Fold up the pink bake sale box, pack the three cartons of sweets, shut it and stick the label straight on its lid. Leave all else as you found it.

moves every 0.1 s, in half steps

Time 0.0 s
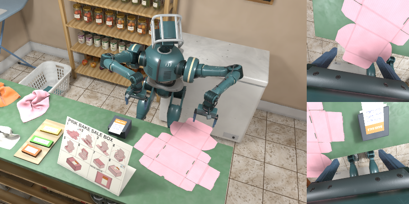C543 R492793547500600501406500533110e443750602 L595803524500600500406500534110e644747582

hold
R500494500 L500494500
R500480500e500482500 L500480500e500482500
R500464500e500464500 L500464500e500464500
R500458500e500456500 L500458500e500456500
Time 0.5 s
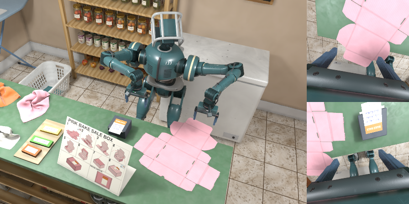C543 R492787547500600501406500533110e443746602 L595797524500600500406500534110e644743582

R500460500e500458500 L500460500e500458500
R500470500e500466500 L500470500e500466500
R500486500e500482500 L500486500e502482499
hold
hold
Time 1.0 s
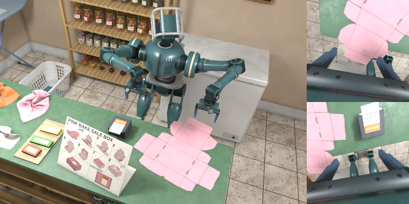C543 R492782547500600501406500533110e443739602 L595792524500600500406500534110e644736582

hold
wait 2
B500502500
B501505500
B503509500
B504513500
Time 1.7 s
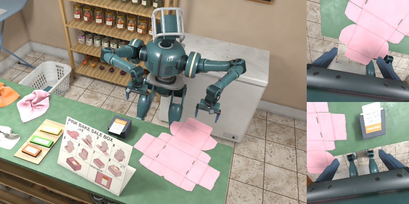C543 R494782546500600501406500533110e445739601 L597792523500600500406500534110e646736581

B504516500
B505519501
B506523501
B507526500
B508529500
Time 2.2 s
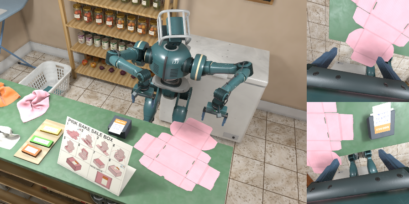C543 R504782539500600501406500533110e455739594 L607792517500600500406500533110e655736575

B508531501
B509533501
B509534500
B510536500
B510537501
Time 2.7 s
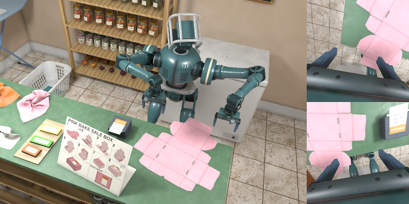C543 R518782529500600501406500533110e471739583 L621792507500600500406500533110e671736564

B510537501
B510537501
B510538500
B510537500
B509536501
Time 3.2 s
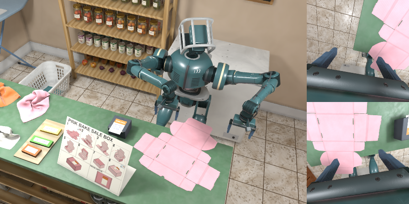C543 R536782517500600501406500533110e489739571 L639792495500600500406500533110e689736552

B509535501
B509533500
B508531500
B507528501
B507526501
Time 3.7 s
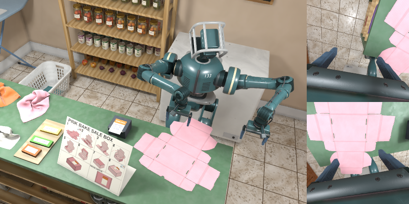C543 R552782506500600501405500533110e505739561 L656792485500600500406500533110e705736542

B506523500
B505520500
B505516500
B504512501
B502509500
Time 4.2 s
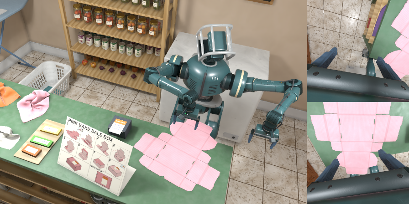C543 R562782499500600501405500532110e513739554 L666792478500600500405500533110e714736536

B501505500
hold
hold
hold
hold
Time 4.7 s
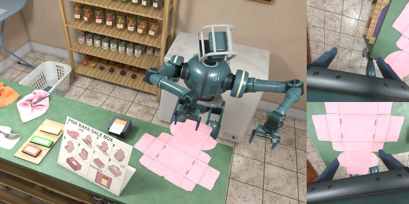C543 R563782499500600501405500532110e514739554 L667792477500600500405500533110e715736536

hold
R502500499
R506502500501504496500
R516504503501508489500
R525506504501512485500e495500504
R535506505504518480500e495498504
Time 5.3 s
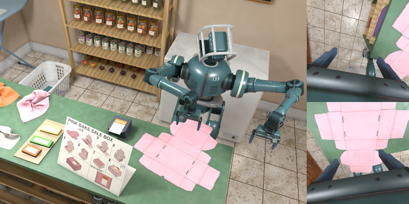C543 R566783499506600501407505536110e514740554 L667792477500600500405500533110e715736536

R544502506506522473500e492502503
R553500507508528466500e489502506
R560498509511536463500e487506506
R567490511516542459500e485508507
R571482512522546453500e484506508
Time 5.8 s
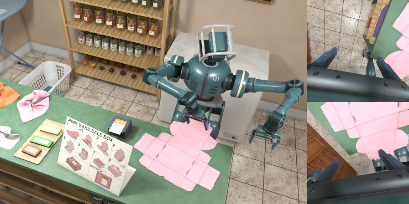C543 R580783501535594503425526561110e511741555 L667792477500600500405500533110e715736536

R572472507531552447500e482508508
R573462503538558445500e482510508
R569452498546562442500e480512509
R559442489556566439500e479512511
R545434478567568435500e479512511
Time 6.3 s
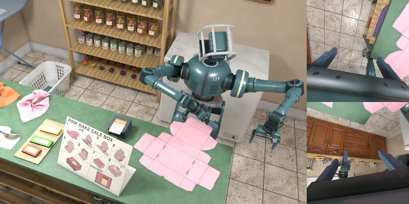C543 R601771501581559498491515599110e506743558 L667792477500600500405500533110e715736536

R531432466577570434500e477516512
R512436454585570433500e477512514
R494446443591570432500e477512514
R473458433597570430500e477514514
R452478427602568428500e476516516
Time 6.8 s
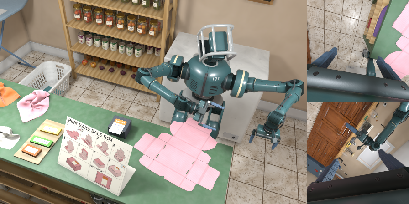C543 R603755488593514465534428561110e500746561 L667792477500600500405500533110e715736536

R435502425604568425500
R423528429604570425500
R412554439604570427500
R405578456602570428500
R401598476599572429500e480512517
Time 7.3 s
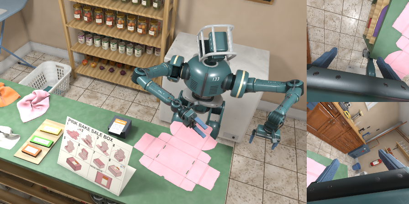C543 R581765470562516423474412461110e495750566 L667792477500600500405500533110e715736536

R403616499596574434500e482510516
R411624524592574440500e484510516
R418626546588574447500e486508515
R425620565582574456500e488506515
R435612583576574464500e486506515
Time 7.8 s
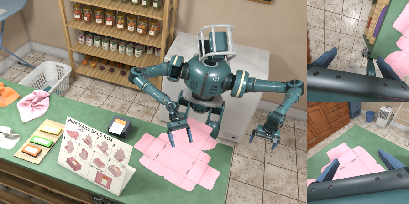C543 R557799479525563426409489460110e490753571 L667792477500600500405500533110e715736536

R444600597573570471500e491504511
R455586604567564480500
R462572606561558486500
R469556603554554490500
R475542595547548495500
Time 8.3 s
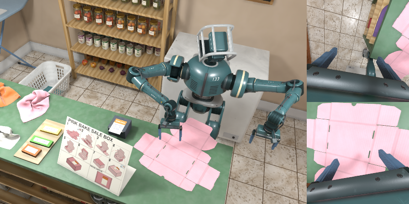C543 R546820504508592463403515517110e487755574 L667792477500600500405500533110e715736536

R480530585542538499500
R484522573536532501500
R489514561528526503500
R492508545522518503500
R495504529515512501500
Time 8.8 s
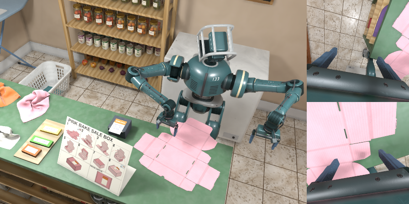C543 R541827525501600495414503551110e485756576 L667792477500600500405500533110e715736536

R496502514
R499500504503502501500
hold
hold
hold
hold
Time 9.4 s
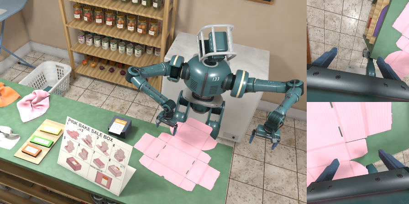C543 R540827528500600500416500555110e485756576 L667792477500600500405500533110e715736536

L502500499
L508502499500498500500
L517504501499494503500
L526506502499492503500e516508516
L530508502499490503500e516508518
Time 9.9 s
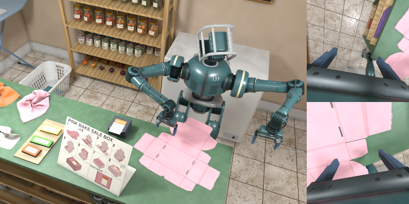C543 R540827528500600500416500554110e485756576 L671793478498600499404499528110e717738538

L534512501499488504500e522516520
L539516504499486504500e525520523
L540522506500484506500e527526525
L539526508501482508500e528530527
L537532509501482510500e528538527
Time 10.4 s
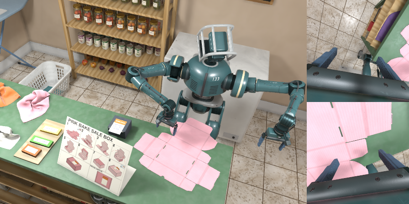C543 R540827528500600500416500554110e485756576 L682799479492600498401492513110e724744544

L533536510502482512500e527546525
L525542513504482513500e524548521
L515548512505484515500e521554518
L501554510506486517500e518560515
L489556510508488518500e511562507
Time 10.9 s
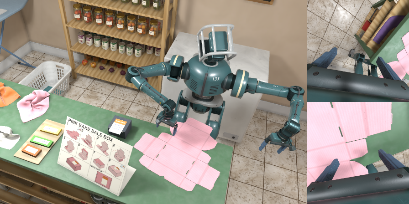C543 R540827528500600500416500554110e485755576 L686812482477597500403477497110e731759550

L473558509508490518500e506564498
L458558508508494518500e497570492
L441554507511498520500e492566482
L426552506511500520500e483564474
L410546501508506518500e473566463
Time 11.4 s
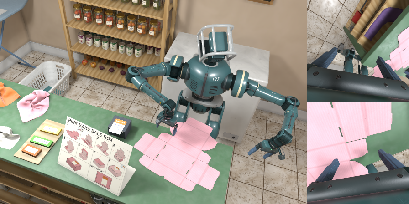C543 R540827528500600500416500554110e485756576 L671827484459591508409460491110e729777546

L400542504510510516500e466558456
L392530505506514513500e460546450
L386520507506516511500e454536446
L385512509504518507500e449526441
L386506511501522504500e444516439
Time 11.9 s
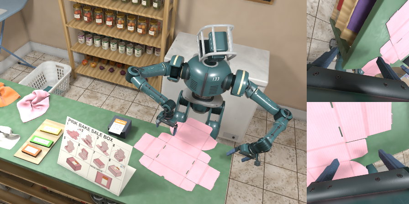C543 R540827528500600500416500554110e485756576 L640834485453586520412452502110e717789532

L389500514498524501500e439506438
L396496516497524497500e437492439
L405492517494524494500e436482441
L415490518490522491500e438472447
L426490518490522489500e437466451
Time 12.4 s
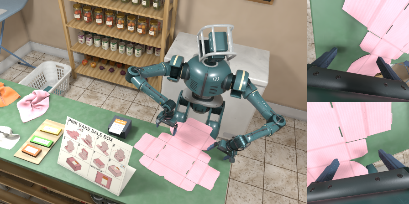C543 R540827528500600500416500554110e485756576 L614832490464590525413458525110e700787515

L437490515487522487500e439460457
L447490511484520484500e441454463
L456490508484516484500e446450470
L468490504484514484500e447452475
L475490502484514484500e451452480
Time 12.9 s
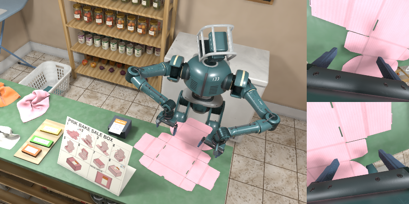C543 R540827528500600500416500554110e485756576 L601830492482597517413476544110e684774506

L482492498484512484500e457454485
L488492496484508484500e461456490
L492492494485506486500e468460494
L494492494488506489500e472460497
L497492492490506491500e478466499
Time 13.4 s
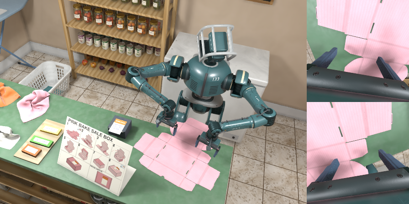C543 R540827528500600500416500554110e485756576 L598828491496600505415494553110e674762503

L499492492491504492500e483476499
L500496494494502494500e487482500
L499498496496502495500
hold
L500500500498500501500
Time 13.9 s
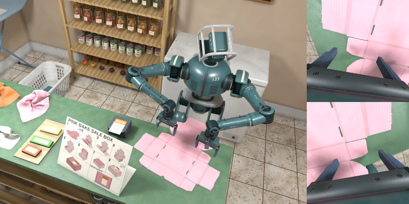C543 R540827528500600500416500554110e485756576 L598827490500600500416500555110e670758503

hold
hold
R500502500500500500460 L500500500500500500460
R500508500500500500460 L500508500500500500460
R500516500500500500460 L502516499500500500460
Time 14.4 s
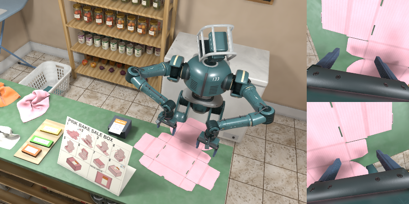C543 R540828528500600500416500554094e485756576 L598828490500600500416500554093e671758503

R499520498500500500460 L502520499502500499460
R499520498500500500460 L503520501502500499460
R500520500500500500460 L501520502500500500460
R502520499499500498460 L500520500500500500460
R502520499499498498460 L502520499500500500460
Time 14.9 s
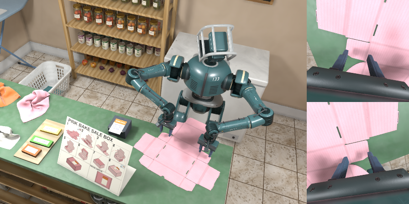C543 R541834528501600500416500554049e486759575 L599833490500600501416500554048e670761503

R499520498500498500460 L502520499500500500460
R499520498500500500460 L502520499500500500460
R500520500500500500464 L502520499500500500465
R500520500 L500522500
R501522497 L500524500
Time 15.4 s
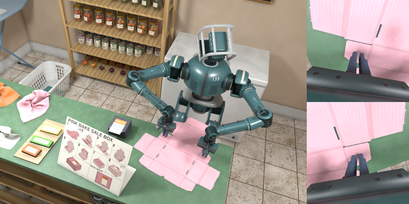C543 R541839527500600500416500554004e486762574 L599839490500600500416500554003e670764502

R502528499 L500526500
R503530501500496500500 L503528503
R516518505498472501500e507502489 L512518517500494500500e511502501
R528514509500450500500e513498483 L523512532500486500500e526494502
R527514510502462499500 L531512542502484499500e529500505
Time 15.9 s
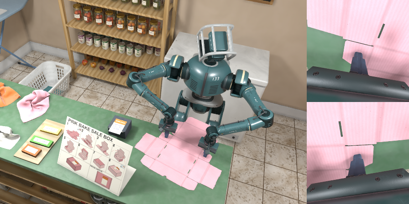C543 R543842528499600499406500534000e487762571 L602842493499600499413500548000e672765503

L533512548502484499500e532502506
R508514506501496497500 L531512549502482499500e525500506
L530512547504482499500
R503514503 L532512546504482499500
L532512544503484497500
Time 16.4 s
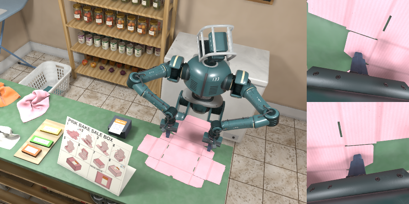C543 R545842528500600499405500530000e488763571 L609842505499600499406499533000e680764504

L523512530503490497500
L511512513
hold
hold
R501492502 L503490503
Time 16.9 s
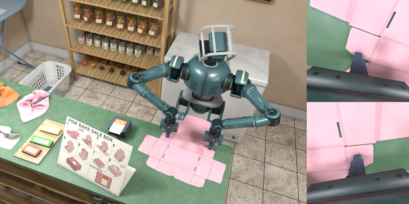C543 R545842529500600499405500530000e488763571 L611842507499600500405499531000e682764505

R496476501 L504472499503502497500
R478474503500506500500 L510472473500506500500
R457488510500510500500 L522490453500510500500
R440508516500514500500e472498547 L532508439502514499500
R436520517500516500500 L533518436500514500500
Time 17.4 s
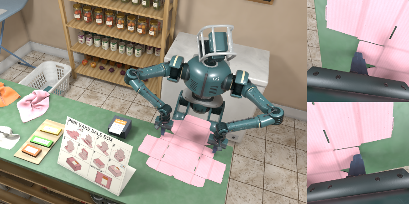C543 R535840531500600499408500538000e483761579 L616840496500600501408499539000e687763507

R460522511500510500500 L522524459500510500500
R486522503 L506524485
R503514497 L496516499
R509506495 L491504503
R513504494 L487504504
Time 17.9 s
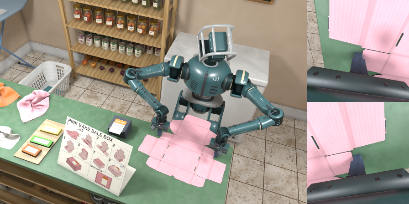C543 R532843532500600500409500541000e481763581 L617843493500600501409500542000e687765507

R515504493 L487502504
R511494494 L489492504
R511482494 L489480504e496484499
R515468493 L485468507
R520462491 L480464511
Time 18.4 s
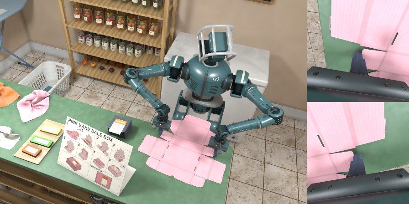C543 R533839531499600500409499541000e482762580 L616838493501600500409501541000e686763506

R526460489 L475462513
R528466489 L475466513
R504494499 L497494503
R480528509 L520526491
R478544510e491516516 L522544490501500502500
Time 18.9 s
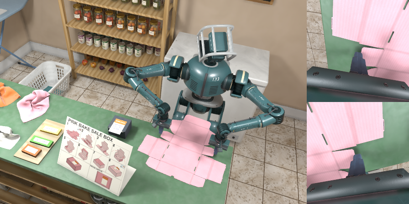C543 R532837531500600500409500541000e482761581 L617837493500600501409500542000e687762507

R491542505e498512501 L509542497
R506520498 L495522504
R516496492 L484494508
R521470489 L478470510
R533456485 L467456515
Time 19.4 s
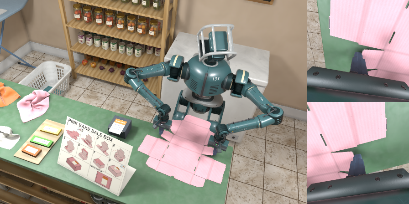C543 R534837530499600500409499542000e482761580 L615837494501600500409501541000e685762506

R549456477496500495500 L453456522502502506500
R562464471494500487500 L438466529506502513500
R577484466489498474500 L425486536512502523500e477504493
R575500464487500467500e503518491 L425500534515500533500e491516497
R568514469483500461500e496528501 L430512532517500539500
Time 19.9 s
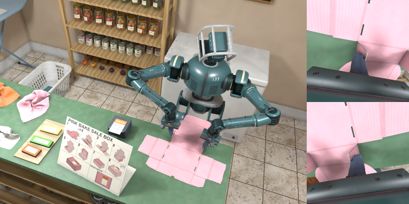C543 R552831522519598492411520541000e486760574 L597831502482598509411480541000e680762505

R561532473480500460500 L440532529518500540500
R546544480485500469500 L455546522515500531500
R532544487492500482500 L471546514508500518500
R515528493 L485528507
R504510499 L497510503501500502500
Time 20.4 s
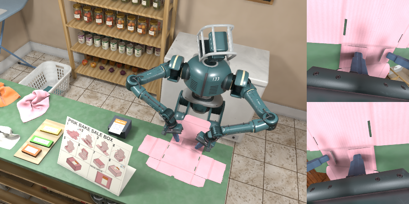C543 R561840519537591483417540538000e485770575 L589840506463591517417460538000e681772505

R500502500
hold
hold
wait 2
R496496501 L504496499
R478464510503500508500 L521464489497500491500
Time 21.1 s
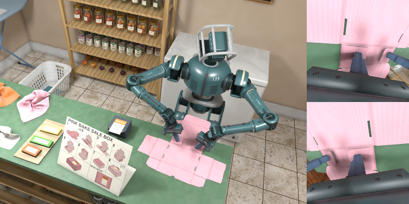C543 R560840519537591483417540538000e485770575 L589840506463591517417459538000e681772505

R458430518508500518500 L541428478492500482500
R440422522511500526500e495438516 L555420469487500475500
R428434518511500532500 L561436456484500472500
R420460487506500532500 L542460431482498477500e494458502
R417482454498502526500 L518482408478498484500e480474496
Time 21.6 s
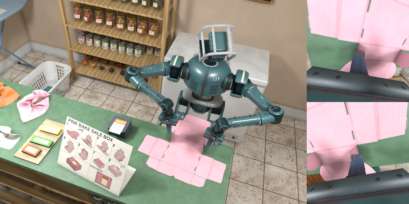C543 R544823521514598490410517540000e483757579 L602823495483598505410482541000e684760506

R418494432493502523500 L500494394477500489500e468486492
R418500426491502522500 L495500392478500491500e461494490
R422504425492502522500 L495504390478498492500e463500491
R425508426496502518500 L492510393483498493500e454506490
R433520425503500508500 L487522399496500493500e437518487
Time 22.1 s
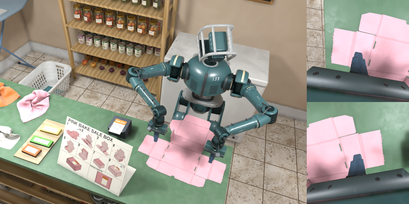C543 R522823502495599484409502541000e487756574 L601824466492599486409498542000e673758503

R442534429510500499500 L484534408506500492500e418528487
R455536441513500496500 L483534425510500492500
R466530455513500496500 L485530444511500494500
R471526459511500496500 L486526452511500496500
R478520467508500497500 L488522464509500497500
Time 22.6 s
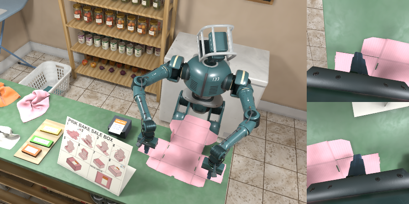C543 R510832486498600495409500541000e496764561 L598832446498600496409500542000e650767502

hold
R499502498
L502500499
hold
hold
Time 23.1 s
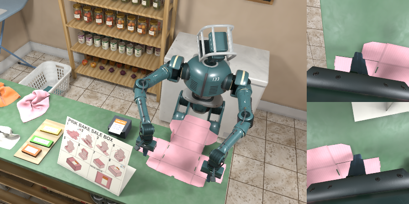C543 R509833484498600497409500541000e498765559 L597833444499600498409500542000e645769503

hold
R503530497501498497500 L503530501
R506556494503498497500 L503556501502498499500
R506552494 L501552502504498499500
R505530496 L497530503
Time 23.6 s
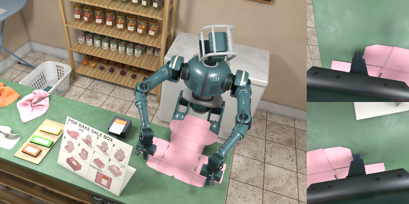C543 R509842483500600498409501541000e500770557 L597842444499600499409500541000e643774503

R506514498 L495514504
R509504495 L492504503
R515506493e509498490 L487504504
R516504492e509494495 L485502505
R513494496 L489494504
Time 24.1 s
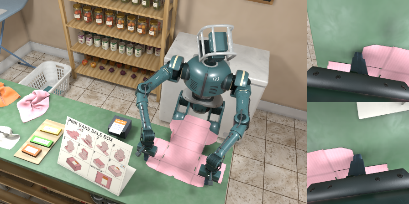C543 R511843483499600498409500541000e502770556 L596843445499600499409500541000e642775504

R513482496 L491482503
R515468495 L485468507
R520462491 L480462509
R526462489 L475462513
R526466489 L475466513
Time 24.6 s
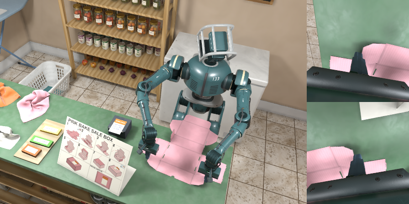C543 R513835482498600498409499541000e502767555 L594835446500600498408501540000e642771503

R504492501 L494492502
R479524511 L520526491
R476544510 L524544490
R489542506 L511542496
R508520497 L494520502
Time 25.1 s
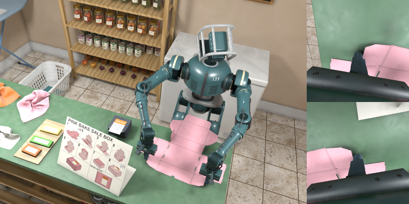C543 R510840483500600498409501541000e501770557 L596840445499600499409500541000e643774503

R516494492e511490488 L484494508
R524470490 L478470510e492478501
R533456485 L467458515e486468503
R550456479498498494500 L451456523502500506500
R564466472496498489500 L436466528506500511500
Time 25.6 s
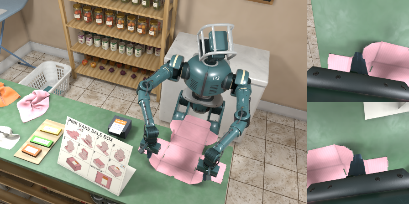C543 R516832480500600497409501541000e504765554 L591832447499600498408500540000e641769504

R576486468490498478500 L423486534511502521500
R573500467487500467500 L425500534515500533500
R568514471482500460500 L431514534518500540500
R563532473482498460500 L440534529518500540500
R545546478486498471500 L454546520514500529500
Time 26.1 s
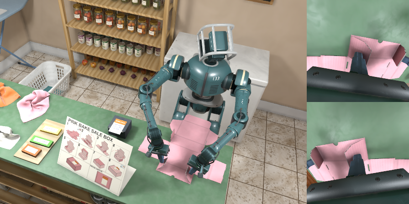C543 R535834472529594485414533538000e505772553 L572834456470595512414467539000e638775505

R531546485492500484500 L468546513508500516500
R515530495497502492500 L484530508503500508500
R506510498499500496500
hold
hold
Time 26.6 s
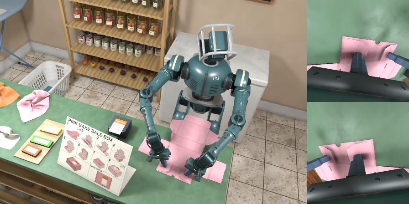C543 R539840470537591482417541537000e506778553 L568840458462591515417460537000e636780506

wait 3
R498496501501500502500 L504496499
R480464509503500509500 L522462490497500492500
R458430518506500519500e479444511 L544428479492500482540
R443424525508494525500e487438506 L558420476487504475540e523434488
R443440525511484528540e499446503 L561434482485514473540
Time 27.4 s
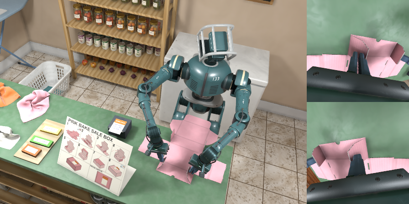C543 R532828474526596486412529537000e503768554 L576828455474596510413472541010e641771504

R461462515506462525540 L545454502484538482540
R483478506502442518540 L522470527485562492540
R494488500501430515540 L508478542487576498540
R499494498500424513540 L499482549488582502540e532482496
R503496497497420511540 L498484551490584501534
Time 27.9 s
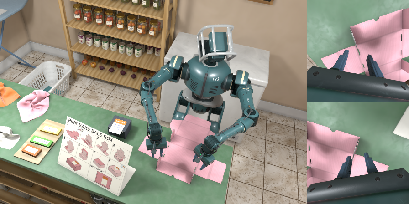C543 R526822476513599496401512492034e508764551 L582819460485599506442486581051e651763502

R504496494497418509540 L499486553490582501540
R504498494499418509540 L491494556491578503532
R504498494499418511533e522492490 L482504559491572505500
R504498492497418509500 L468522568494562508500e499508498
R504496492497424509500 L455538574497552509500
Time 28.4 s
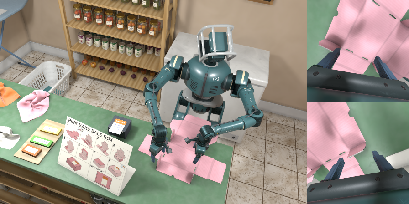C543 R527821474503600500441502419084e514763548 L578819478485599506518496598096e655763502

R503498495498452507500 L451554569496542508500
L456564557497530505500
L466574537499516504500
L478578516
L489570506e484530503
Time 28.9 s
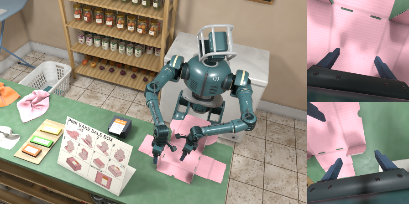C543 R528821473500600500460500409090e515763547 L567837491483598508541500591096e649773502

L496554501500500500500
L500530500
L500506500
hold
R500502500 L500500500
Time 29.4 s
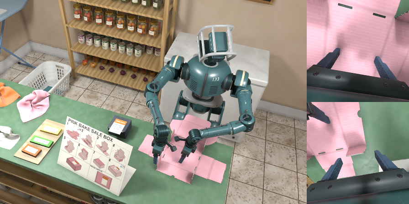C543 R528821473500600499459499409090e515763547 L567842491483598508541500591096e648775502

hold
hold
R503530503 L500508500
R504560505 L500516500
R501570504 L500518500
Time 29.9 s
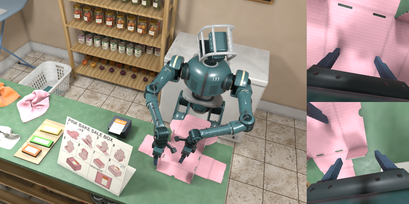C543 R528827474500600500459500409090e514766547 L567842491482598508541500591096e648775502

R501564502 L500522500
R505540509502500499500 L500524500
R508512516502500499491 L500526500
R504490511502502499500
R501478504506500498500
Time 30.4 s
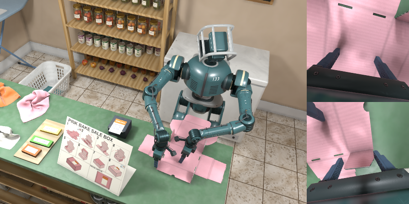C543 R529834476500600500459499409082e512770549 L567842491483598508541500591096e648775503

R506474511507498496500
R510472518507500496500e491478505 Le496512501
R511470528509500497500
R516470535509500497500
R520476540
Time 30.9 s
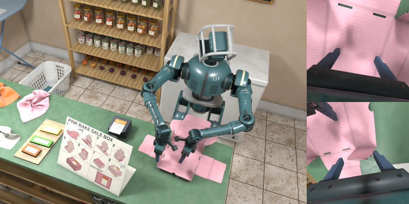C543 R531825481502600504459504409082e509764551 L567842491483598508541500591096e648775503

R521482544
R522490547
R522496547
R520504546e479492518
R518508542e482490516
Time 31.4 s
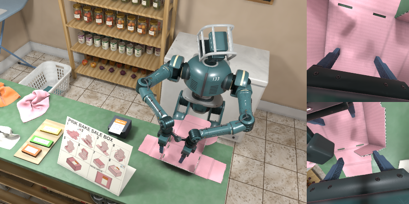C543 R537822493502600504459505409081e501761557 L567842491483598508541500591096e648775503

R517512539
R516514535504500499492
R511518528502500499500
R509520520500498500500
R508522516
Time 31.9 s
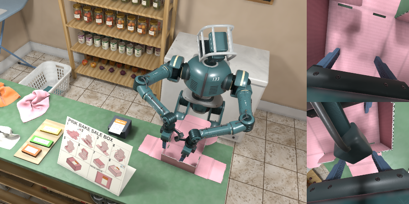C543 R541824502502600504459504409073e497761560 L567842491483598508541500591096e648775503

R508524516502500499500
R503518509
R503516508
hold
hold
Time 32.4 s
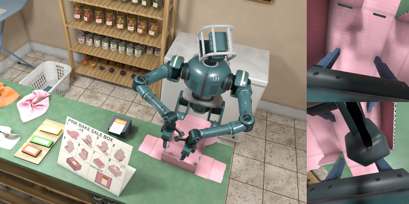C543 R542826504501600502459502409075e496761561 L567842491483598508541500591096e648775502

L512488492497510499460
L524450484497520497460
L526420477495526497460e520452496
L528420478494530496460e514450497
L527442478496544495460e504466499
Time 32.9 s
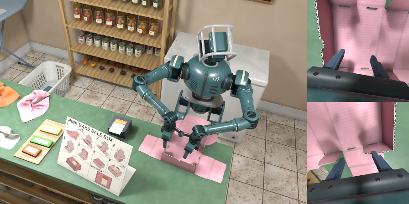C543 R542826504501600502459502409074e496761561 L573828487487599507557502582067e652767502

L524464477498560494460
L521478474500568494468
L521484474499572492500
L521490476500576494500
L523492473501576496500
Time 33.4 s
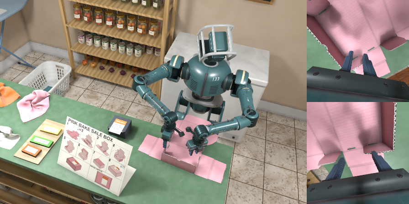C543 R542826504501600502459502409074e496761561 L579821480498599510595498531026e649765502

L524498471501576497500e490494501
L524504471500576500500e496496499
L525514473501572502500e504504499
L523528475501562504500
L515546487501538504500
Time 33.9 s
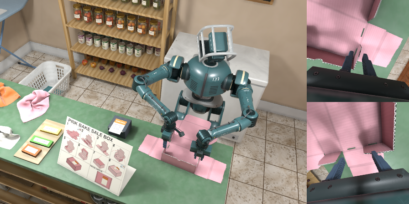C543 R542826504501600502459502409074e496761562 L586824473505599510593499464026e649766502

L506554498501514502474
L501538504
hold
hold
hold
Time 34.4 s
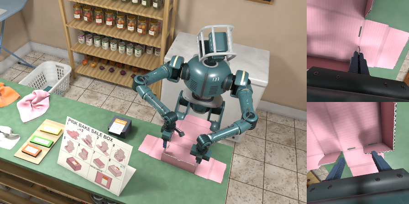C543 R542826504501600502459502409074e496761562 L587831473504599510591500458003e650770502

hold
hold
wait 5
R502490506508500497516 L499502498
R504468511506498498500
R514466529 L500504500
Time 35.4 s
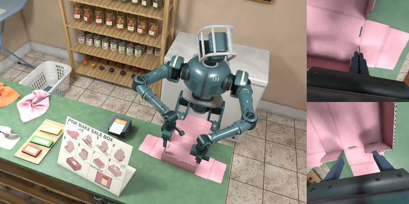C543 R542823505501600504459504409085e496760562 L586831473504599510591500458002e650770502

R524482553498496501500 L503504503500498500500
R529496568496496501500e479484526 L512504517500494500500
R531502574496496501500 L521504531500488500500
R532502576496494501500 L517504526
R530504570
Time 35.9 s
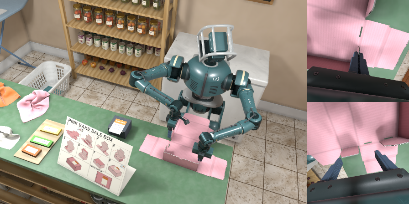C543 R550821523500600500463500407090e491757568 L589831478503599510593501464002e656770502

R518502542500498500500
R506502513
hold
hold
R500500500
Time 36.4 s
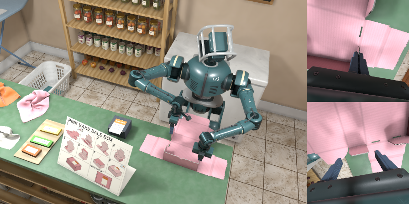C543 R552821529500600500464500407090e490757569 L590831478503599510593501464002e656770501

hold
R502516499 L498506501
R504542499 L498512501
R503562501 L498516501
R500570500e505528490 L498522501
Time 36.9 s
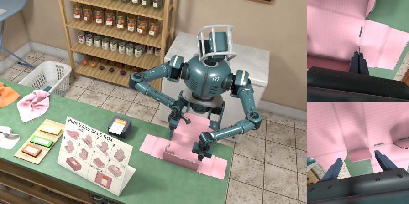C543 R553829529500600500464500407090e490761568 L590831478503599510593501464002e656770502

R497554492 L498524501
R494524481
R494500481498500501491
R496484489496500501500
R497474491494500502500
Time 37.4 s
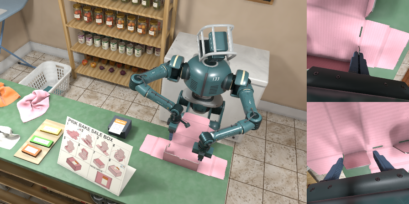C543 R552833526499600498464498407081e491763567 L589831478503599510593501464002e656770502

R492468484494500502500
R490466476494500502500
R487466467494500502500
R485470461
R483478455
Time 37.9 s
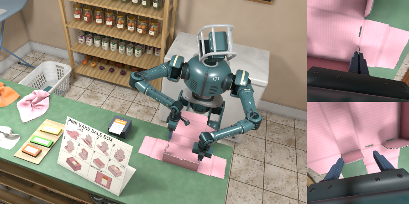C543 R549824520498600495464495407082e491759567 L589831478503599510594501465002e656770502

R480484452
R478490446
R480498448e513494487
R481504449
R479514450
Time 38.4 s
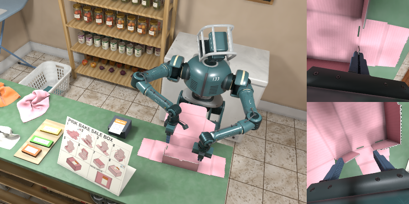C543 R545820508499600495464495407082e494757564 L589831477502600510594501466003e656770502

R478524455
R482530466
hold
R494530494
hold
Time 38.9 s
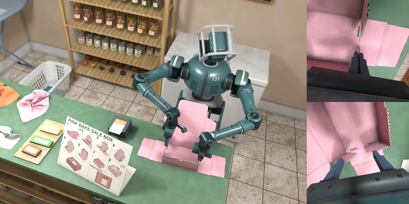C543 R543820502499600495464495407081e496758562 L589831477502600510594501466003e656770501

L501524502
R495530497495500504490
R497526499496494501500
R501522497500486500483 L501524502501504497500
R503518497500480500500
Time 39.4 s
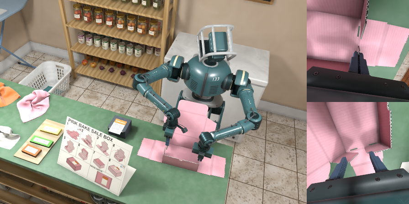C543 R544821502499600496470496405060e496758562 L589831477502600510594501466002e656770502

R504516494498476501500
R501514489496478501500
R496516482496484501500
R492518477492492501500
R487518473488500502500
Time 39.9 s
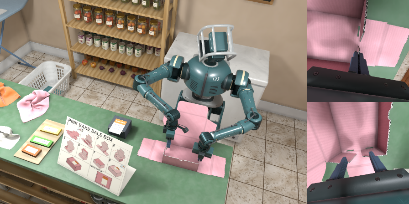C543 R544821499499600493484493402060e497759561 L589831477502600510594501466002e656770502

R484520472488508502500
R484522472488512502500
R487524475490512501500e501506497
R490526478494510502500e503504497
R492526484496506501500e504508494
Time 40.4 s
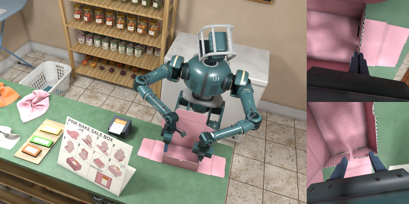C543 R540824492496599484475484405060e497760560 L589831477502600510594501466002e656770502

R497526491e501510497
R499524496500502500500
R499524498
R499524498
hold
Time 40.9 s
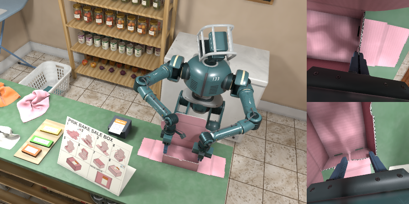C543 R539826491495599484474483405060e498761559 L589831477503600510594501466002e656770502

hold
L501512502501504497520
L500498500501502497522
L496462499500494500500
L492436501498482501518
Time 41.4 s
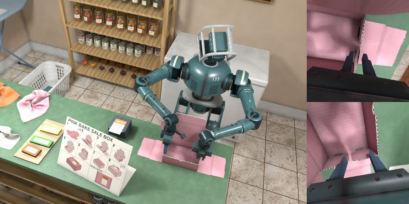C543 R539826491495599484474484405061e498761559 L589826478503599510595500469028e656769502

L494452500496456499500e504466501
L497480499496432499511
L499496498494422500500
L501500497494420500512
L502500499494418500500e517490501
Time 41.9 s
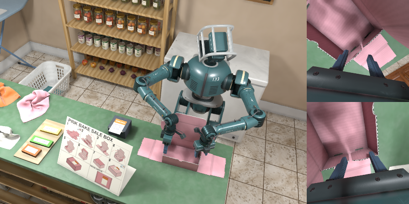C543 R539826491495599484474483405061e498761559 L589821478498600505594500534055e659764502

L500500500494418500512
L502502499493418498500
L501502497494420500511
L501502497494422500500e507490502
L502506499496430499500
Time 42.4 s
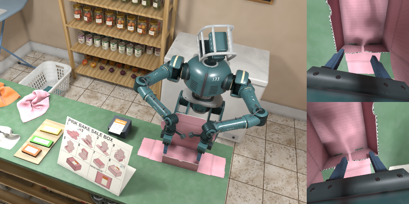C543 R539826491495599484474483405061e498761559 L589821479498600497544504590074e662762502

L500516500497452499500
L499524498498474501500
L499526498500490500500
L499522498
L499520498500500500500
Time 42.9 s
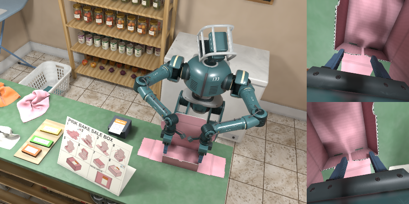C543 R539826491495599484474483405060e498761559 L589825479499600495527505596074e661763502

L499526498
L499526498
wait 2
R499498496
R497476497500498500462
R486464503502484499500
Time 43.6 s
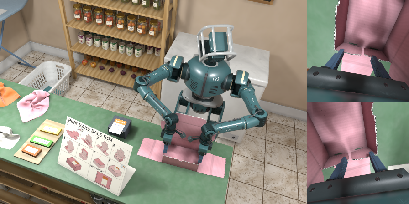C543 R539823491495599484475483405060e498761559 L589825479498600495527505596075e662763502

R472472510506466500500
R453488516513446502500 L499526498
R442498522518432502500e477500525
R437506527517428501500e477502525
R436512528515428501460e477502527
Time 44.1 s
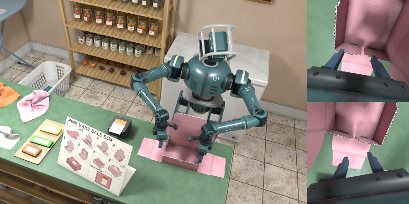C543 R529819496500600492519492402052e492760566 L589825479498600495527505596075e661763502

R432522529513426502460
R429532528509426503462
R426546531505426503500
R424552532502426499500
R422554532502426499500
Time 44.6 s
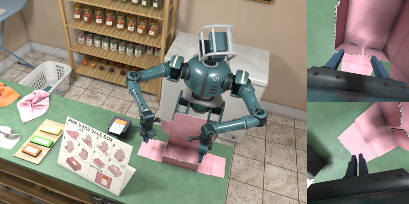C543 R507829506500600500582500443002e484765576 L589825479498600495527505596075e661763502

R430552530502432499500e478514541
R457534517500458500500e487504525
Re495504510
R499502496
hold
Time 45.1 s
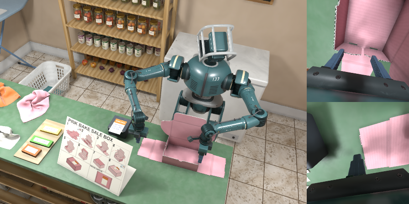C543 R497835510500600499596500473000e481768582 L589825479498600495527505596075e661763502

hold
hold
hold
R500506494
hold
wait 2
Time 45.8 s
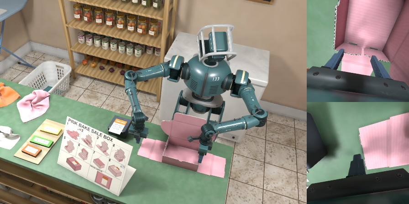C543 R497836509500600500596500472000e481768581 L589825479498600495527505596075e661763502

R501524496
R502544493
R503542495
R503528497
R505514496
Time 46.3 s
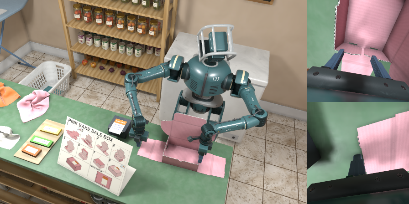C543 R498843509500600500596500472000e482771580 L589825479498600495527505596075e661763502

R509508495
R513508494502498499500
R516508492
R513500494499500496500
R509492495497500492500
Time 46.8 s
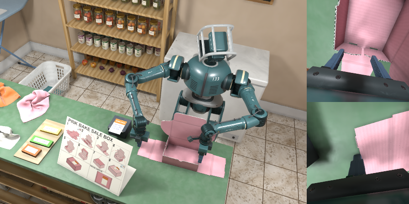C543 R499843508500600500596500472000e482771579 L589825479499600495527505596075e661763502

R511482494498498488500
R515474493497498484500
R519472494496500482500
R523470492494500483500
R528470490494498483500
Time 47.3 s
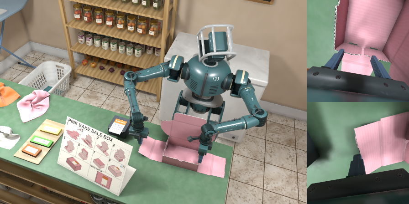C543 R501835508513599496595487472000e481770582 L589825479499600495527505596075e661763502

R536472488495498479500e497490503
R542478486494498475500e499496503
R544486485493498473500
R546496485493498473500
R540498487494500477500
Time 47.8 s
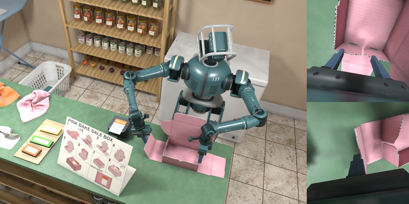C543 R511829505533594490590465474000e480770584 L589825479498600495527505596075e661763502

R525500492497500486500
hold
R503502497
hold
R505506496501498497500
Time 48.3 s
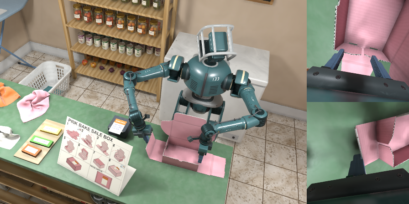C543 R513829505537592489589461475000e480771584 L589825479498600495527505596075e661763502

R518514492499498492500
R530528488497500492500
R518550492504500513500
R501564497512500536500
R496558499514500548500e525486454
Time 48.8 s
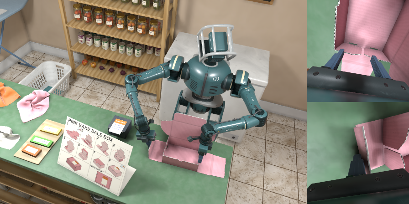C543 R516840504524597494593475473000e483774579 L589825479498600495527505596075e661763502

R495544497514500548500e530480450
R499524496508500531500
hold
R509510495
R515506493
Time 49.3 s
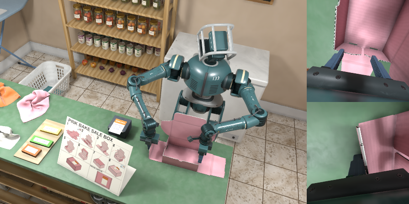C543 R516843504505600498596495472000e487771572 L589825479499600495527505596075e661763502

R515498493499500496500
R509488495499500492500
R511478494497498486500
R513474494494498483500
R516470492494500481500
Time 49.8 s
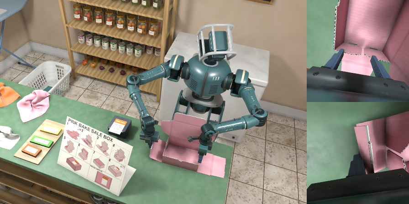C543 R518838503515599495595485473000e485770574 L589825479499600495527505596075e661763502

R522468490496500480500
R528470489497498484500
R532470489498498488500
R537464490506496485500
R537460492515494480522
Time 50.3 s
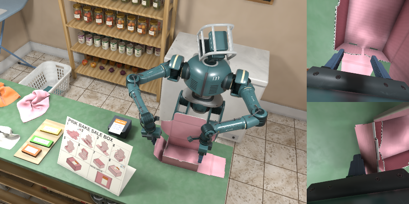C543 R523829502526596495593473473000e485769574 L589825479498600495527505596075e661763502

R528460497519490475500
R522460501522488472527
R531466498525488475500e529496461
R546474493525488481523e540496451
R552490491527488491500e551504445
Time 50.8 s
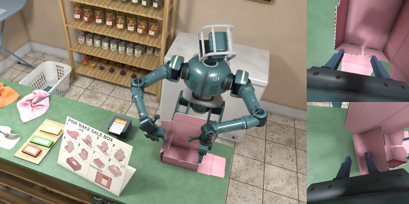C543 R534818501547586521588459475042e493769564 L589825479498600495527505596075e661763502

R551510489525490500516e558504440
R545528489524494515500
R537538490521496531507
R525546494517498539500
R511552494513500540500
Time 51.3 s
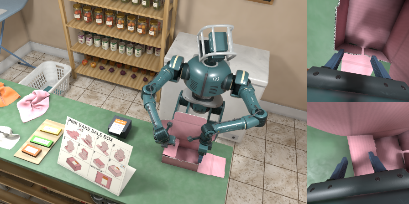C543 R544826500526588540595484473059e510769550 L589825479498600495527505596075e661764502

R499550496509500533500
R493546498506500525500
R485544501503500514500
R482544504501500504496
R484532503501500502500
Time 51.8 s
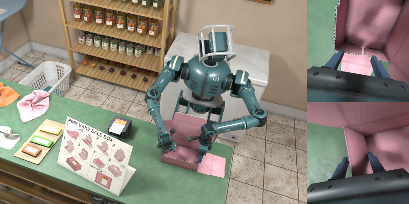C543 R542837500513589544596499473055e516774547 L589825479498600495527505596075e661764502

R491516499501500502460
R493506498504500501460
R489500499508500499460
R490496501510500499460
R490496501510500499500
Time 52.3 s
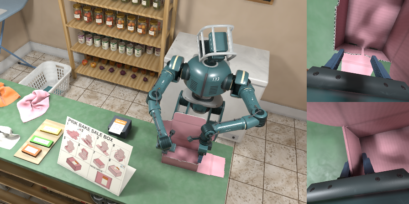C543 R541838500514587547596500473021e518775546 L589825479498600495527505596075e661764502

R492494501512500498500
R496494499512502498500
hold
R502498499
hold
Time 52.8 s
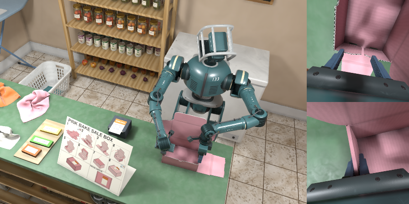C543 R540837500514585550596501473009e520776545 L589825479498600495527505596075e661764502

hold
hold
R506500498505500496500
hold
R504508499
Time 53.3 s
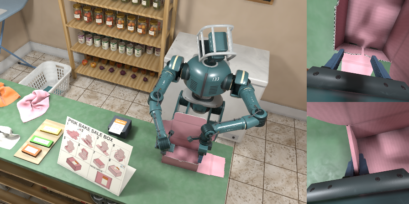C543 R540837500513585551596501473008e521776545 L589825479498600495527505596075e661764502

R501518497
R503528497
R503536497e528514490
R505544496e527518493
R505548496504502501510
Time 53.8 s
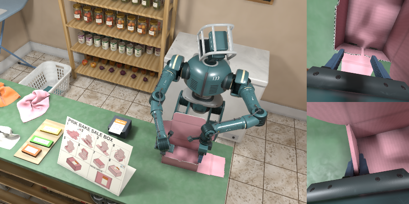C543 R540838500514585550596500473009e523776544 L589825479498600495527506596074e661764502

R506550498506502500507
R508552497
hold
R504542507514498497500
hold
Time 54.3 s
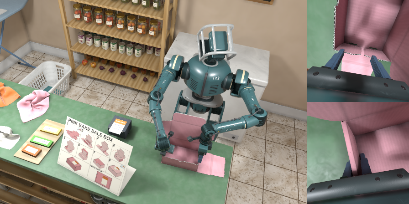C543 R540840499515588544596499471016e520776545 L589825479498600495527505596074e661764502

hold
hold
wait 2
R501528510523494499500
R499516509523494501500
R499506509522494501500
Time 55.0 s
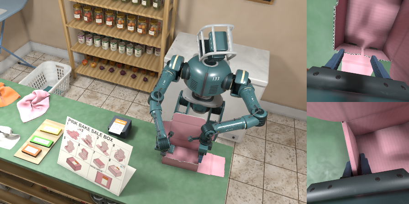C543 R540840498514588546596499472016e521776544 L589825479498600495527505596074e661764502

R499498509518494502484
R498496507
R499498504
R499496504
R499496504
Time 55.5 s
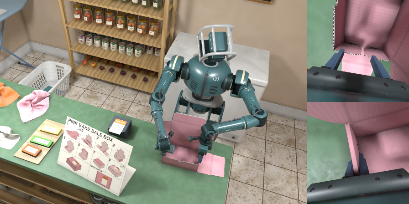C543 R539838499512586550597501475009e523776544 L589825479498600495527505596074e661763502

hold
R497500503509500501500
hold
hold
R499510503
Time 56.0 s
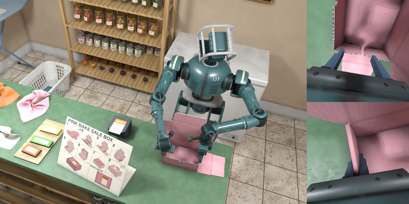C543 R539837499511586550597502475009e523776544 L589825479498600495527505596074e661763502

R498520501509498501500
R500528500509498501500
R503534503
R503542503507498502500
R503546503509498501510
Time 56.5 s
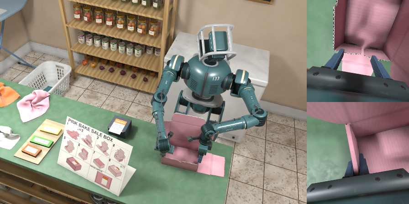C543 R539839498512586550597501476009e526777543 L589825479498600495527505596074e661764502

R505550503509500501507
R506546504509500501500
hold
hold
hold
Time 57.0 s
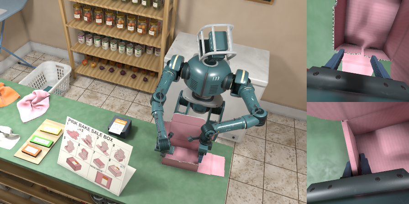C543 R539840497512588546597501474016e524777544 L589825479498600495527505596074e661764502

hold
hold
hold
hold
R507532515520496497484 L501500497
R507526515 L506476498501506497460
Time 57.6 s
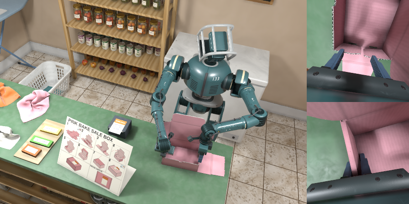C543 R539840496511588546597501474011e524777544 L590824479499600496527504596074e661764502

R506522517 L523470494502530499460e524478502
R504518520 L546478491503558497460e544484504
R504516520 L561492488505574496462e553494506
L570502487505580496460
L576514487503582497460
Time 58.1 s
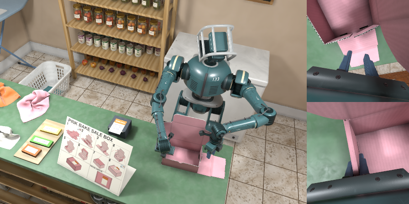C543 R539840496512587547597500475009e525777543 L603820477499600499572501569033e673761503

L580528488504584499467
L584542487504582499500
L587554488502580499500e566518522
L589560487500580500500
L582556487500576500500
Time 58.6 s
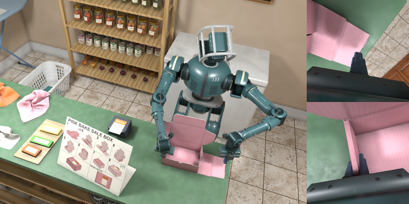C543 R540840496512587547597500475009e525777543 L626831474499600500600501499000e692767509

L551534494501546497500
L514512497499516498500
hold
hold
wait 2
L499502498
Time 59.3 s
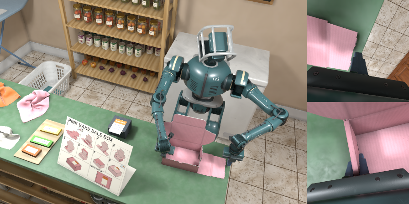C543 R540840496512587547597500475009e525777543 L632836473500600500598500478000e696769511

L499502496
hold
hold
hold
L497524486500502500500
L496544476500506500500
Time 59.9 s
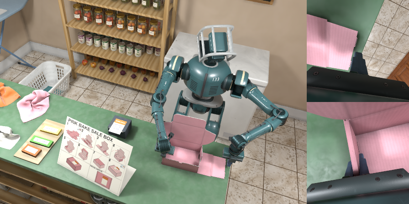C543 R540840496512587547597500475009e525777543 L632837472500600500597500477000e695769510

L496542482
L496526493
L493514498
L490508501
L486508503
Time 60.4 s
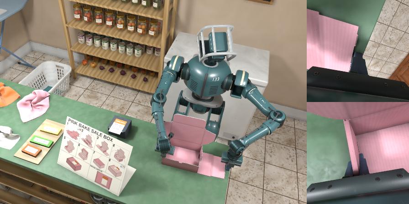C543 R540840497512587548597500475009e525777543 L632843470500600500597500476000e692772509

L482506504
L484500503502500506500
L490492501503500509500
L488480502504502511500
L485472501504502513500
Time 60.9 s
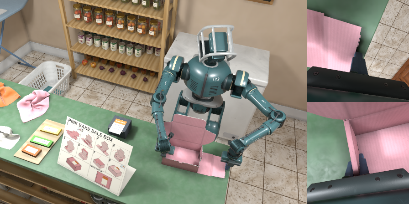C543 R540840497512587548597500475009e525777543 L630841470496600501597504475000e693772509

L480468503503500516500
L478468503504500518500e513490506
L472468505504500520500e510490505
L466472507504500520500
L461476509506502523500
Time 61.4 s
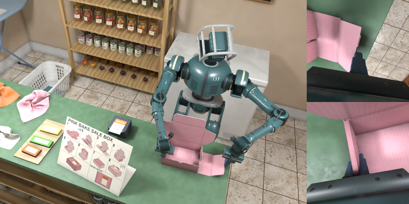C543 R540840497512587547597500475009e525777543 L627833471484599504596517476000e696770511

L456484508507502527500
L455494511509500527500
L457498510508500525500
L459508510504500520500
L463524508504500511500
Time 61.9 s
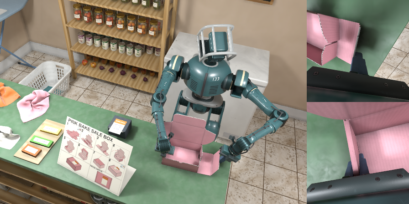C543 R540840497512587547597500475009e525777543 L615830474461592510589540477000e697773511

L477548506498500488500
L496566499490500465500e454494477
L503558497488500451500
L503540497487500449500
L501522497491500467500
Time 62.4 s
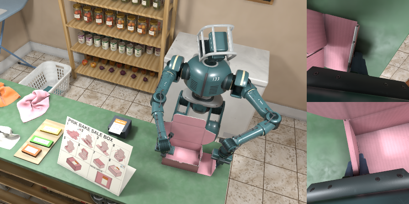C543 R540840497512587548597500475009e525777543 L613842475485599504596515476000e684773506

L497510499
L492508501
L486506503
L484496503501502504500
L488486502503502509500
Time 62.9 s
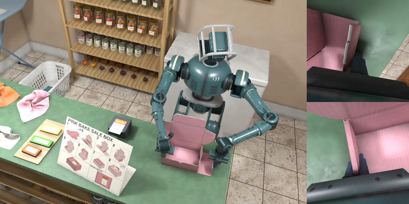C543 R539840497512587547597500475009e525777543 L612843475494600502597506475000e681772505

L490478501503500514500
L487472500504500518500
L484468501504500520500
L480468503504500518500
L474466504505502515500
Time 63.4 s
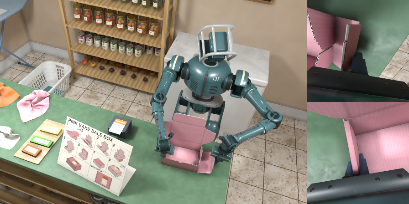C543 R539840497512587548597500475009e525777543 L610835475480598505595521476000e687772507

L468464506504502511500
L465462510511502509500e483488493
L467458513522506509522e475486489
L475458513529510511500
L481458513532510514527
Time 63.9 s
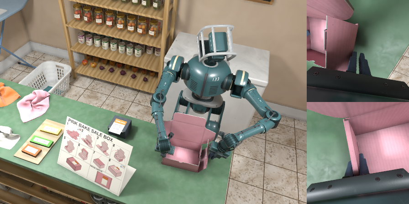C543 R539840497512587548597500475009e525777543 L604825478472594518592531476008e683769505

L473464513533512510500
L458474518532512502522
L450490521528512495500
L452510520521510487515
L456526515512508473500
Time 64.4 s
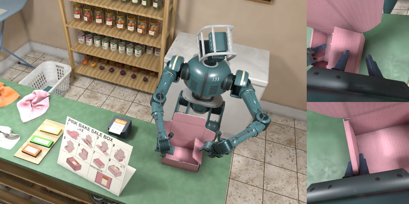C543 R539840497512587548597500475009e524777543 L593819483475584548589540477052e666772502

L463538510502504463507
L475544506495502460500e418492506
L488550502490500459500
L499548498490500465500
L505544496492500475500
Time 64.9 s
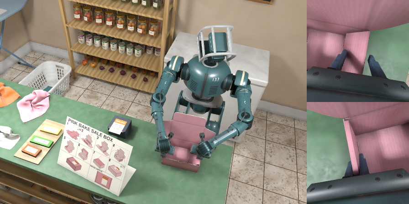C543 R539840497512587547597500475009e524777543 L587830485506589546597506475059e644772503

L513544494496500487500
L518544492499500496496
L515530493
L507516496499500498460
L505508496503500497460
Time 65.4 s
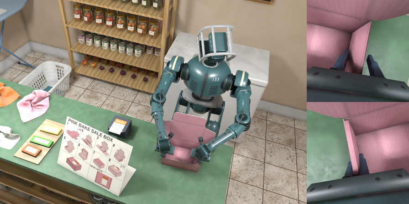C543 R539840497512587547597500475009e524777543 L589838485511589544597501475048e643776503

L507502496506500494460
L509500495508500493461
L509498495508500493500
L511500494509500490500
L508498497509500490500
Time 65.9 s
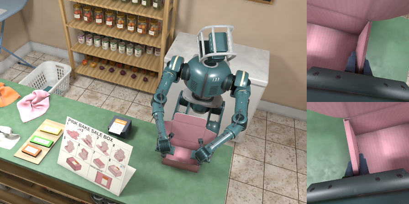C543 R540839497513586549596500474009e526778543 L591838484514586549597499475010e639777505

R499522515 L503496501
L503494501
L502494499504500494500
L502496499
hold
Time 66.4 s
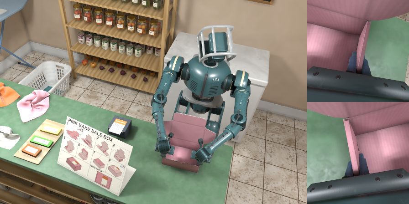C543 R540839497514586549596499474009e526778543 L591837484514585551597498475009e638777505

hold
L502510499
L500520500504502494500
L500528500504502494500
L498538501504502494500
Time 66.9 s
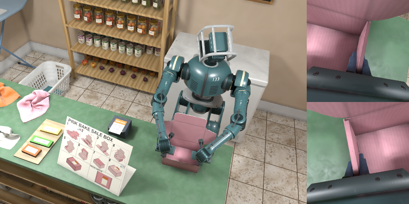C543 R540840497513587548596500474009e525778543 L591838484514585550597499475009e638778505

L498542501e471520514
L496546501507502496510e471520514
L496546501509500495507
R497508492502500499500 L498504494501500497500
L501498497
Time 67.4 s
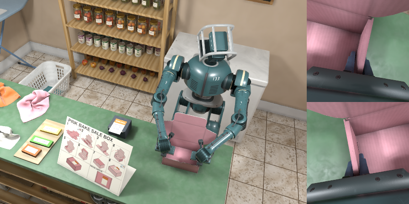C543 R540840496513588546596500473009e524777543 L591839483511588547597501475016e640777504

hold
L500502506508500497494
L501502504
L501504502504500499497
L501504502
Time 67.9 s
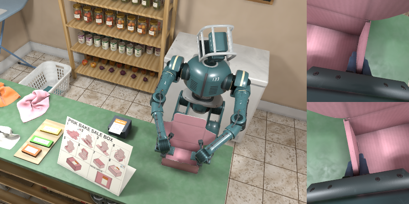C543 R540840495513588545596500473009e524777543 L590839483513586549597500475010e638777505

hold
L501482502497500499519
L503444501490500501500
L504412499481498506500
L507410496477494506500
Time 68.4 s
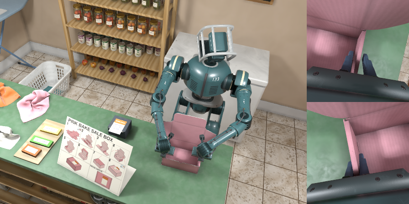C543 R540840495513588545596500474009e524777543 L591828483511590542597500475029e646770503

L519428494477478499500e563444494
L535454490477454495500e573450497
R502506506 L550474485478436492500
L557482481478428492500
R501504504 L557484481478426492500
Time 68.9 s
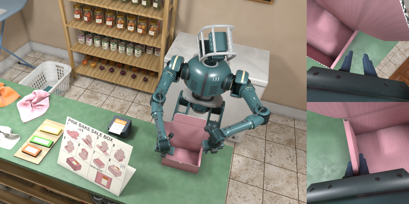C543 R540840495513588545596500473009e524777544 L601816480501597523598494521029e666759502

R501502504 L559484482478426491500e573472516
R501500504 L561486486480424490500e565472518
L559486489482424491500e559478520
R505500515502512499500 L555490494487428492500e551484519
R515500533501536502500 L549494501492434494500e544490517
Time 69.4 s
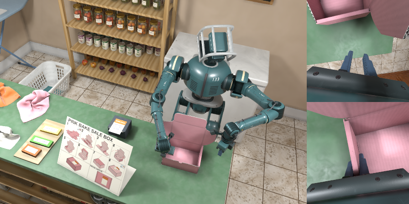C543 R540840496514588546596500472009e522777544 L616812477499600506564496576029e684752508

R522500545501556502500 L545496502494436496500e539494516
R532500552500566500500 L547496508496430495500e542496520
R541498554500574500500 L553498512497424497500e544492523
R552498548502578499500 L551500514497420497500
R557498538502578499500e443488555 L548500518499418498500
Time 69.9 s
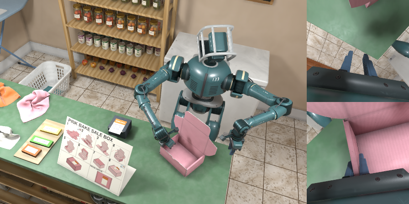C543 R550840510538588529559501420009e497776560 L631811479500600501494499600029e697751514

R559498526500576500500 L544502517499416498500
R562498515500576500500 L537504517499418498500
R562500502500576500500 L527506518499418498500
R558498491500572500500e498478501 L521506518499422498500e520498515
R537498492500546500500 L513504513499450498500
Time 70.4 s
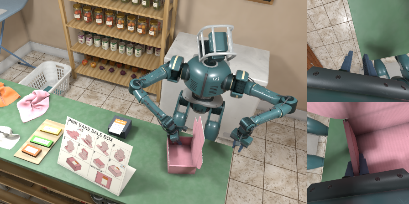C543 R566839513547588497492501400009e490771567 L640812484501600502425499567029e705752519

L504502505500482500500
R500500500502504499500
hold
R500500500500500500500
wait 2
R501500502
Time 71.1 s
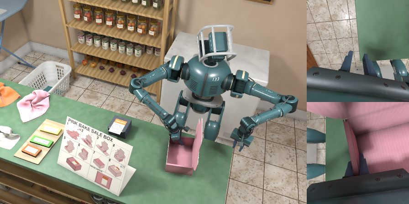C543 R568839513547588493484501401009e491770567 L641812485501600502420499560029e706752520

R501498504 L501500502
hold
hold
hold
R521500487500530500500 L507504508500468500500
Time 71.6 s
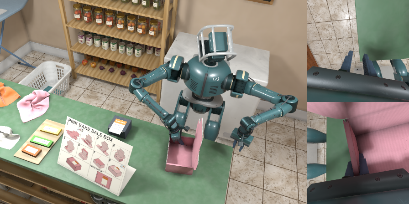C543 R568839513547588492481501402009e491770567 L641812486501600502418499558029e706752520

R541500471500560500500 L511506515499438498500
R547500465499568503500e537468460 L510504511499450498500
R544500460501568502500e539486459 L503502503500480500500
R539498458500572500500e542512461 Le501496502
R533498459498576501500
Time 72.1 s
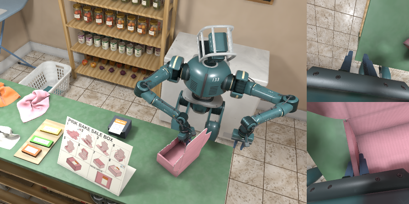C543 R579839504533589468429501429009e500767557 L643813487501600502405500532029e708752521

R526498459498576501500
R518500458498576501500
R508502455498576501500e563510460
R499508454498576501500
R496506468498556501500
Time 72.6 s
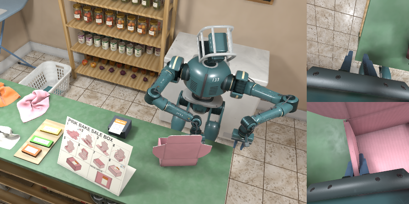C543 R583840491501588453400500499009e516771547 L643813488501600502405500532029e708753521

R496506489500524500519
R497504499502506499500
hold
R497502499
R497500499
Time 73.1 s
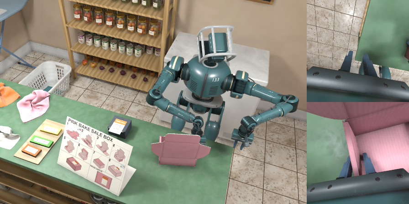C543 R583840490498589454400500506028e518772545 L642813488501600502405500532029e708752521

hold
hold
R500498500e500496500 Le500494500
R500492500e502488499 L500492500e500486500
R501480502e502478499 L500478500e500478500
R501466502e500468500 L500466500e500470500
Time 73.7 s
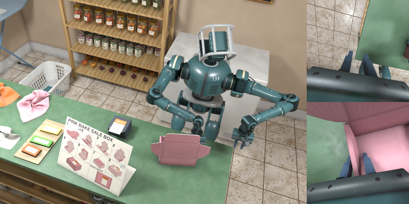C543 R583838490498589454400500505028e518769545 L642811487501600502405500532029e708750521

R500454500e498462501 L500456500e500464500
R500454500e500460500 L500454500e500462500
R500462500e500462500 L500460500e500462500
R500464500e502462499 L500464500e500462500
R500466500e502464499 L500466500e500462500
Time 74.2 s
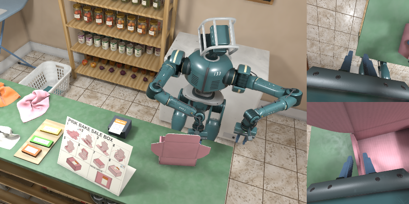C543 R583826490498589454400500505028e518758545 L642799487501600502405500532029e708739521

R500464500e500464500 L500464500e500462500
R500462500e500462500 L500462500e500462500
R500460500e500462500 L500460500e500462500
R500462500e500462500 L500462500e500462500
R500466500e500464500 L500466500e500464500
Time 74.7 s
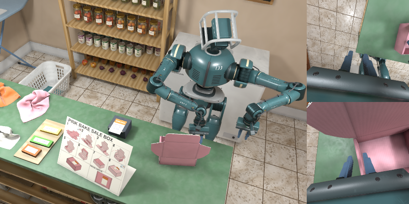C543 R583815490498589454400500505028e518748545 L642788487501600502405500532029e708729521

R500466500e500464500 L500466500e500464500
R500464500e500464500 L500464500e500464500
R500466500e500464500 L500466500e500464500
R500474500e502468499 L500474500e500466500
R500486500e502480499 L500486500e499476498
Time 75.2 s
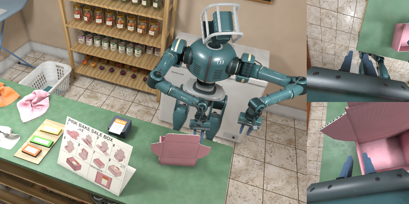C543 R583806490498589454400500505028e518738545 L643779487500600502405500532029e708719521

hold
hold
L500498500
hold
hold
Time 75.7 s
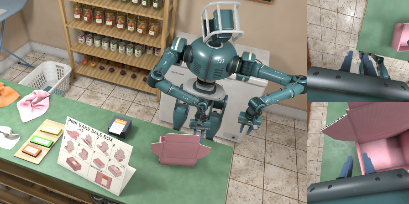C543 R583806490498589454400500505028e518737545 L642779488501600502405500532029e708718521

B499500501
L500500500 B499498502
B498495504
B497493506
B495491507
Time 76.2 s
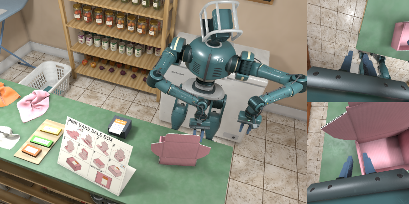C543 R583806491499589454400500504028e518737546 L642779490501600502405500531029e708718524

B494489509
B493487511
B493485513
B492483515
B491481517
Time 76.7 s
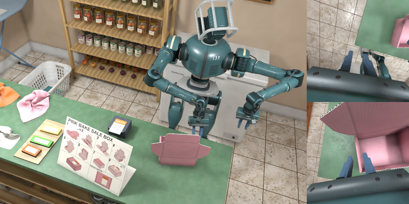C543 R582806497501589454400500499028e515737548 L642779498500600502403500526029e705718534

B489479518
B489477519
B488475521
B487473523
B486472524
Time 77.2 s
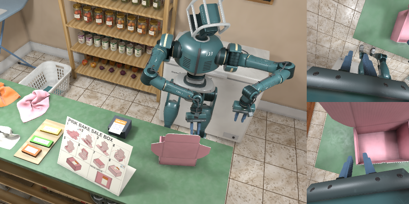C543 R580806505505589454400500491028e509737551 L640779512500600502402500518029e700718552

B486470525
B485469526
B485467527
B484466528
B483465530
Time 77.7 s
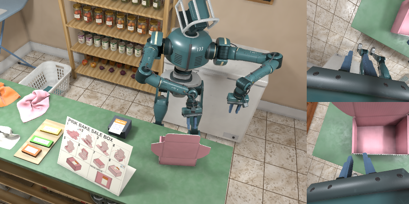C543 R577806517509589455402500480028e501737554 L635779529500600502400500508029e691718575

B483464531
B483463531
B482462532
B482462532
B481461533
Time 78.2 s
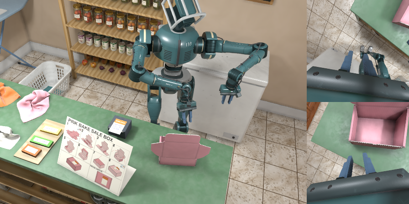C543 R571806529515589456405500469028e492737557 L628779548500600502400500496029e678718601

B481460533
B481460534
B481460534
B481460534
B481460534
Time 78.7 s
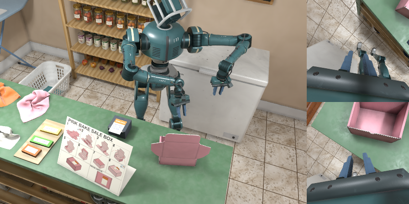C543 R564806541520589459410500456028e482737558 L617779568499600502402500482029e660718626

B482460534
B482460533
B481460533
B481461533
B482462532
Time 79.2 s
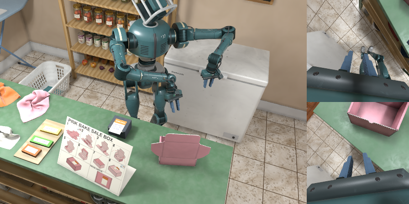C543 R555806552526589462416500445028e471737558 L604779585499600502405500470029e639718649

B483463532
B483463531
B483464530
B483466529
B484467528
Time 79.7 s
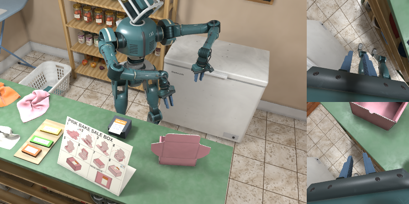C543 R546806561530589465423500436028e462737557 L591779600499600502409500459029e618718667

B485468527
B486469526
B486471524
B486473523
B487475522
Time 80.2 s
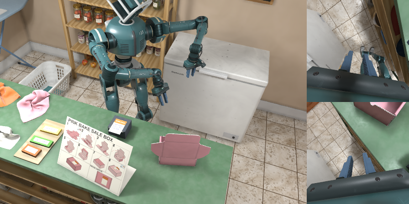C543 R537806567533589468430500429028e454737556 L579779610499600502413500450029e599718681

B489476521
B490477519
B490479517
B491482515
B492484514
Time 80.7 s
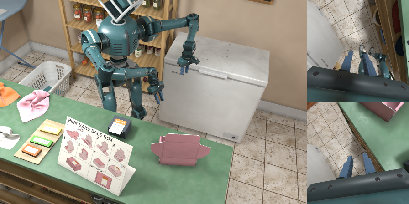C543 R531806571535589470435500424028e448737554 L569779617499600502417500445029e584718689

B493486512
B494488510
B495490508
B496492507
B497494505
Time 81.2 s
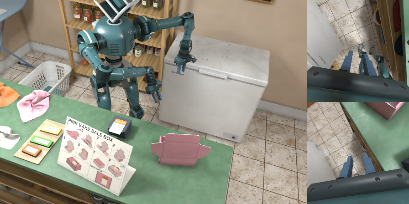C543 R528806573536589472438500422028e445737553 L565779620499600502419500442029e576718693

B498497503
hold
hold
hold
hold
hold
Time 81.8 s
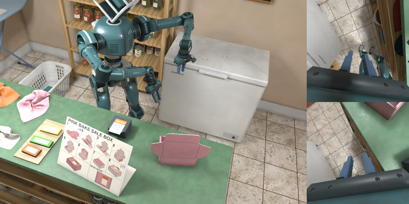C543 R528806573536589472438500422028e445737553 L564779620499600502419500442029e575718693

R451500493501496504522
R403502486504492507500
R382502482505492509500e404484460
R383502484505492509500e403484467
R386502486505492509500e398484477
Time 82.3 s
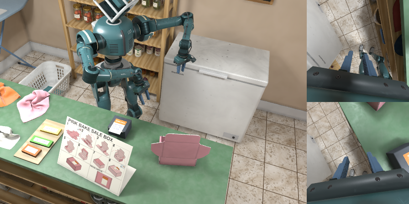C543 R504806570533591477443500418050e426734545 L564779620499600502419500442029e575717693

R384502486505492509500
R381504485506492511500
R383502484506492511500
R383502484506492511500e382488512
R383502484506492511500
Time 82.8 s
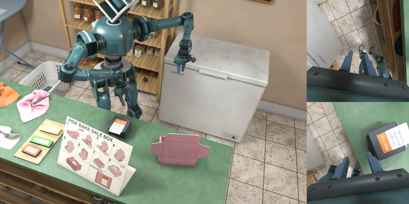C543 R473806566527595483449499414050e393732544 L564779620499600502419500442029e575718693

R384502486505492509500
R384504486505492509500
R383502484504492511500
R382502482504492511500
R384504480506492511500
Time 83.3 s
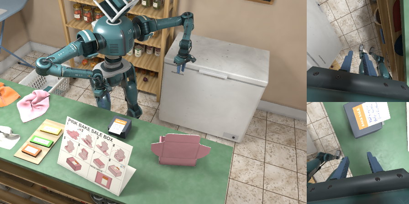C543 R441807562520597489456499410050e357734560 L564779620499600502419500442029e575717693

R384506480506492511500
R387506477504494511500e416528608
R388506474504494511520
R391506471505494509500
R390508467505494509500
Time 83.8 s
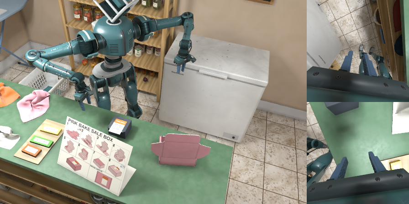C543 R410808555513599495463500407063e336740589 L564779620499600502419500442029e575717693

R392510462503494509500e477510565
R396510459503496509500e486508547
R399510456503496509500e493506530
R400512453503496509500e496502518
R403512448503496509500e497496505
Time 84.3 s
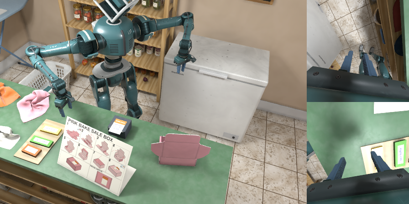C543 R382811543506600499467501406070e332742601 L564779620499600502419500442029e575717693

R406514445501496508497e502498493
R415516442500496506500e504496482
R424518437502498506500e509494465
R435522427e516496448
R445526419
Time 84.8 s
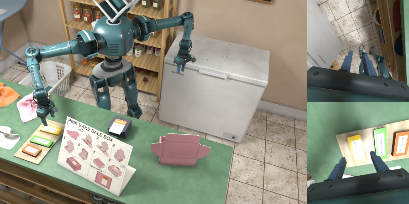C543 R361815529501600501469501405067e334741594 L564779621499600502419500442029e575718693

R452528415499498503500
R462526418
R478516448
R494504481
hold
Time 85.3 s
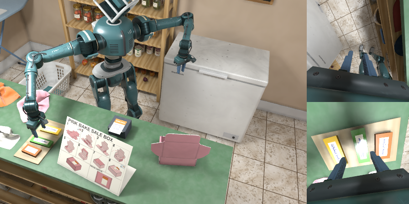C543 R350821510500600501470501405067e341739579 L564779620499600502419500442029e575718693

hold
hold
hold
hold
hold
hold
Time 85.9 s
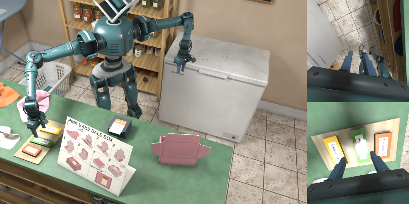C543 R351821510500600500470500405067e341739580 L564779620499600502419500442029e575718693

R497532492
R496562487
R496568487
R497560491
R499548496
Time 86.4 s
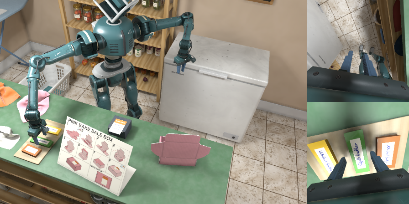C543 R350836508500600500470500405067e347738570 L564779620499600502419500442029e575718693

R500538500e519510481
R500522500e510510492
R500508500e505506496
R500502500e502502499
hold
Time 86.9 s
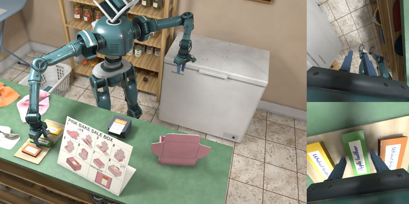C543 R350840508500600500470500405067e350739567 L564779620499600502419500442029e575717693

R500500500
R500498500500502500460
R500500500500502500460
R500500500500500500460
R500500500500500500460
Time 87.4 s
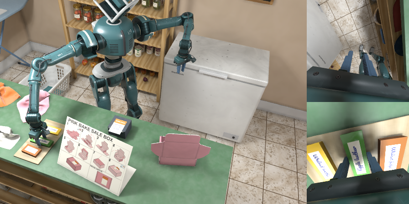C543 R350840508500600500469500405048e350740567 L564779620499600502419500442029e575718693

R500500500500500500460
R500500500500500500490
R500500500500500500490
R500500500500500500490
R500496500
R500478500
R498460501
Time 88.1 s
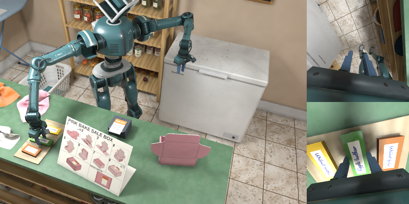C543 R350837508500600500469500405047e349739568 L564779620499600502419500442029e575718693

R501456504
R504462511
R513476532
R518488549500498500500
R514496535
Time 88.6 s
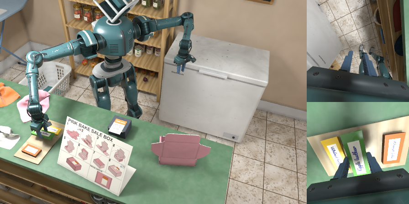C543 R352830514500600500470499405047e341736578 L564779620499600502419500442029e575718693

hold
hold
hold
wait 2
R498500501
hold
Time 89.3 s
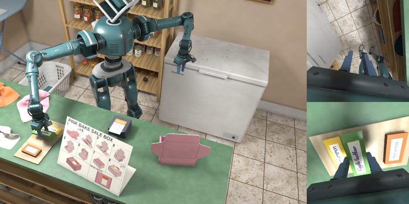C543 R353830516500600500470500405047e341736579 L564779620499600502419500442029e575718693

hold
hold
R509504533
R519510563500498500500
R521512569
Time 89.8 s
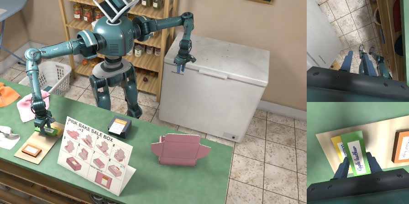C543 R354831523500600500471500404047e338735584 L564779620499600502419500442029e575718693

R520516559
R512524536
R503526514
R501516502
R501506502500498500528
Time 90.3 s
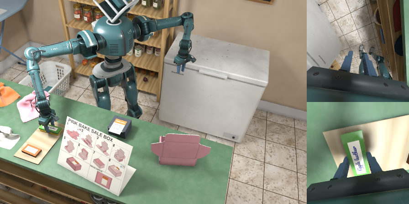C543 R357836531500600500471500404047e337735586 L564779620499600502419500442029e575718693

R500498500
hold
R500496500
hold
hold
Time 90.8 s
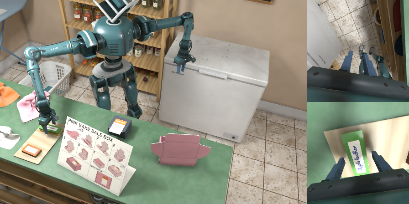C543 R357836531500600500472500404075e337734587 L564779620499600502419500442029e575718693

R500502500
R500516500
R500528500
R500520500
R500508500
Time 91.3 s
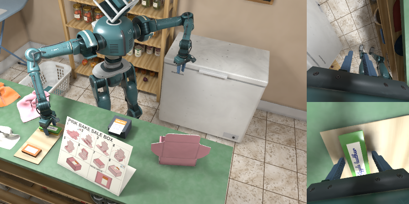C543 R357840531500600500472500404075e338735584 L564779620499600502419500442029e575718693

hold
hold
R500500500500500500460
R500500500500500500460
R500500500500500500460
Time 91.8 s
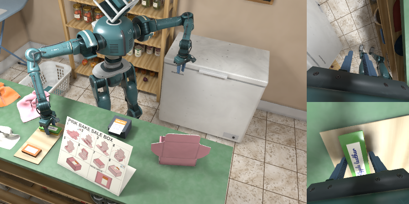C543 R357840531500600500472500404056e338735584 L564779620499600502419500442029e575718693

R500500500500500500460
R500500500500500500460
R500500500500500500490
R500500500500500500490
R500500500500500500490
R500496500
R500472500
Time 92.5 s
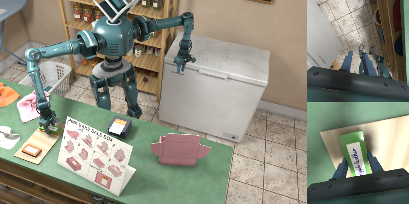C543 R357840531500600500472500404051e338735584 L564779620499600502419500442029e575718693

R498448494
R490450476500504500500
R480466454500506500500
R473484431502508499500
R466496417500510500500
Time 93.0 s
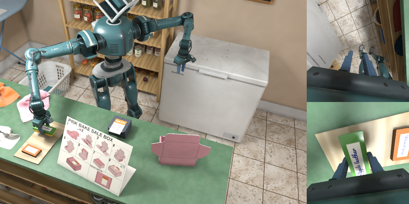C543 R353830522500600501468501405051e338735583 L564779620499600502419500442029e575718693

R461500410500510500500
R463500415500510500500
R478500448
R492500484499502503500
hold
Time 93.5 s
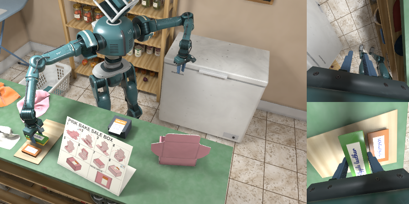C543 R346830505500600501462501408051e347738570 L564779620499600502419500442029e575718693

hold
R487502468492500503500
R475504437487500506500
R473506431486500509500
R476510441487500506500
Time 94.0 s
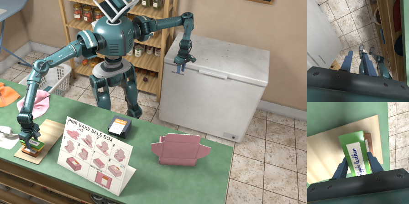C543 R342831494496600493462492408051e353741564 L564779620499600502419500442029e575718693

R484518465492500503500
R494524487497500503500e525514481
R499516498
R499504498498500501527
R500500500
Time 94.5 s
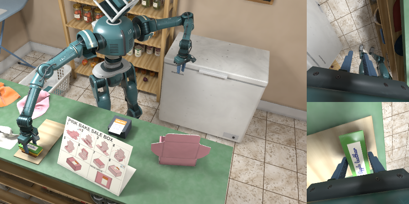C543 R340834490495599489462488408060e359744560 L564779621499600502419500442029e575717693

R500498500
R500496500
hold
hold
R500504500
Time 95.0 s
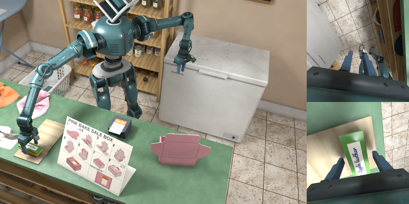C543 R340834490494599489462488408078e359744560 L564779620499600502419500442029e575717693

R500518500
R500532500
R500526500
hold
R500500500
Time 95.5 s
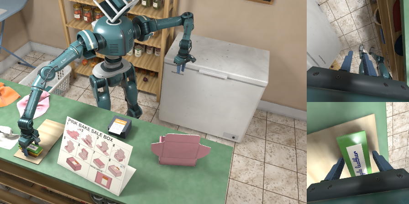C543 R340839490494599489462488408078e361747558 L564779620499600502419500442029e575717693

R500500500500500500460
R500500500500500500460
R500500500500500500460
R500500500500500500460
R500500500500500500460
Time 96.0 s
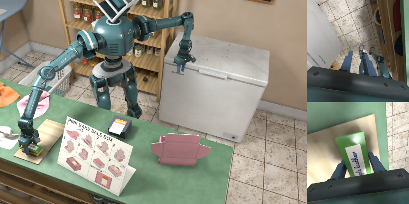C543 R340839490494599489462487408056e361747558 L564779620499600502419500442029e575717693

R500500500500500500490
R500500500502500499490
R500500500502500499490
R500496500500500500500
R500472500
R501444504
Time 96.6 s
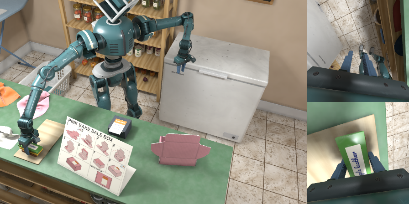C543 R340837489494599489462488408056e360746559 L564779620499600502419500442029e575717693

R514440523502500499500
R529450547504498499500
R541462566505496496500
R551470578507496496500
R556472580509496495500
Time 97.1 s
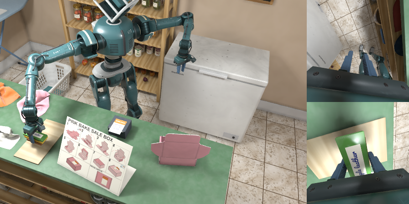C543 R349824503496600493464492407056e344737574 L564779620499600502419500442029e575717693

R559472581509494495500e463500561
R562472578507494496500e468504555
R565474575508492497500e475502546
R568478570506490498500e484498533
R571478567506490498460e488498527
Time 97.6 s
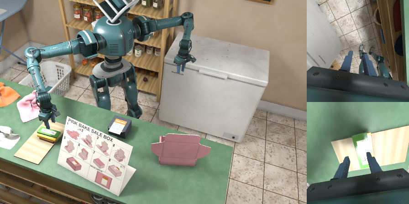C543 R366817524499600498470498405046e336736589 L564779621499600502419500442029e575718693

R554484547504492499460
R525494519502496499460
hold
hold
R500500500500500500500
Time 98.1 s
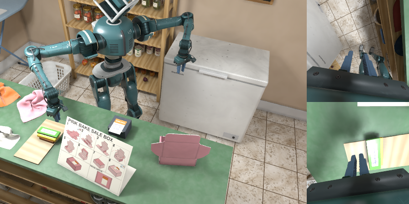C543 R373815530500600500474499404004e335736591 L564779620499600502419500442029e575718693

hold
R497500499500500500540
R489508491500500500540
R482514483500502500540
R478516480500502500540
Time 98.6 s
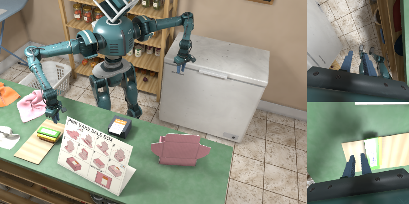C543 R371816528499600499473499404021e335736590 L564779620499600502419500442029e575718693

R476516479500502500540
R476516479500502500540
R476518479502502499540
R478518478500502500540
R477516480500502500540
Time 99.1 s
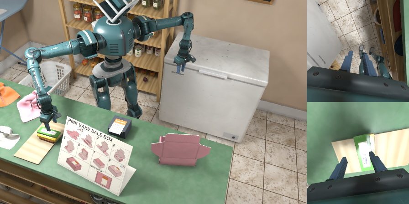C543 R364821522500600500471500404066e337736586 L564779620499600502419500442029e575718693

R477516480500502500500
R477516480500502500500
R479520482500502500500
R484528484
R491540492
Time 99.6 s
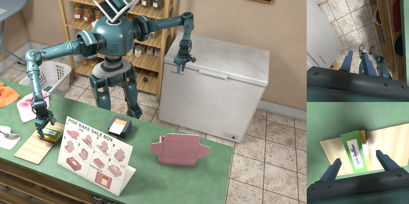C543 R358827517500600500470500405097e340736581 L564779620499600502419500442029e575718693

R497550497
R500554500
R500552500
R500534500
R500514500
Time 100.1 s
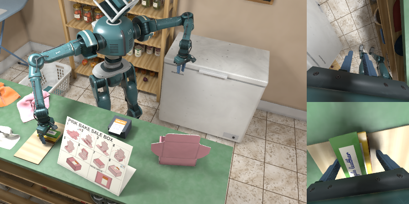C543 R358840517500600500469500405097e345738574 L564779620499600502419500442029e575718693

hold
hold
R500500500499500498460
R502500499499500498460
R500500500500500500460
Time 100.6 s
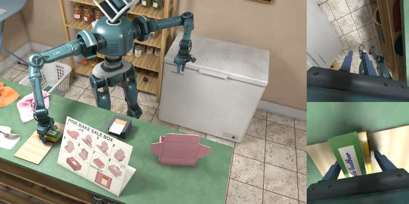C543 R358840517500600500469500405087e345738574 L564779620499600502419500442029e575718693

R500500500500500500460
R500500500500500500460
R500500500500500500460
R501500502500500500460
R500500500500500500490
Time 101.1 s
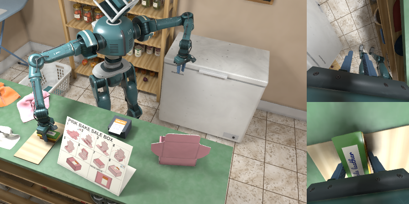C543 R358840517500600500469500405055e345738574 L564779620499600502419500442029e575718693

R500500500500500500490
R500500500500500500490
R500496500
R500476500
R502452499
R507442508
R515442520
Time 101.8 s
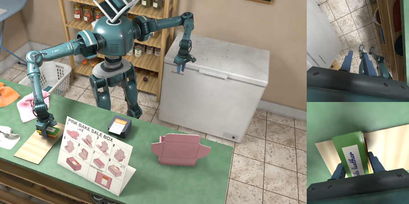C543 R359830518500600500470500405055e341736579 L564779620499600502419500442029e575718693

R531442536500496500500
R546444550500494500500
R556448553500494500500
R560454554502492499500
R567460549502490499500e491500518
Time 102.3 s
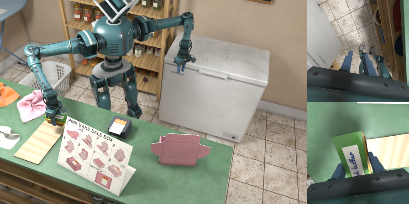C543 R373816532500600500476500403055e335734590 L564779620499600502419500442029e575718693

R573466547500492500500e496506508
R579468545500492500500
R573472541502490499500
R546482525
hold
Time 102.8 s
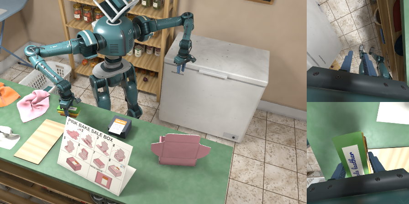C543 R390809542500600500482500402055e335734589 L564779620499600502419500442029e575718693

hold
hold
hold
B501502498
B503505496
B506508493
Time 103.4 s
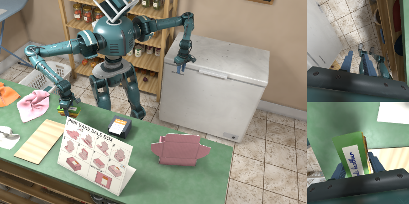C543 R389810542500600500482500402055e336734590 L565779620499600502419500442029e576718693

R503498501 B509511490
B511514486
B513517483
B515520481
B517523479
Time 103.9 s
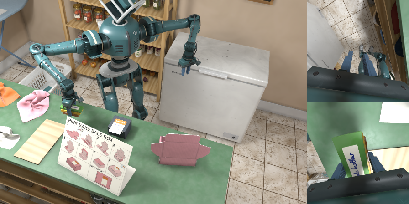C543 R393810545500600500476500403055e342734596 L573779613499600502415500447029e588718685

B519525476
B521527474
B523530472
B525532470
B526533468
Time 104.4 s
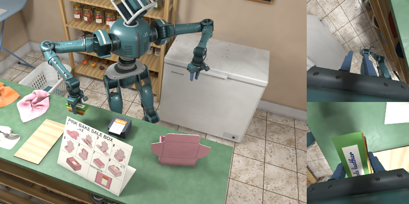C543 R401810550500600500466500406055e356734606 L587779599499600502410500456029e609718669

B527534467
B528535466
R500498500 B528536465
B529537464
B529537464
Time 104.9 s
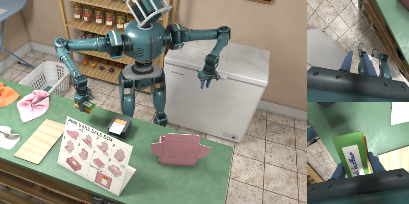C543 R412809555500600500454500411055e374734616 L602779579499600502405500468029e633718645

B530537464
B530537464
B529537464
B528536465
B527535466
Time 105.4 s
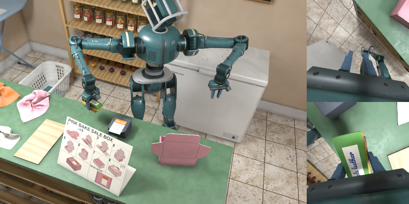C543 R422809558500600500443500418055e394734625 L614779558499600502402500480029e655718617

B526534467
B525533469
B524531471
B522529472
B521526474
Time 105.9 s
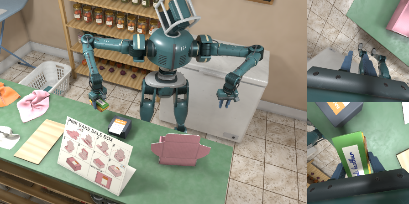C543 R433809560500600500433500426055e412734630 L623779535500600502400500493029e671718591

B519524477
B516522480
B514519482
B512516484
B510513487
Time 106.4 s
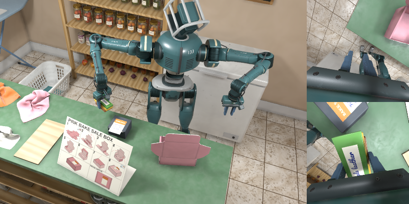C543 R440809561500600500427500431055e424734632 L627779521500600502400500501029e679718573

B508510491
B505507494
hold
hold
hold
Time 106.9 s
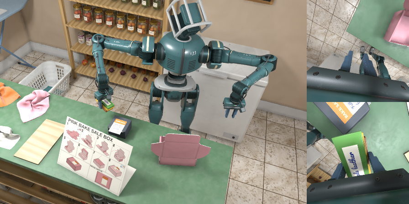C543 R441809561500600500426500433055e427734632 L628779517500600502400500503029e681718569

hold
hold
R537500479500492500500
R575504458500486500500
R588504449500482500500
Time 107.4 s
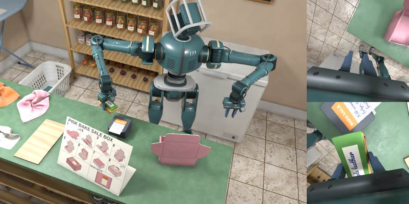C543 R449810557500600500430500429055e426735625 L628779518500600502400500503029e681718569

R588504449500482500500
R587504452500482500500
R587504452499482498500
R587504450499484498500
R587504450498484501500e521508398 L496504495498502501540
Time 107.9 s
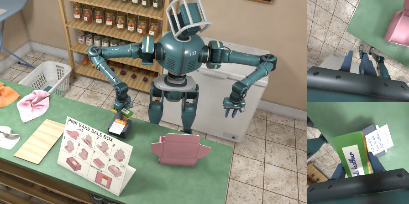C543 R471812544500600501442501419055e427738598 L628779517500600502400500503029e681718569

R587504450498482501500e529502397 L482522470483514506540
R587502450499482498500 L465540446468528511540
R587504452499482498500 L456548437463536515540
R585504452500482500500 L452548434461536515540
R587504452500484500500 L452548434458536514540
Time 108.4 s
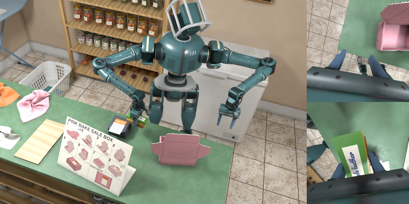C543 R495813531500600500456500410055e438740571 L620787506490598480403495524064e680723566

R587504452500484500500 L453548436458536514500
R587504452499482498500 L453548436461536515500
R587502452499482498500e570504432 L455542441463532515500e490528482
R585504451498482501500e576502437 L471524465475520508500
R585504451498484501500e580508444 L490508489
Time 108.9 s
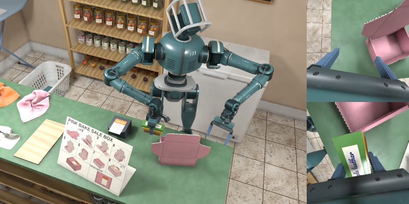C543 R521815516500600501473501404055e457743551 L608800489468583454416499555100e678730562

R587502452499484498500e581510452
R587502452499482498500e585508457
R585504452498482501500e590506461
R585504452498482501500
R585504451500482500500
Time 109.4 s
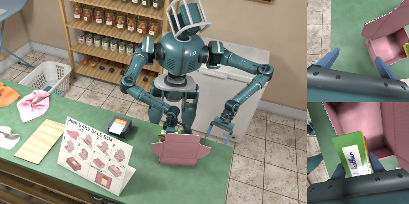C543 R546816503500600500490500401055e482745539 L608800488468582453416499555100e678730562

R580504454500484500500
R548500473
R514498491497498499500
hold
hold
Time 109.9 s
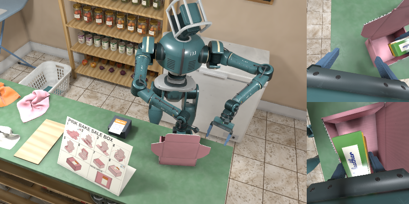C543 R557817496500600500497500400055e495747537 L607800488468582453416499555100e678730562

R500500500
hold
R500520500
R499556498
R499580498
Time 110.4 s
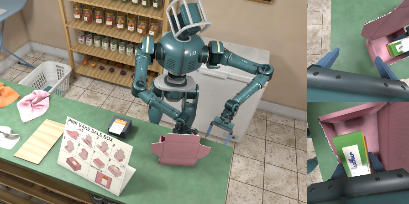C543 R557823496500600500497500400055e497751537 L608800488468582453416499555100e678730562

R500584500e522540508
R500574500e522534508
R500556500e516532509
R500536500e511520507
R500516500
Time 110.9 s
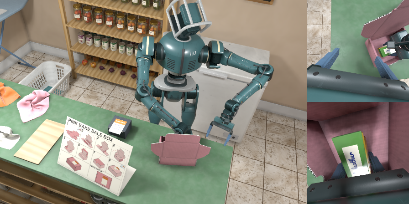C543 R557840496500600500497500400055e502760540 L608800488468582453416499555100e678730562

R500504500500500500517
hold
R500498500
hold
R500474500
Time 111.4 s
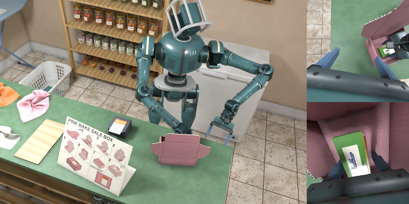C543 R557841496500600500497500400072e502760540 L608800488468582453416499555100e678730561

R500432500
R498404501
R497396503498500501500e472440486
R494398506496500499500e465438491
R487400513492500501500
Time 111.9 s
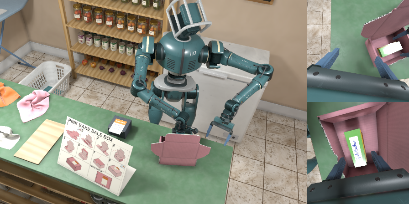C543 R556820496500600498497498400072e494747537 L608800488468582453417499555100e678730562

R482400516485500501500
R481402519484500501500
R479402520484500501500
R480402517484500501500e461442511
R482400508483500499500e470436512
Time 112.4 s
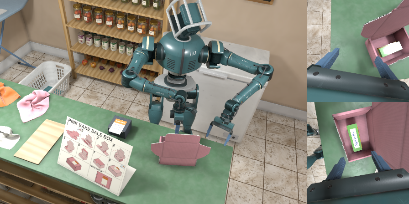C543 R551790502499598482497482402072e481731539 L608800488468582453417499555100e678730562

R486400496481500500500
R489400485479500501500
R490398476477500501500
R489412466480500503483 L489500499
R490438453484500501500 L468500500
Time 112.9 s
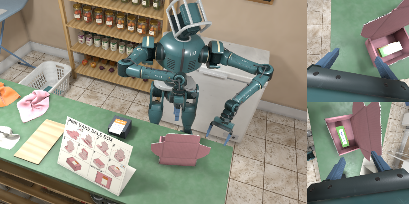C543 R547762497499593463497463407068e477717542 L607800488468582453416499555100e677730561

R495474434490500501500 L451500499
R495510417 L447500499
R497532408500500500500e535520484 L449500500
R497540404502500499500e543522483 L449500500
R499532427 L460500501
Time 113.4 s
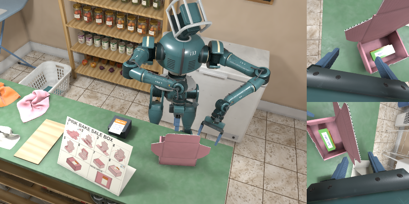C543 R546763477499591460497459409055e485720539 L594800488468582453416499555100e670730553

R499516466 L481500500
R500504494
hold
R500502500500500500500
hold
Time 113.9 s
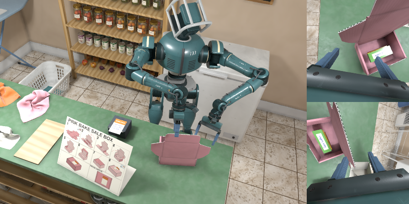C543 R546766470499592460497460409055e488721538 L591800488468582453416499555100e668731552

R500516500
R503544503
R504566505
R504572505
R503554508500500500460
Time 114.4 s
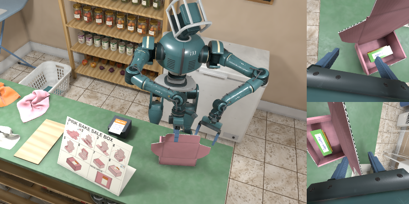C543 R547779471499592460497460408055e487728537 L591800488468582453417499555100e668731552

R502526512500500500460
R501506515500500500460
R501500515500500500460
R501500515500500500465
R500502513e494492502
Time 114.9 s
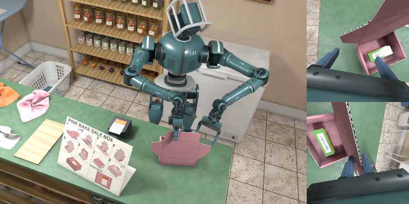C543 R547782474499592460497460408022e485729538 L591800488468582453417499555100e668731552

R500504513485500501500
R499506511461500503500
R499508511446500501500
R500510513441500501500
R503510514440500503500
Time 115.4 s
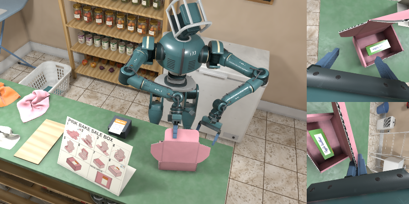C543 R547784478498576435497435424002e478730540 L591800488468582453417499555100e668731552

R504508511440500503500
R503508509439498501500
R503508509439498501500
R503508509442500503500e530548494
R503508508444500502500e536546494
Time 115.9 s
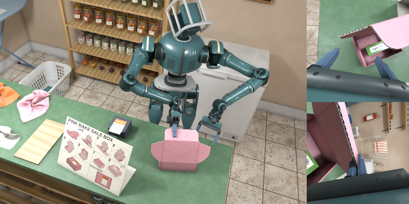C543 R547787481497530405499405470002e481741539 L591800488468582453417499555100e668730552

R502506506456500502500e528538497
R501502504475500502500
R500496500494500500538
R500492494508500499500
R499490492515500501500
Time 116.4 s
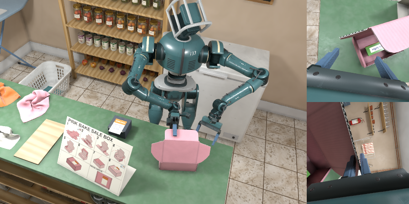C543 R547787482497508400499400492018e484745538 L591800488468582453417499555100e668731552

R499490490517500501500
R501482515521500499540
R501470561525500500540e480464503
R496466583525504494540e476468504
R489472580526508483540e477486508
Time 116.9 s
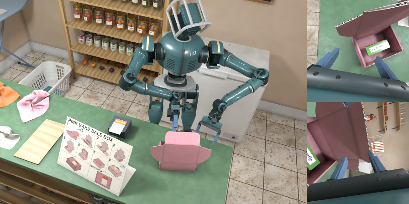C543 R547781492497529404497404472063e479738539 L591800488468582453417499555100e668731552

R472486560527518468537e460504513
R455502541526528451500e448522522
R444512529525534441500e437536532
R442518524525536437500e431536540
R446522514528534438500e429530547
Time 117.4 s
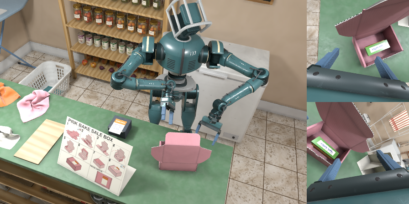C543 R535782504494554416447427457100e464744546 L591800488468582453417499555100e668731552

R452528501531528441500e427522554
R461540486535520446500e432520556
R470552466536510450500e444516553
R477560451539502453500e459510541
R480564441542498454500
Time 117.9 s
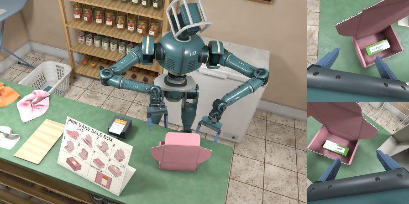C543 R525794498515578439415479452100e448749560 L591800488468582453417499555100e668731552

R486548452532498464500
R492520477513498483500
hold
R502500499500500500500
hold
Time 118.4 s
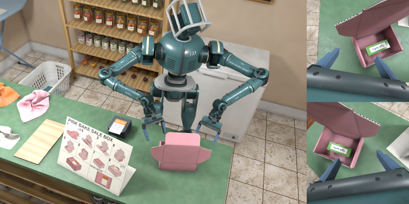C543 R524799491530582451414501450100e446750562 L591800488468582453417499555100e668731552

hold
R500500456494498500500 L501500458494500500500
R498500412489498499490 L499500416488500502490e471504476
R497502396488498502500 L499504403488498502500e463504470
R497502402488498502500 L499500410489498499500
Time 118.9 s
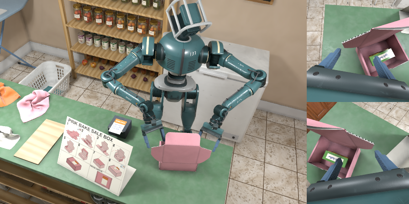C543 R523800476530579447414498449090e452751557 L591800474468579448416502554090e663732547

R498500431 L499498435
R499500458498500501460 L497500461496500501460
R499498479498500501460 L498500482498500501460
R500500494498500501460 L501500496500500500460
R500500500498500501466 L502498499500500500466
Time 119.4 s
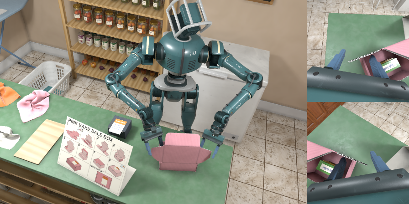C543 R523800465530577444414496448063e458752552 L590800464468577445416503554063e658733544

hold
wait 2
L494500502
hold
hold
R505500503 L494500502
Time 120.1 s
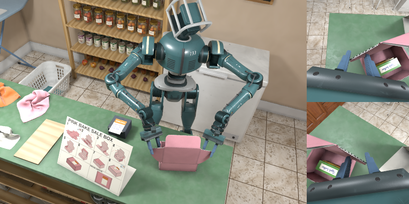C543 R523800465530577444414496449039e457752553 L591800464468577445416504554039e658733544

L495500504
R505500503501500497490 L495500504500500500490
R505502509501500497490 L495500510500500500490
R508502516500500500490 L493500517500502500490
R508504523506500504490 L491502522505502496490
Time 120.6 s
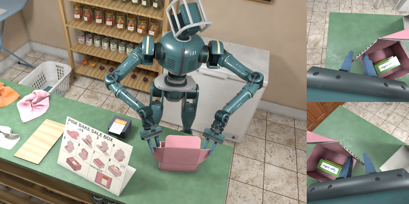C543 R523800467530577444414496449026e456752553 L591800466468577445416504554026e660733545

R506502525511500507490 L492502526511500494474
R507502527515500508490 L493502530514500491500
R510502530518500511491 L494502532517498488500
R509502533519502513493e514480485 L494502534518498485500e480478490
R511502532519508513495 L492504532518492485500
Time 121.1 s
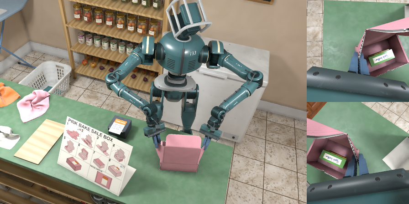C543 R526800475524586456415497447005e458749551 L588800474474586456416503555003e657729544

R516500522515534506500 L485504524516466490500
R523498511508560499500 L475500513509442497500
R529502511497568497500 L470502512499432503500
R528506516486564496500 L472508518487436504500e453494480
R522514522473550494500 L479514524475450506500
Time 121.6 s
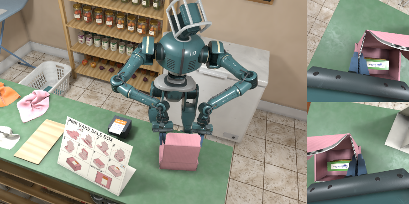C543 R531801479505589454401499488003e467750546 L583801478494588454401501514002e646727538

R515522527462534494500 L484522528464466506500
R508530531454518496500e492538515 L492530532455482505500
R503536533451508499500e490544520 L496534533451494504500
R502540531449500500500e491552524 L498540530450502502500
R499544530448496503500e496558527 L499542528449504500500
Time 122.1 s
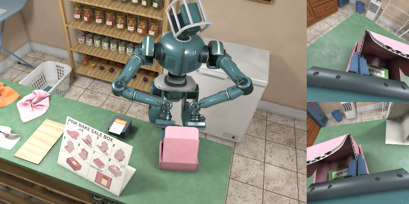C543 R534809488494559420401504510003e466761550 L581809487503558419400495493002e643738537

R498546526449494505500e505560528 L499544523451506498500e483592506
R501544521453494505500e511556526 L499542522454506496500e491602516
R503530514472496503500e511536515 L499526515472504497500e494568515
R503512508490498501500 L497510505491502499500
hold
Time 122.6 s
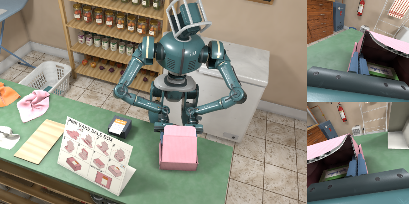C543 R533817492496529404400504506003e467772555 L581817492501529404400496498002e640757539

hold
R504502505503498501510
R504500513
R501490540503498497500
R487480561506498492500e464492518
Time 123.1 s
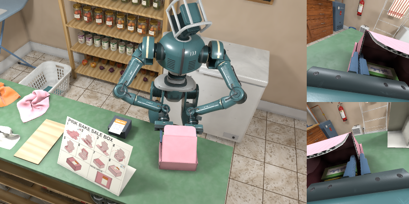C543 R534816497497530405400505505013e466773556 L581817492501529404400495498002e640757539

R453480543518494477500e424466536
R423486511528490463540e390436556
R425488489536488463540e396422560
R446488482540486468540e422420549
R466486475544482475540e452418527
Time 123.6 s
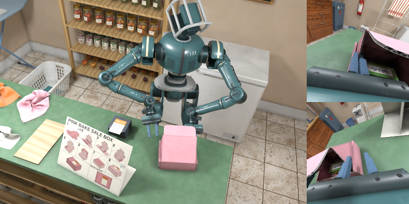C543 R519812501517552417405532501039e443757569 L581817492500529404400496498002e640757539

R482486472547480482540e473412503
R491484473540480487540e494422487
R497486478535484490533e504428480
R498488482533486491500
R498490482531486492500e517446475 Le500498500
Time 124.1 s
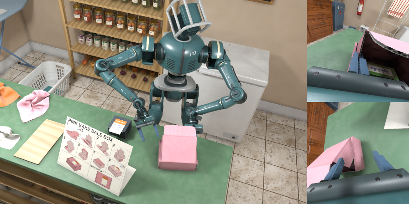C543 R516808495535573442410543500080e441736566 L581817492500529404400496498002e640757539

R500490481529488492500e518468479
R502490482527488493500e518486479
R513494481530486494500e523508473
R530496475534482493500e540520457
R554506473534482493500
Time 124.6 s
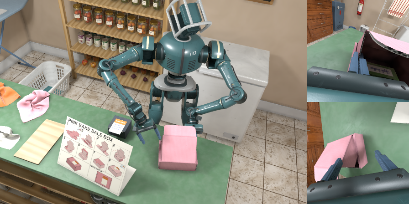C543 R519805488548583472413550502090e448734558 L581817492500530404400496498002e640756539

R576514470528484495500
R587522471525486498500
R583526472521488499500
R566532476516490499500
R533544487
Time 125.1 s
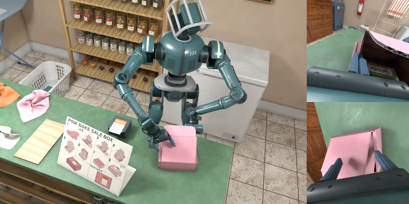C543 R540811480552585498415552502090e473744542 L581817492500529404400496498002e640757539

R511548496503500501500e527522493
R501540497e513516500
R499532503e505514503 L500498500500500500511
Re503510501 L499498503e506506504
R500526506 L497494522503500501500e516516511
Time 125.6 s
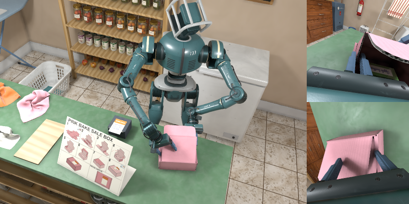C543 R541817479552585498415552503089e477747541 L581817492500529404400496498014e641757539

L496482558504502501500
L492464583513502502500
L482454584527504506500e521478499
L471446571538506506500e515464493
L462442555540506506500e503460489
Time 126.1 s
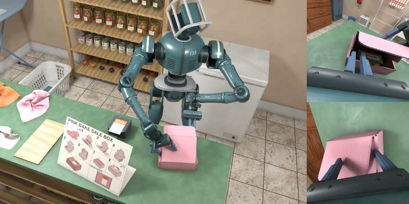C543 R541817479551586498414551502089e477747541 L577807512495546411400492501013e646755541

L449442536542506505500e484450482
L435440513540504501500e464440474
L441450499532504500500e461450479
L467474496517502501500e482480491
Le499496498
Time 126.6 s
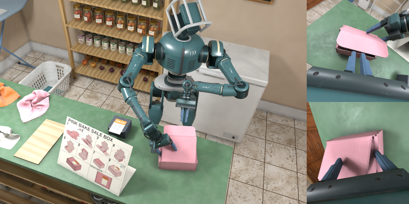C543 R541817479551586498414551502089e477747541 L563793517491570429401489502013e640744536

hold
R498524507501498497500 L501502497
hold
hold
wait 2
L498502494
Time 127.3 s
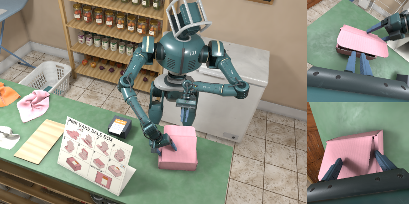C543 R541817479551586498414551502089e477747541 L564793517491570429401489502013e640743536

hold
hold
hold
L497508484
L496516470500502500500
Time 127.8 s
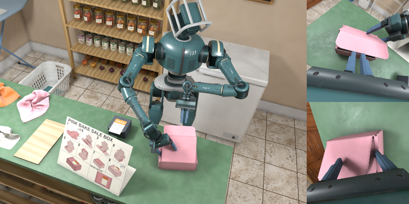C543 R541817479551586498414552502089e477747541 L563794514491570429401489502013e640744536

L497518472
L499518484
L499532498
L499546504
L498552501e494524502
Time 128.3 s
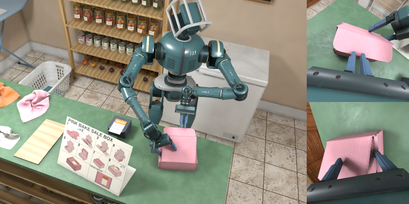C543 R541817479551586498414551502088e477747541 L563801513490570429401489503013e640748537

L499550492e494518502
L497546480
L497542473502500499500
L497534467504500501500
L494526462508502499500
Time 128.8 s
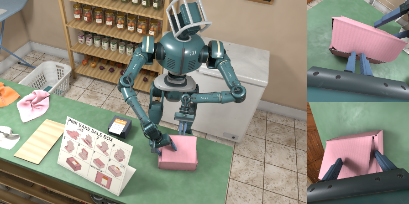C543 R541817479551586498414551502089e477747541 L563814507491572431401489502014e639753538

R498526507504500505500 L494516462
R498530507504500511500 L496510468
R498532507503500516500 L499508477
R498532507503500520500 L500508487e497496499
R500532506503500522500 L501510496
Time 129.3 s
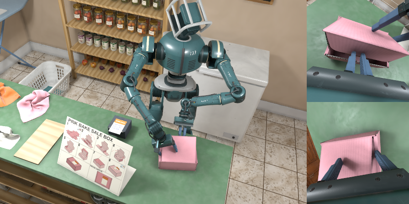C543 R542818479541591498409541502089e481744539 L562816502490573432401490503013e638753537

R500532506503500520500 L501512497
R499532504503500520500 L500514500
R499528504502500518500 L500512500
R497526505502500512500 L501508497
hold
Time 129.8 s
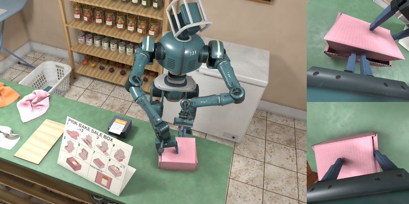C543 R542820479526597498403526502089e488742537 L562819503490573432401490503013e638755538

R497522505
hold
L505498496497498499500
R497524505503502509500 L529484511486498490500
R499528504503502516500 L551472527477498482500
R500528506503500520500 L541476520483498487500e508488499
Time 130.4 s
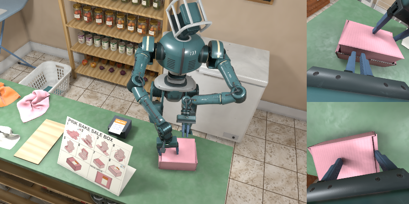C543 R543821479518598499402518503090e491742537 L569815507497566425400498503013e640754538

R500528506502500518500e535498497 L516486505492500494500
R499528504501502516500 L503492495497500497500
R499528504503502514500 L501496491
R499526504502502512500 L500502481
R499524504501500510500 L499506473
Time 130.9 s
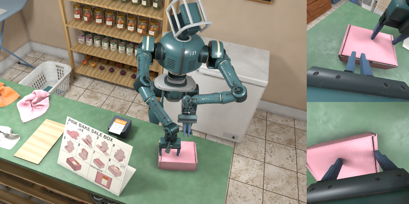C543 R543823479502600499400502502090e501741536 L570814504498564423400500503013e640752538

L499510466
L499514465
L497522473
L499528484
L499534492e492512501
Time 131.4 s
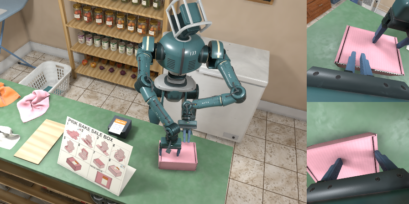C543 R543824479500600499400501502090e502741536 L570818498498564423400500503013e640754538

L499538496e490514501
L499526498
hold
hold
R499512504
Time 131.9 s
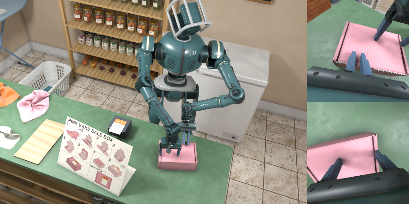C543 R543824479500600499400500502090e503741536 L570823498498564423400500503013e638756538

R494480506
R484446508500502494500
R454438507497502491500 L501504502
R427458514496502489500e398456517 L501498502502502499487
R411470517494502487500e393458525 L504470501503506497500
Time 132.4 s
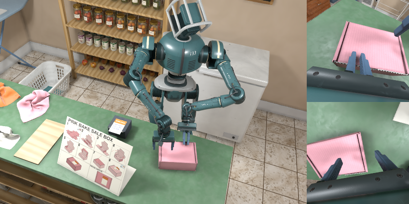C543 R534813482505600498400506503090e487731537 L569823498497564424400500503012e639756538

R410472520494502487500 L508442499504516494500
R413474523494504489500 L516450490509534490500
R413478525497510492483 L526476477516550484500e561432513
R417484528505524496500 L532492468518560479500e554426516
R422494532511540501500 L533498468518562479500
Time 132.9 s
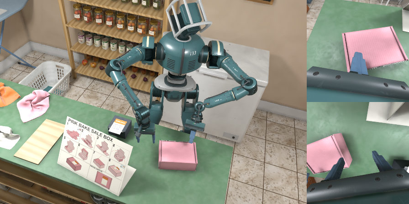C543 R509807488513599493402514513077e461725548 L575813494480573435408509539000e652739540

R432500536515550506500e475494515 L531498473519560481500e518418511
R439502537518554509500e475496519 L528498478518556484500e492410503
R448502534518552509500e477504518 L527494478515548487500e480424498
R457504529515544508500 L523494480513540487500e480452498
R465506527513538508500 L520498483511536488500e494486500
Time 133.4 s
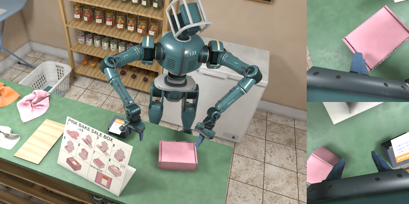C543 R492807498506600505420502560073e453724554 L583812486465586462442512581000e651720542

R466502524513536506500 L518498485509534490500e511518503
R463502527515540506500e482508515 L523498486513538487500e525548504
R454504532516548509500e479514518 L527498485514546485500e516558499
R449504536518554511500 L530498482516552484500
R443504542520562510500 L534496476518558484500
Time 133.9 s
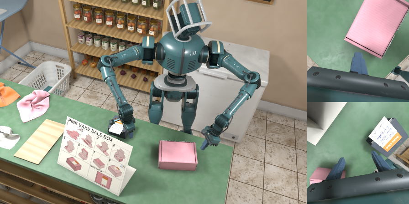C543 R482808506503599517450487586073e448725558 L589811482466593485476507597000e654730541

R439504546523568511500e472516529 L534494476516556484500
R437504546525570511500 L521496487509534490500
R438504548525570511500 L505498496503512497500
R438502548523570513500
R445502544521564512500e476516529 L503502501
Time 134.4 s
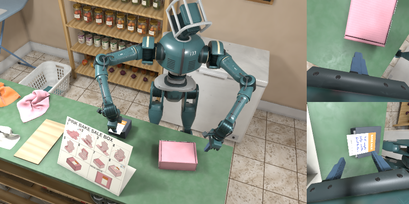C543 R465809519510593535515464592073e441729567 L594810479470595501503500600000e647734538

R468502525513538506500e485516518
hold
hold
hold
hold
hold
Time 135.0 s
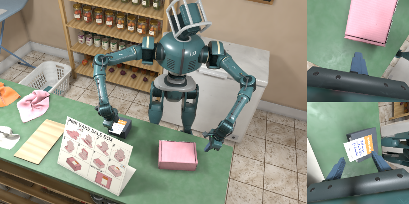C543 R461809522514591538531459586073e439731569 L594810479470596501503500600000e648734538

L499500503
R500500500
hold
hold
R506538504
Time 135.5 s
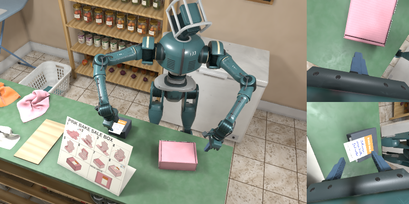C543 R461809522514591538531460586073e439731569 L594810479470596501503500600000e648734539

R510572511
R509568514 L500500500
R506546513
R507538515
R505534515
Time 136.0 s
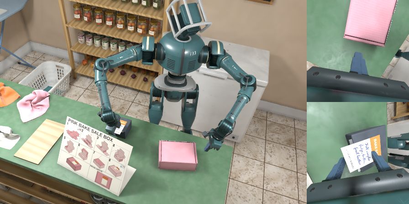C543 R463825526514591538531459586073e440737568 L594810479470595501503500600000e648734539

R503520509
R502506506
R502492506
R501484504
R501480504
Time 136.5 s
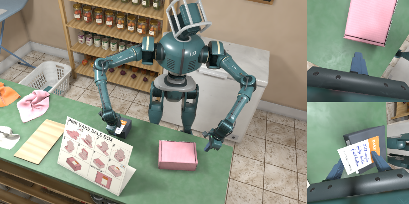C543 R464825527514592538531460586073e439737569 L594810479470595501503500600000e648734539

R502478506
R503478508
R503480508500500500482e494488506
R501490502e499492498
R498500494502500499470e506498492
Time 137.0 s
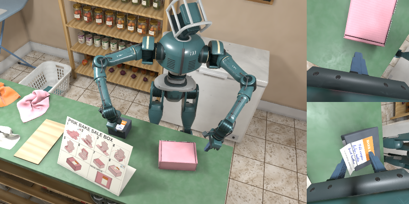C543 R464820528514592538531460586054e437735571 L594810479470595501503500600000e648734539

R496504489
R496506489500500500471
R496506489
R496504489500500500478
R497504491
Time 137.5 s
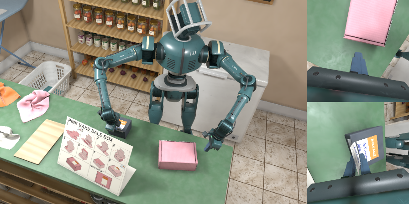C543 R463821525514591538531459586009e439735568 L594810479470596501503500600000e648734539

R497504492500500500487
R496504493
R496504493
R494506489
R497502491
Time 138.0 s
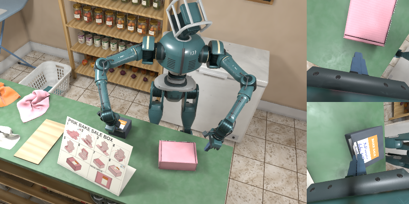C543 R463821525514590540531457585000e440736567 L594810479470595501503500600000e648734539

R501484502
R505462515
R509448527
R510446528
R508446525
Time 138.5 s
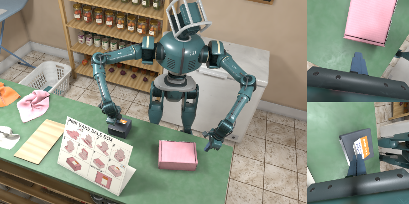C543 R465810530514591538531460586000e436732574 L594810479470595501503500600000e648734539

R506446519
R504442511e492476520
R504444505500496500500
R511456496496480499500
R520472489491460497500
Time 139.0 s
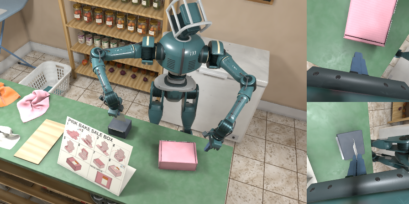C543 R466797532512592537525461589000e433727579 L594810479470595501503500600000e648734539

R527484485486442496500
R532494481484430495500
R535498480483426493500
R537498479483426493500e511486484
R537496479481426494500
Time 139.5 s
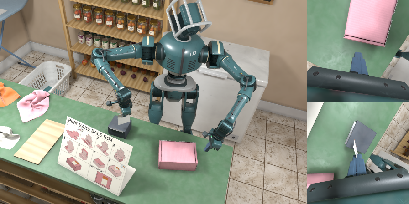C543 R476795527495597522457478588000e436724574 L594810479470596501503500600000e648734539

R537494479481426494500
R537496479481426494500
R539498477482426496500
R541496478482426498500
R543496477483426499500e509492489
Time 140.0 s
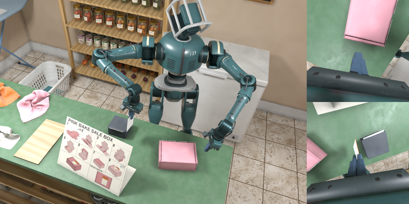C543 R486793521491600501412492546000e438724572 L594810479470596501503500600000e648734539

R543498477485426501500e510492486
R543498477487426504500e511494484
R544498479486426509500e515494480
R545498478487426511500e520492477
R547498476488426515500e526494470
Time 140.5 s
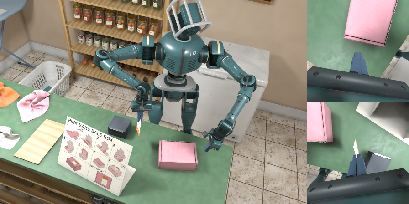C543 R498793515492598481403488478000e442722567 L594810479470596501503500600000e648734539

R547500476487426519500e531492466
R549500477487428523500e531488466
R545500478487432523500e533490468
R527500487492458513500
hold
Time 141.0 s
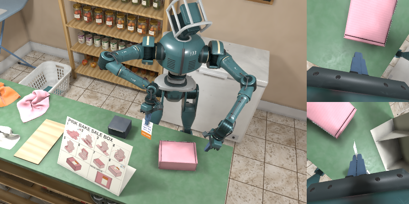C543 R510793509491593465437467429000e449719559 L594810479470595501503500600000e648734539

hold
R500500500500500500500
L500500500
R513500494496484506500
R533502485491454516500
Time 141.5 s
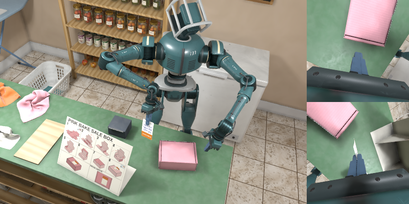C543 R511793508492592462446464424000e450719558 L594810479470596501503500600000e648734539

R550502479487438523500
R557502475485438524500
R564504472482448521500e547492465
R572506470478460516500e559494461
R582506466474474511500
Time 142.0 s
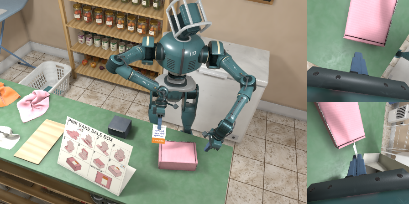C543 R527794502497584445492445417000e462718549 L594810479470596501503500600000e648734539

R590510466470488506500
R595512464466498501500
R597512463466500499500
R575508473475500500500e582524473
R534502489e539508489
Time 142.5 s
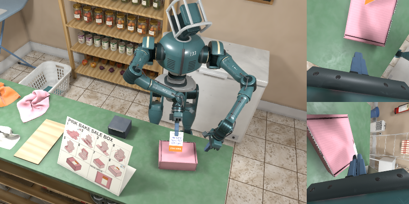C543 R552797492498565424499424435000e486726538 L594810479470595501503500600000e648734539

R505500496497500499500e506502498
hold
hold
hold
R498528482
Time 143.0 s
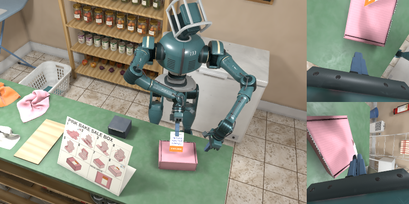C543 R552798491498564424498424436000e487726538 L594810479470595501503500600000e648734539

R497554465
R497552473
R499536492
R501528508
R501528521 L492500501
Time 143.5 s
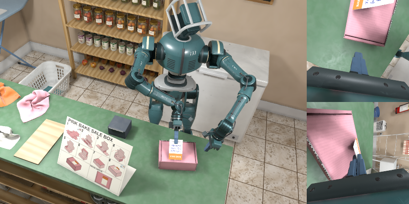C543 R551809488498564424498424436000e489734537 L594810479470596501503500600000e648734539

R501530523 L454510496
R500534519e510516499 L415520491
R499534515 L395524489e413516474
R500532513 L393522489
R501520508 L396522491
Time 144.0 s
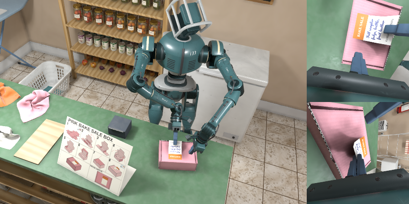C543 R551818493498565424498424435000e491739537 L570815477470596502503499600000e630738533

L398522492
L406522491
L423526492
L456530496
L485532499
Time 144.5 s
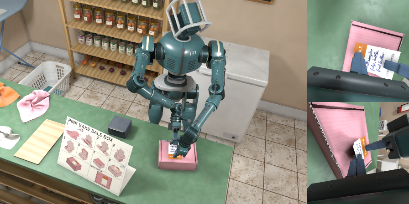C543 R551818493498565424498424435000e491740537 L551822475471596502503499600000e606748534

L499520498
R501500504500500500500
hold
hold
R501500504502500499513
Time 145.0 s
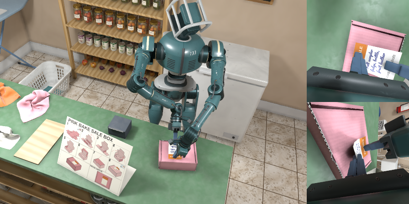C543 R551818493498564423498423436000e491740537 L550823475470596501503499600000e605749534

hold
hold
hold
hold
hold
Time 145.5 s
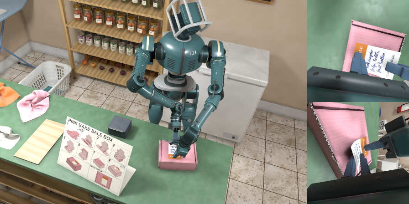C543 R552818493498565424498424436013e491740537 L550823475470596501503500600000e605749534

R500496506
R500486525
R498478539
R494476540503500501500
R479472537506500500540 L501502508
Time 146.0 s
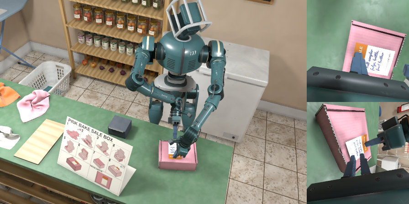C543 R551813502498566425498424434013e489738537 L550823475470596501502500600000e605749534

R456470532513500500540 L502484525e545460489
R437468527519500500540 L503480533e552454491
R431464527521500499536e421446529 L504494530e537476496
R427464527523500501500e420444537 L501514521e517500501
R424466525523500501500e418450546 L501524508
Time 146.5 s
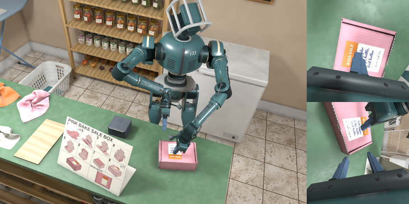C543 R533803510498578438498438422056e470725543 L551823482470596501503500600000e614743533

R441474520519500500500 L501522502
R473488509 L501512502
L501502510
L501484527
R500500500500502500500 L501478535
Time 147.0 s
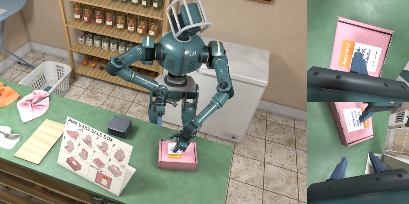C543 R527801512498582443498443418060e462721549 L551822484471596501503499600000e616742532

L501492529
R500500500 L502516518
L500526506500500500500
L501522502
hold
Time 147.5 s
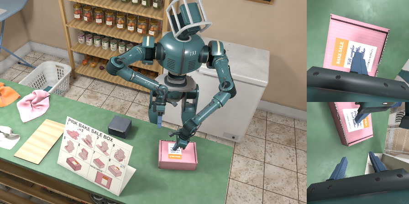C543 R527800512498582443497443418060e462721548 L551823488470595500502501600000e619741532

L499502511
L501482527
L501478535e521466499
L501492529
L500516519
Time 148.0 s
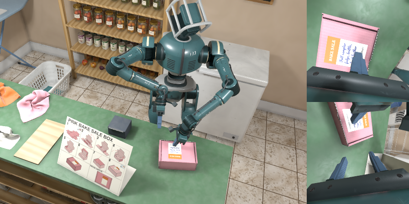C543 R527801512498582443497443418060e462721549 L551821495470596501503500600000e623736532

L500526506
L501524502
hold
L503494501
L507460502501500497500
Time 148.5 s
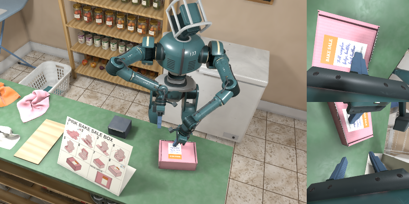C543 R527801512498582443497443418060e462721549 L551823496471596501503500600000e623737532

L525434500500494494540e522444503
L557440500501486489540e536438507
L578458499503480484540e539446510
L586468499504478482540
L589468500504478480540
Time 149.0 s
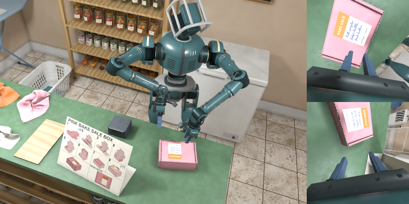C543 R527801512498582443497443418060e462721548 L567810496481598499489499599028e633723535

L591466501502478480532
L591466501502478480500
L591468501504478480500e542476520
L570476502503482484500e532488514
L532490502
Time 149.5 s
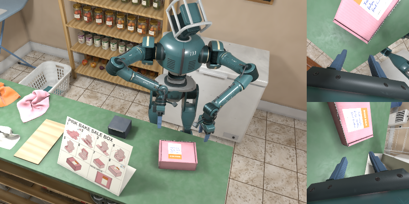C543 R527801512498582443497443418060e462721548 L590801497499600500469500595060e644716540

hold
L497500499
hold
hold
hold
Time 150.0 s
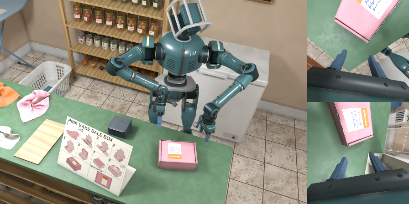C543 R527801512498582443497443418060e462721548 L591801497500600500469500595060e644715540

hold
hold
hold
hold
hold
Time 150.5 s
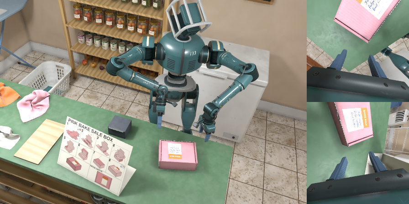C543 R527801512498582443497443418060e462721548 L591801496500600500469500595060e644715540

done
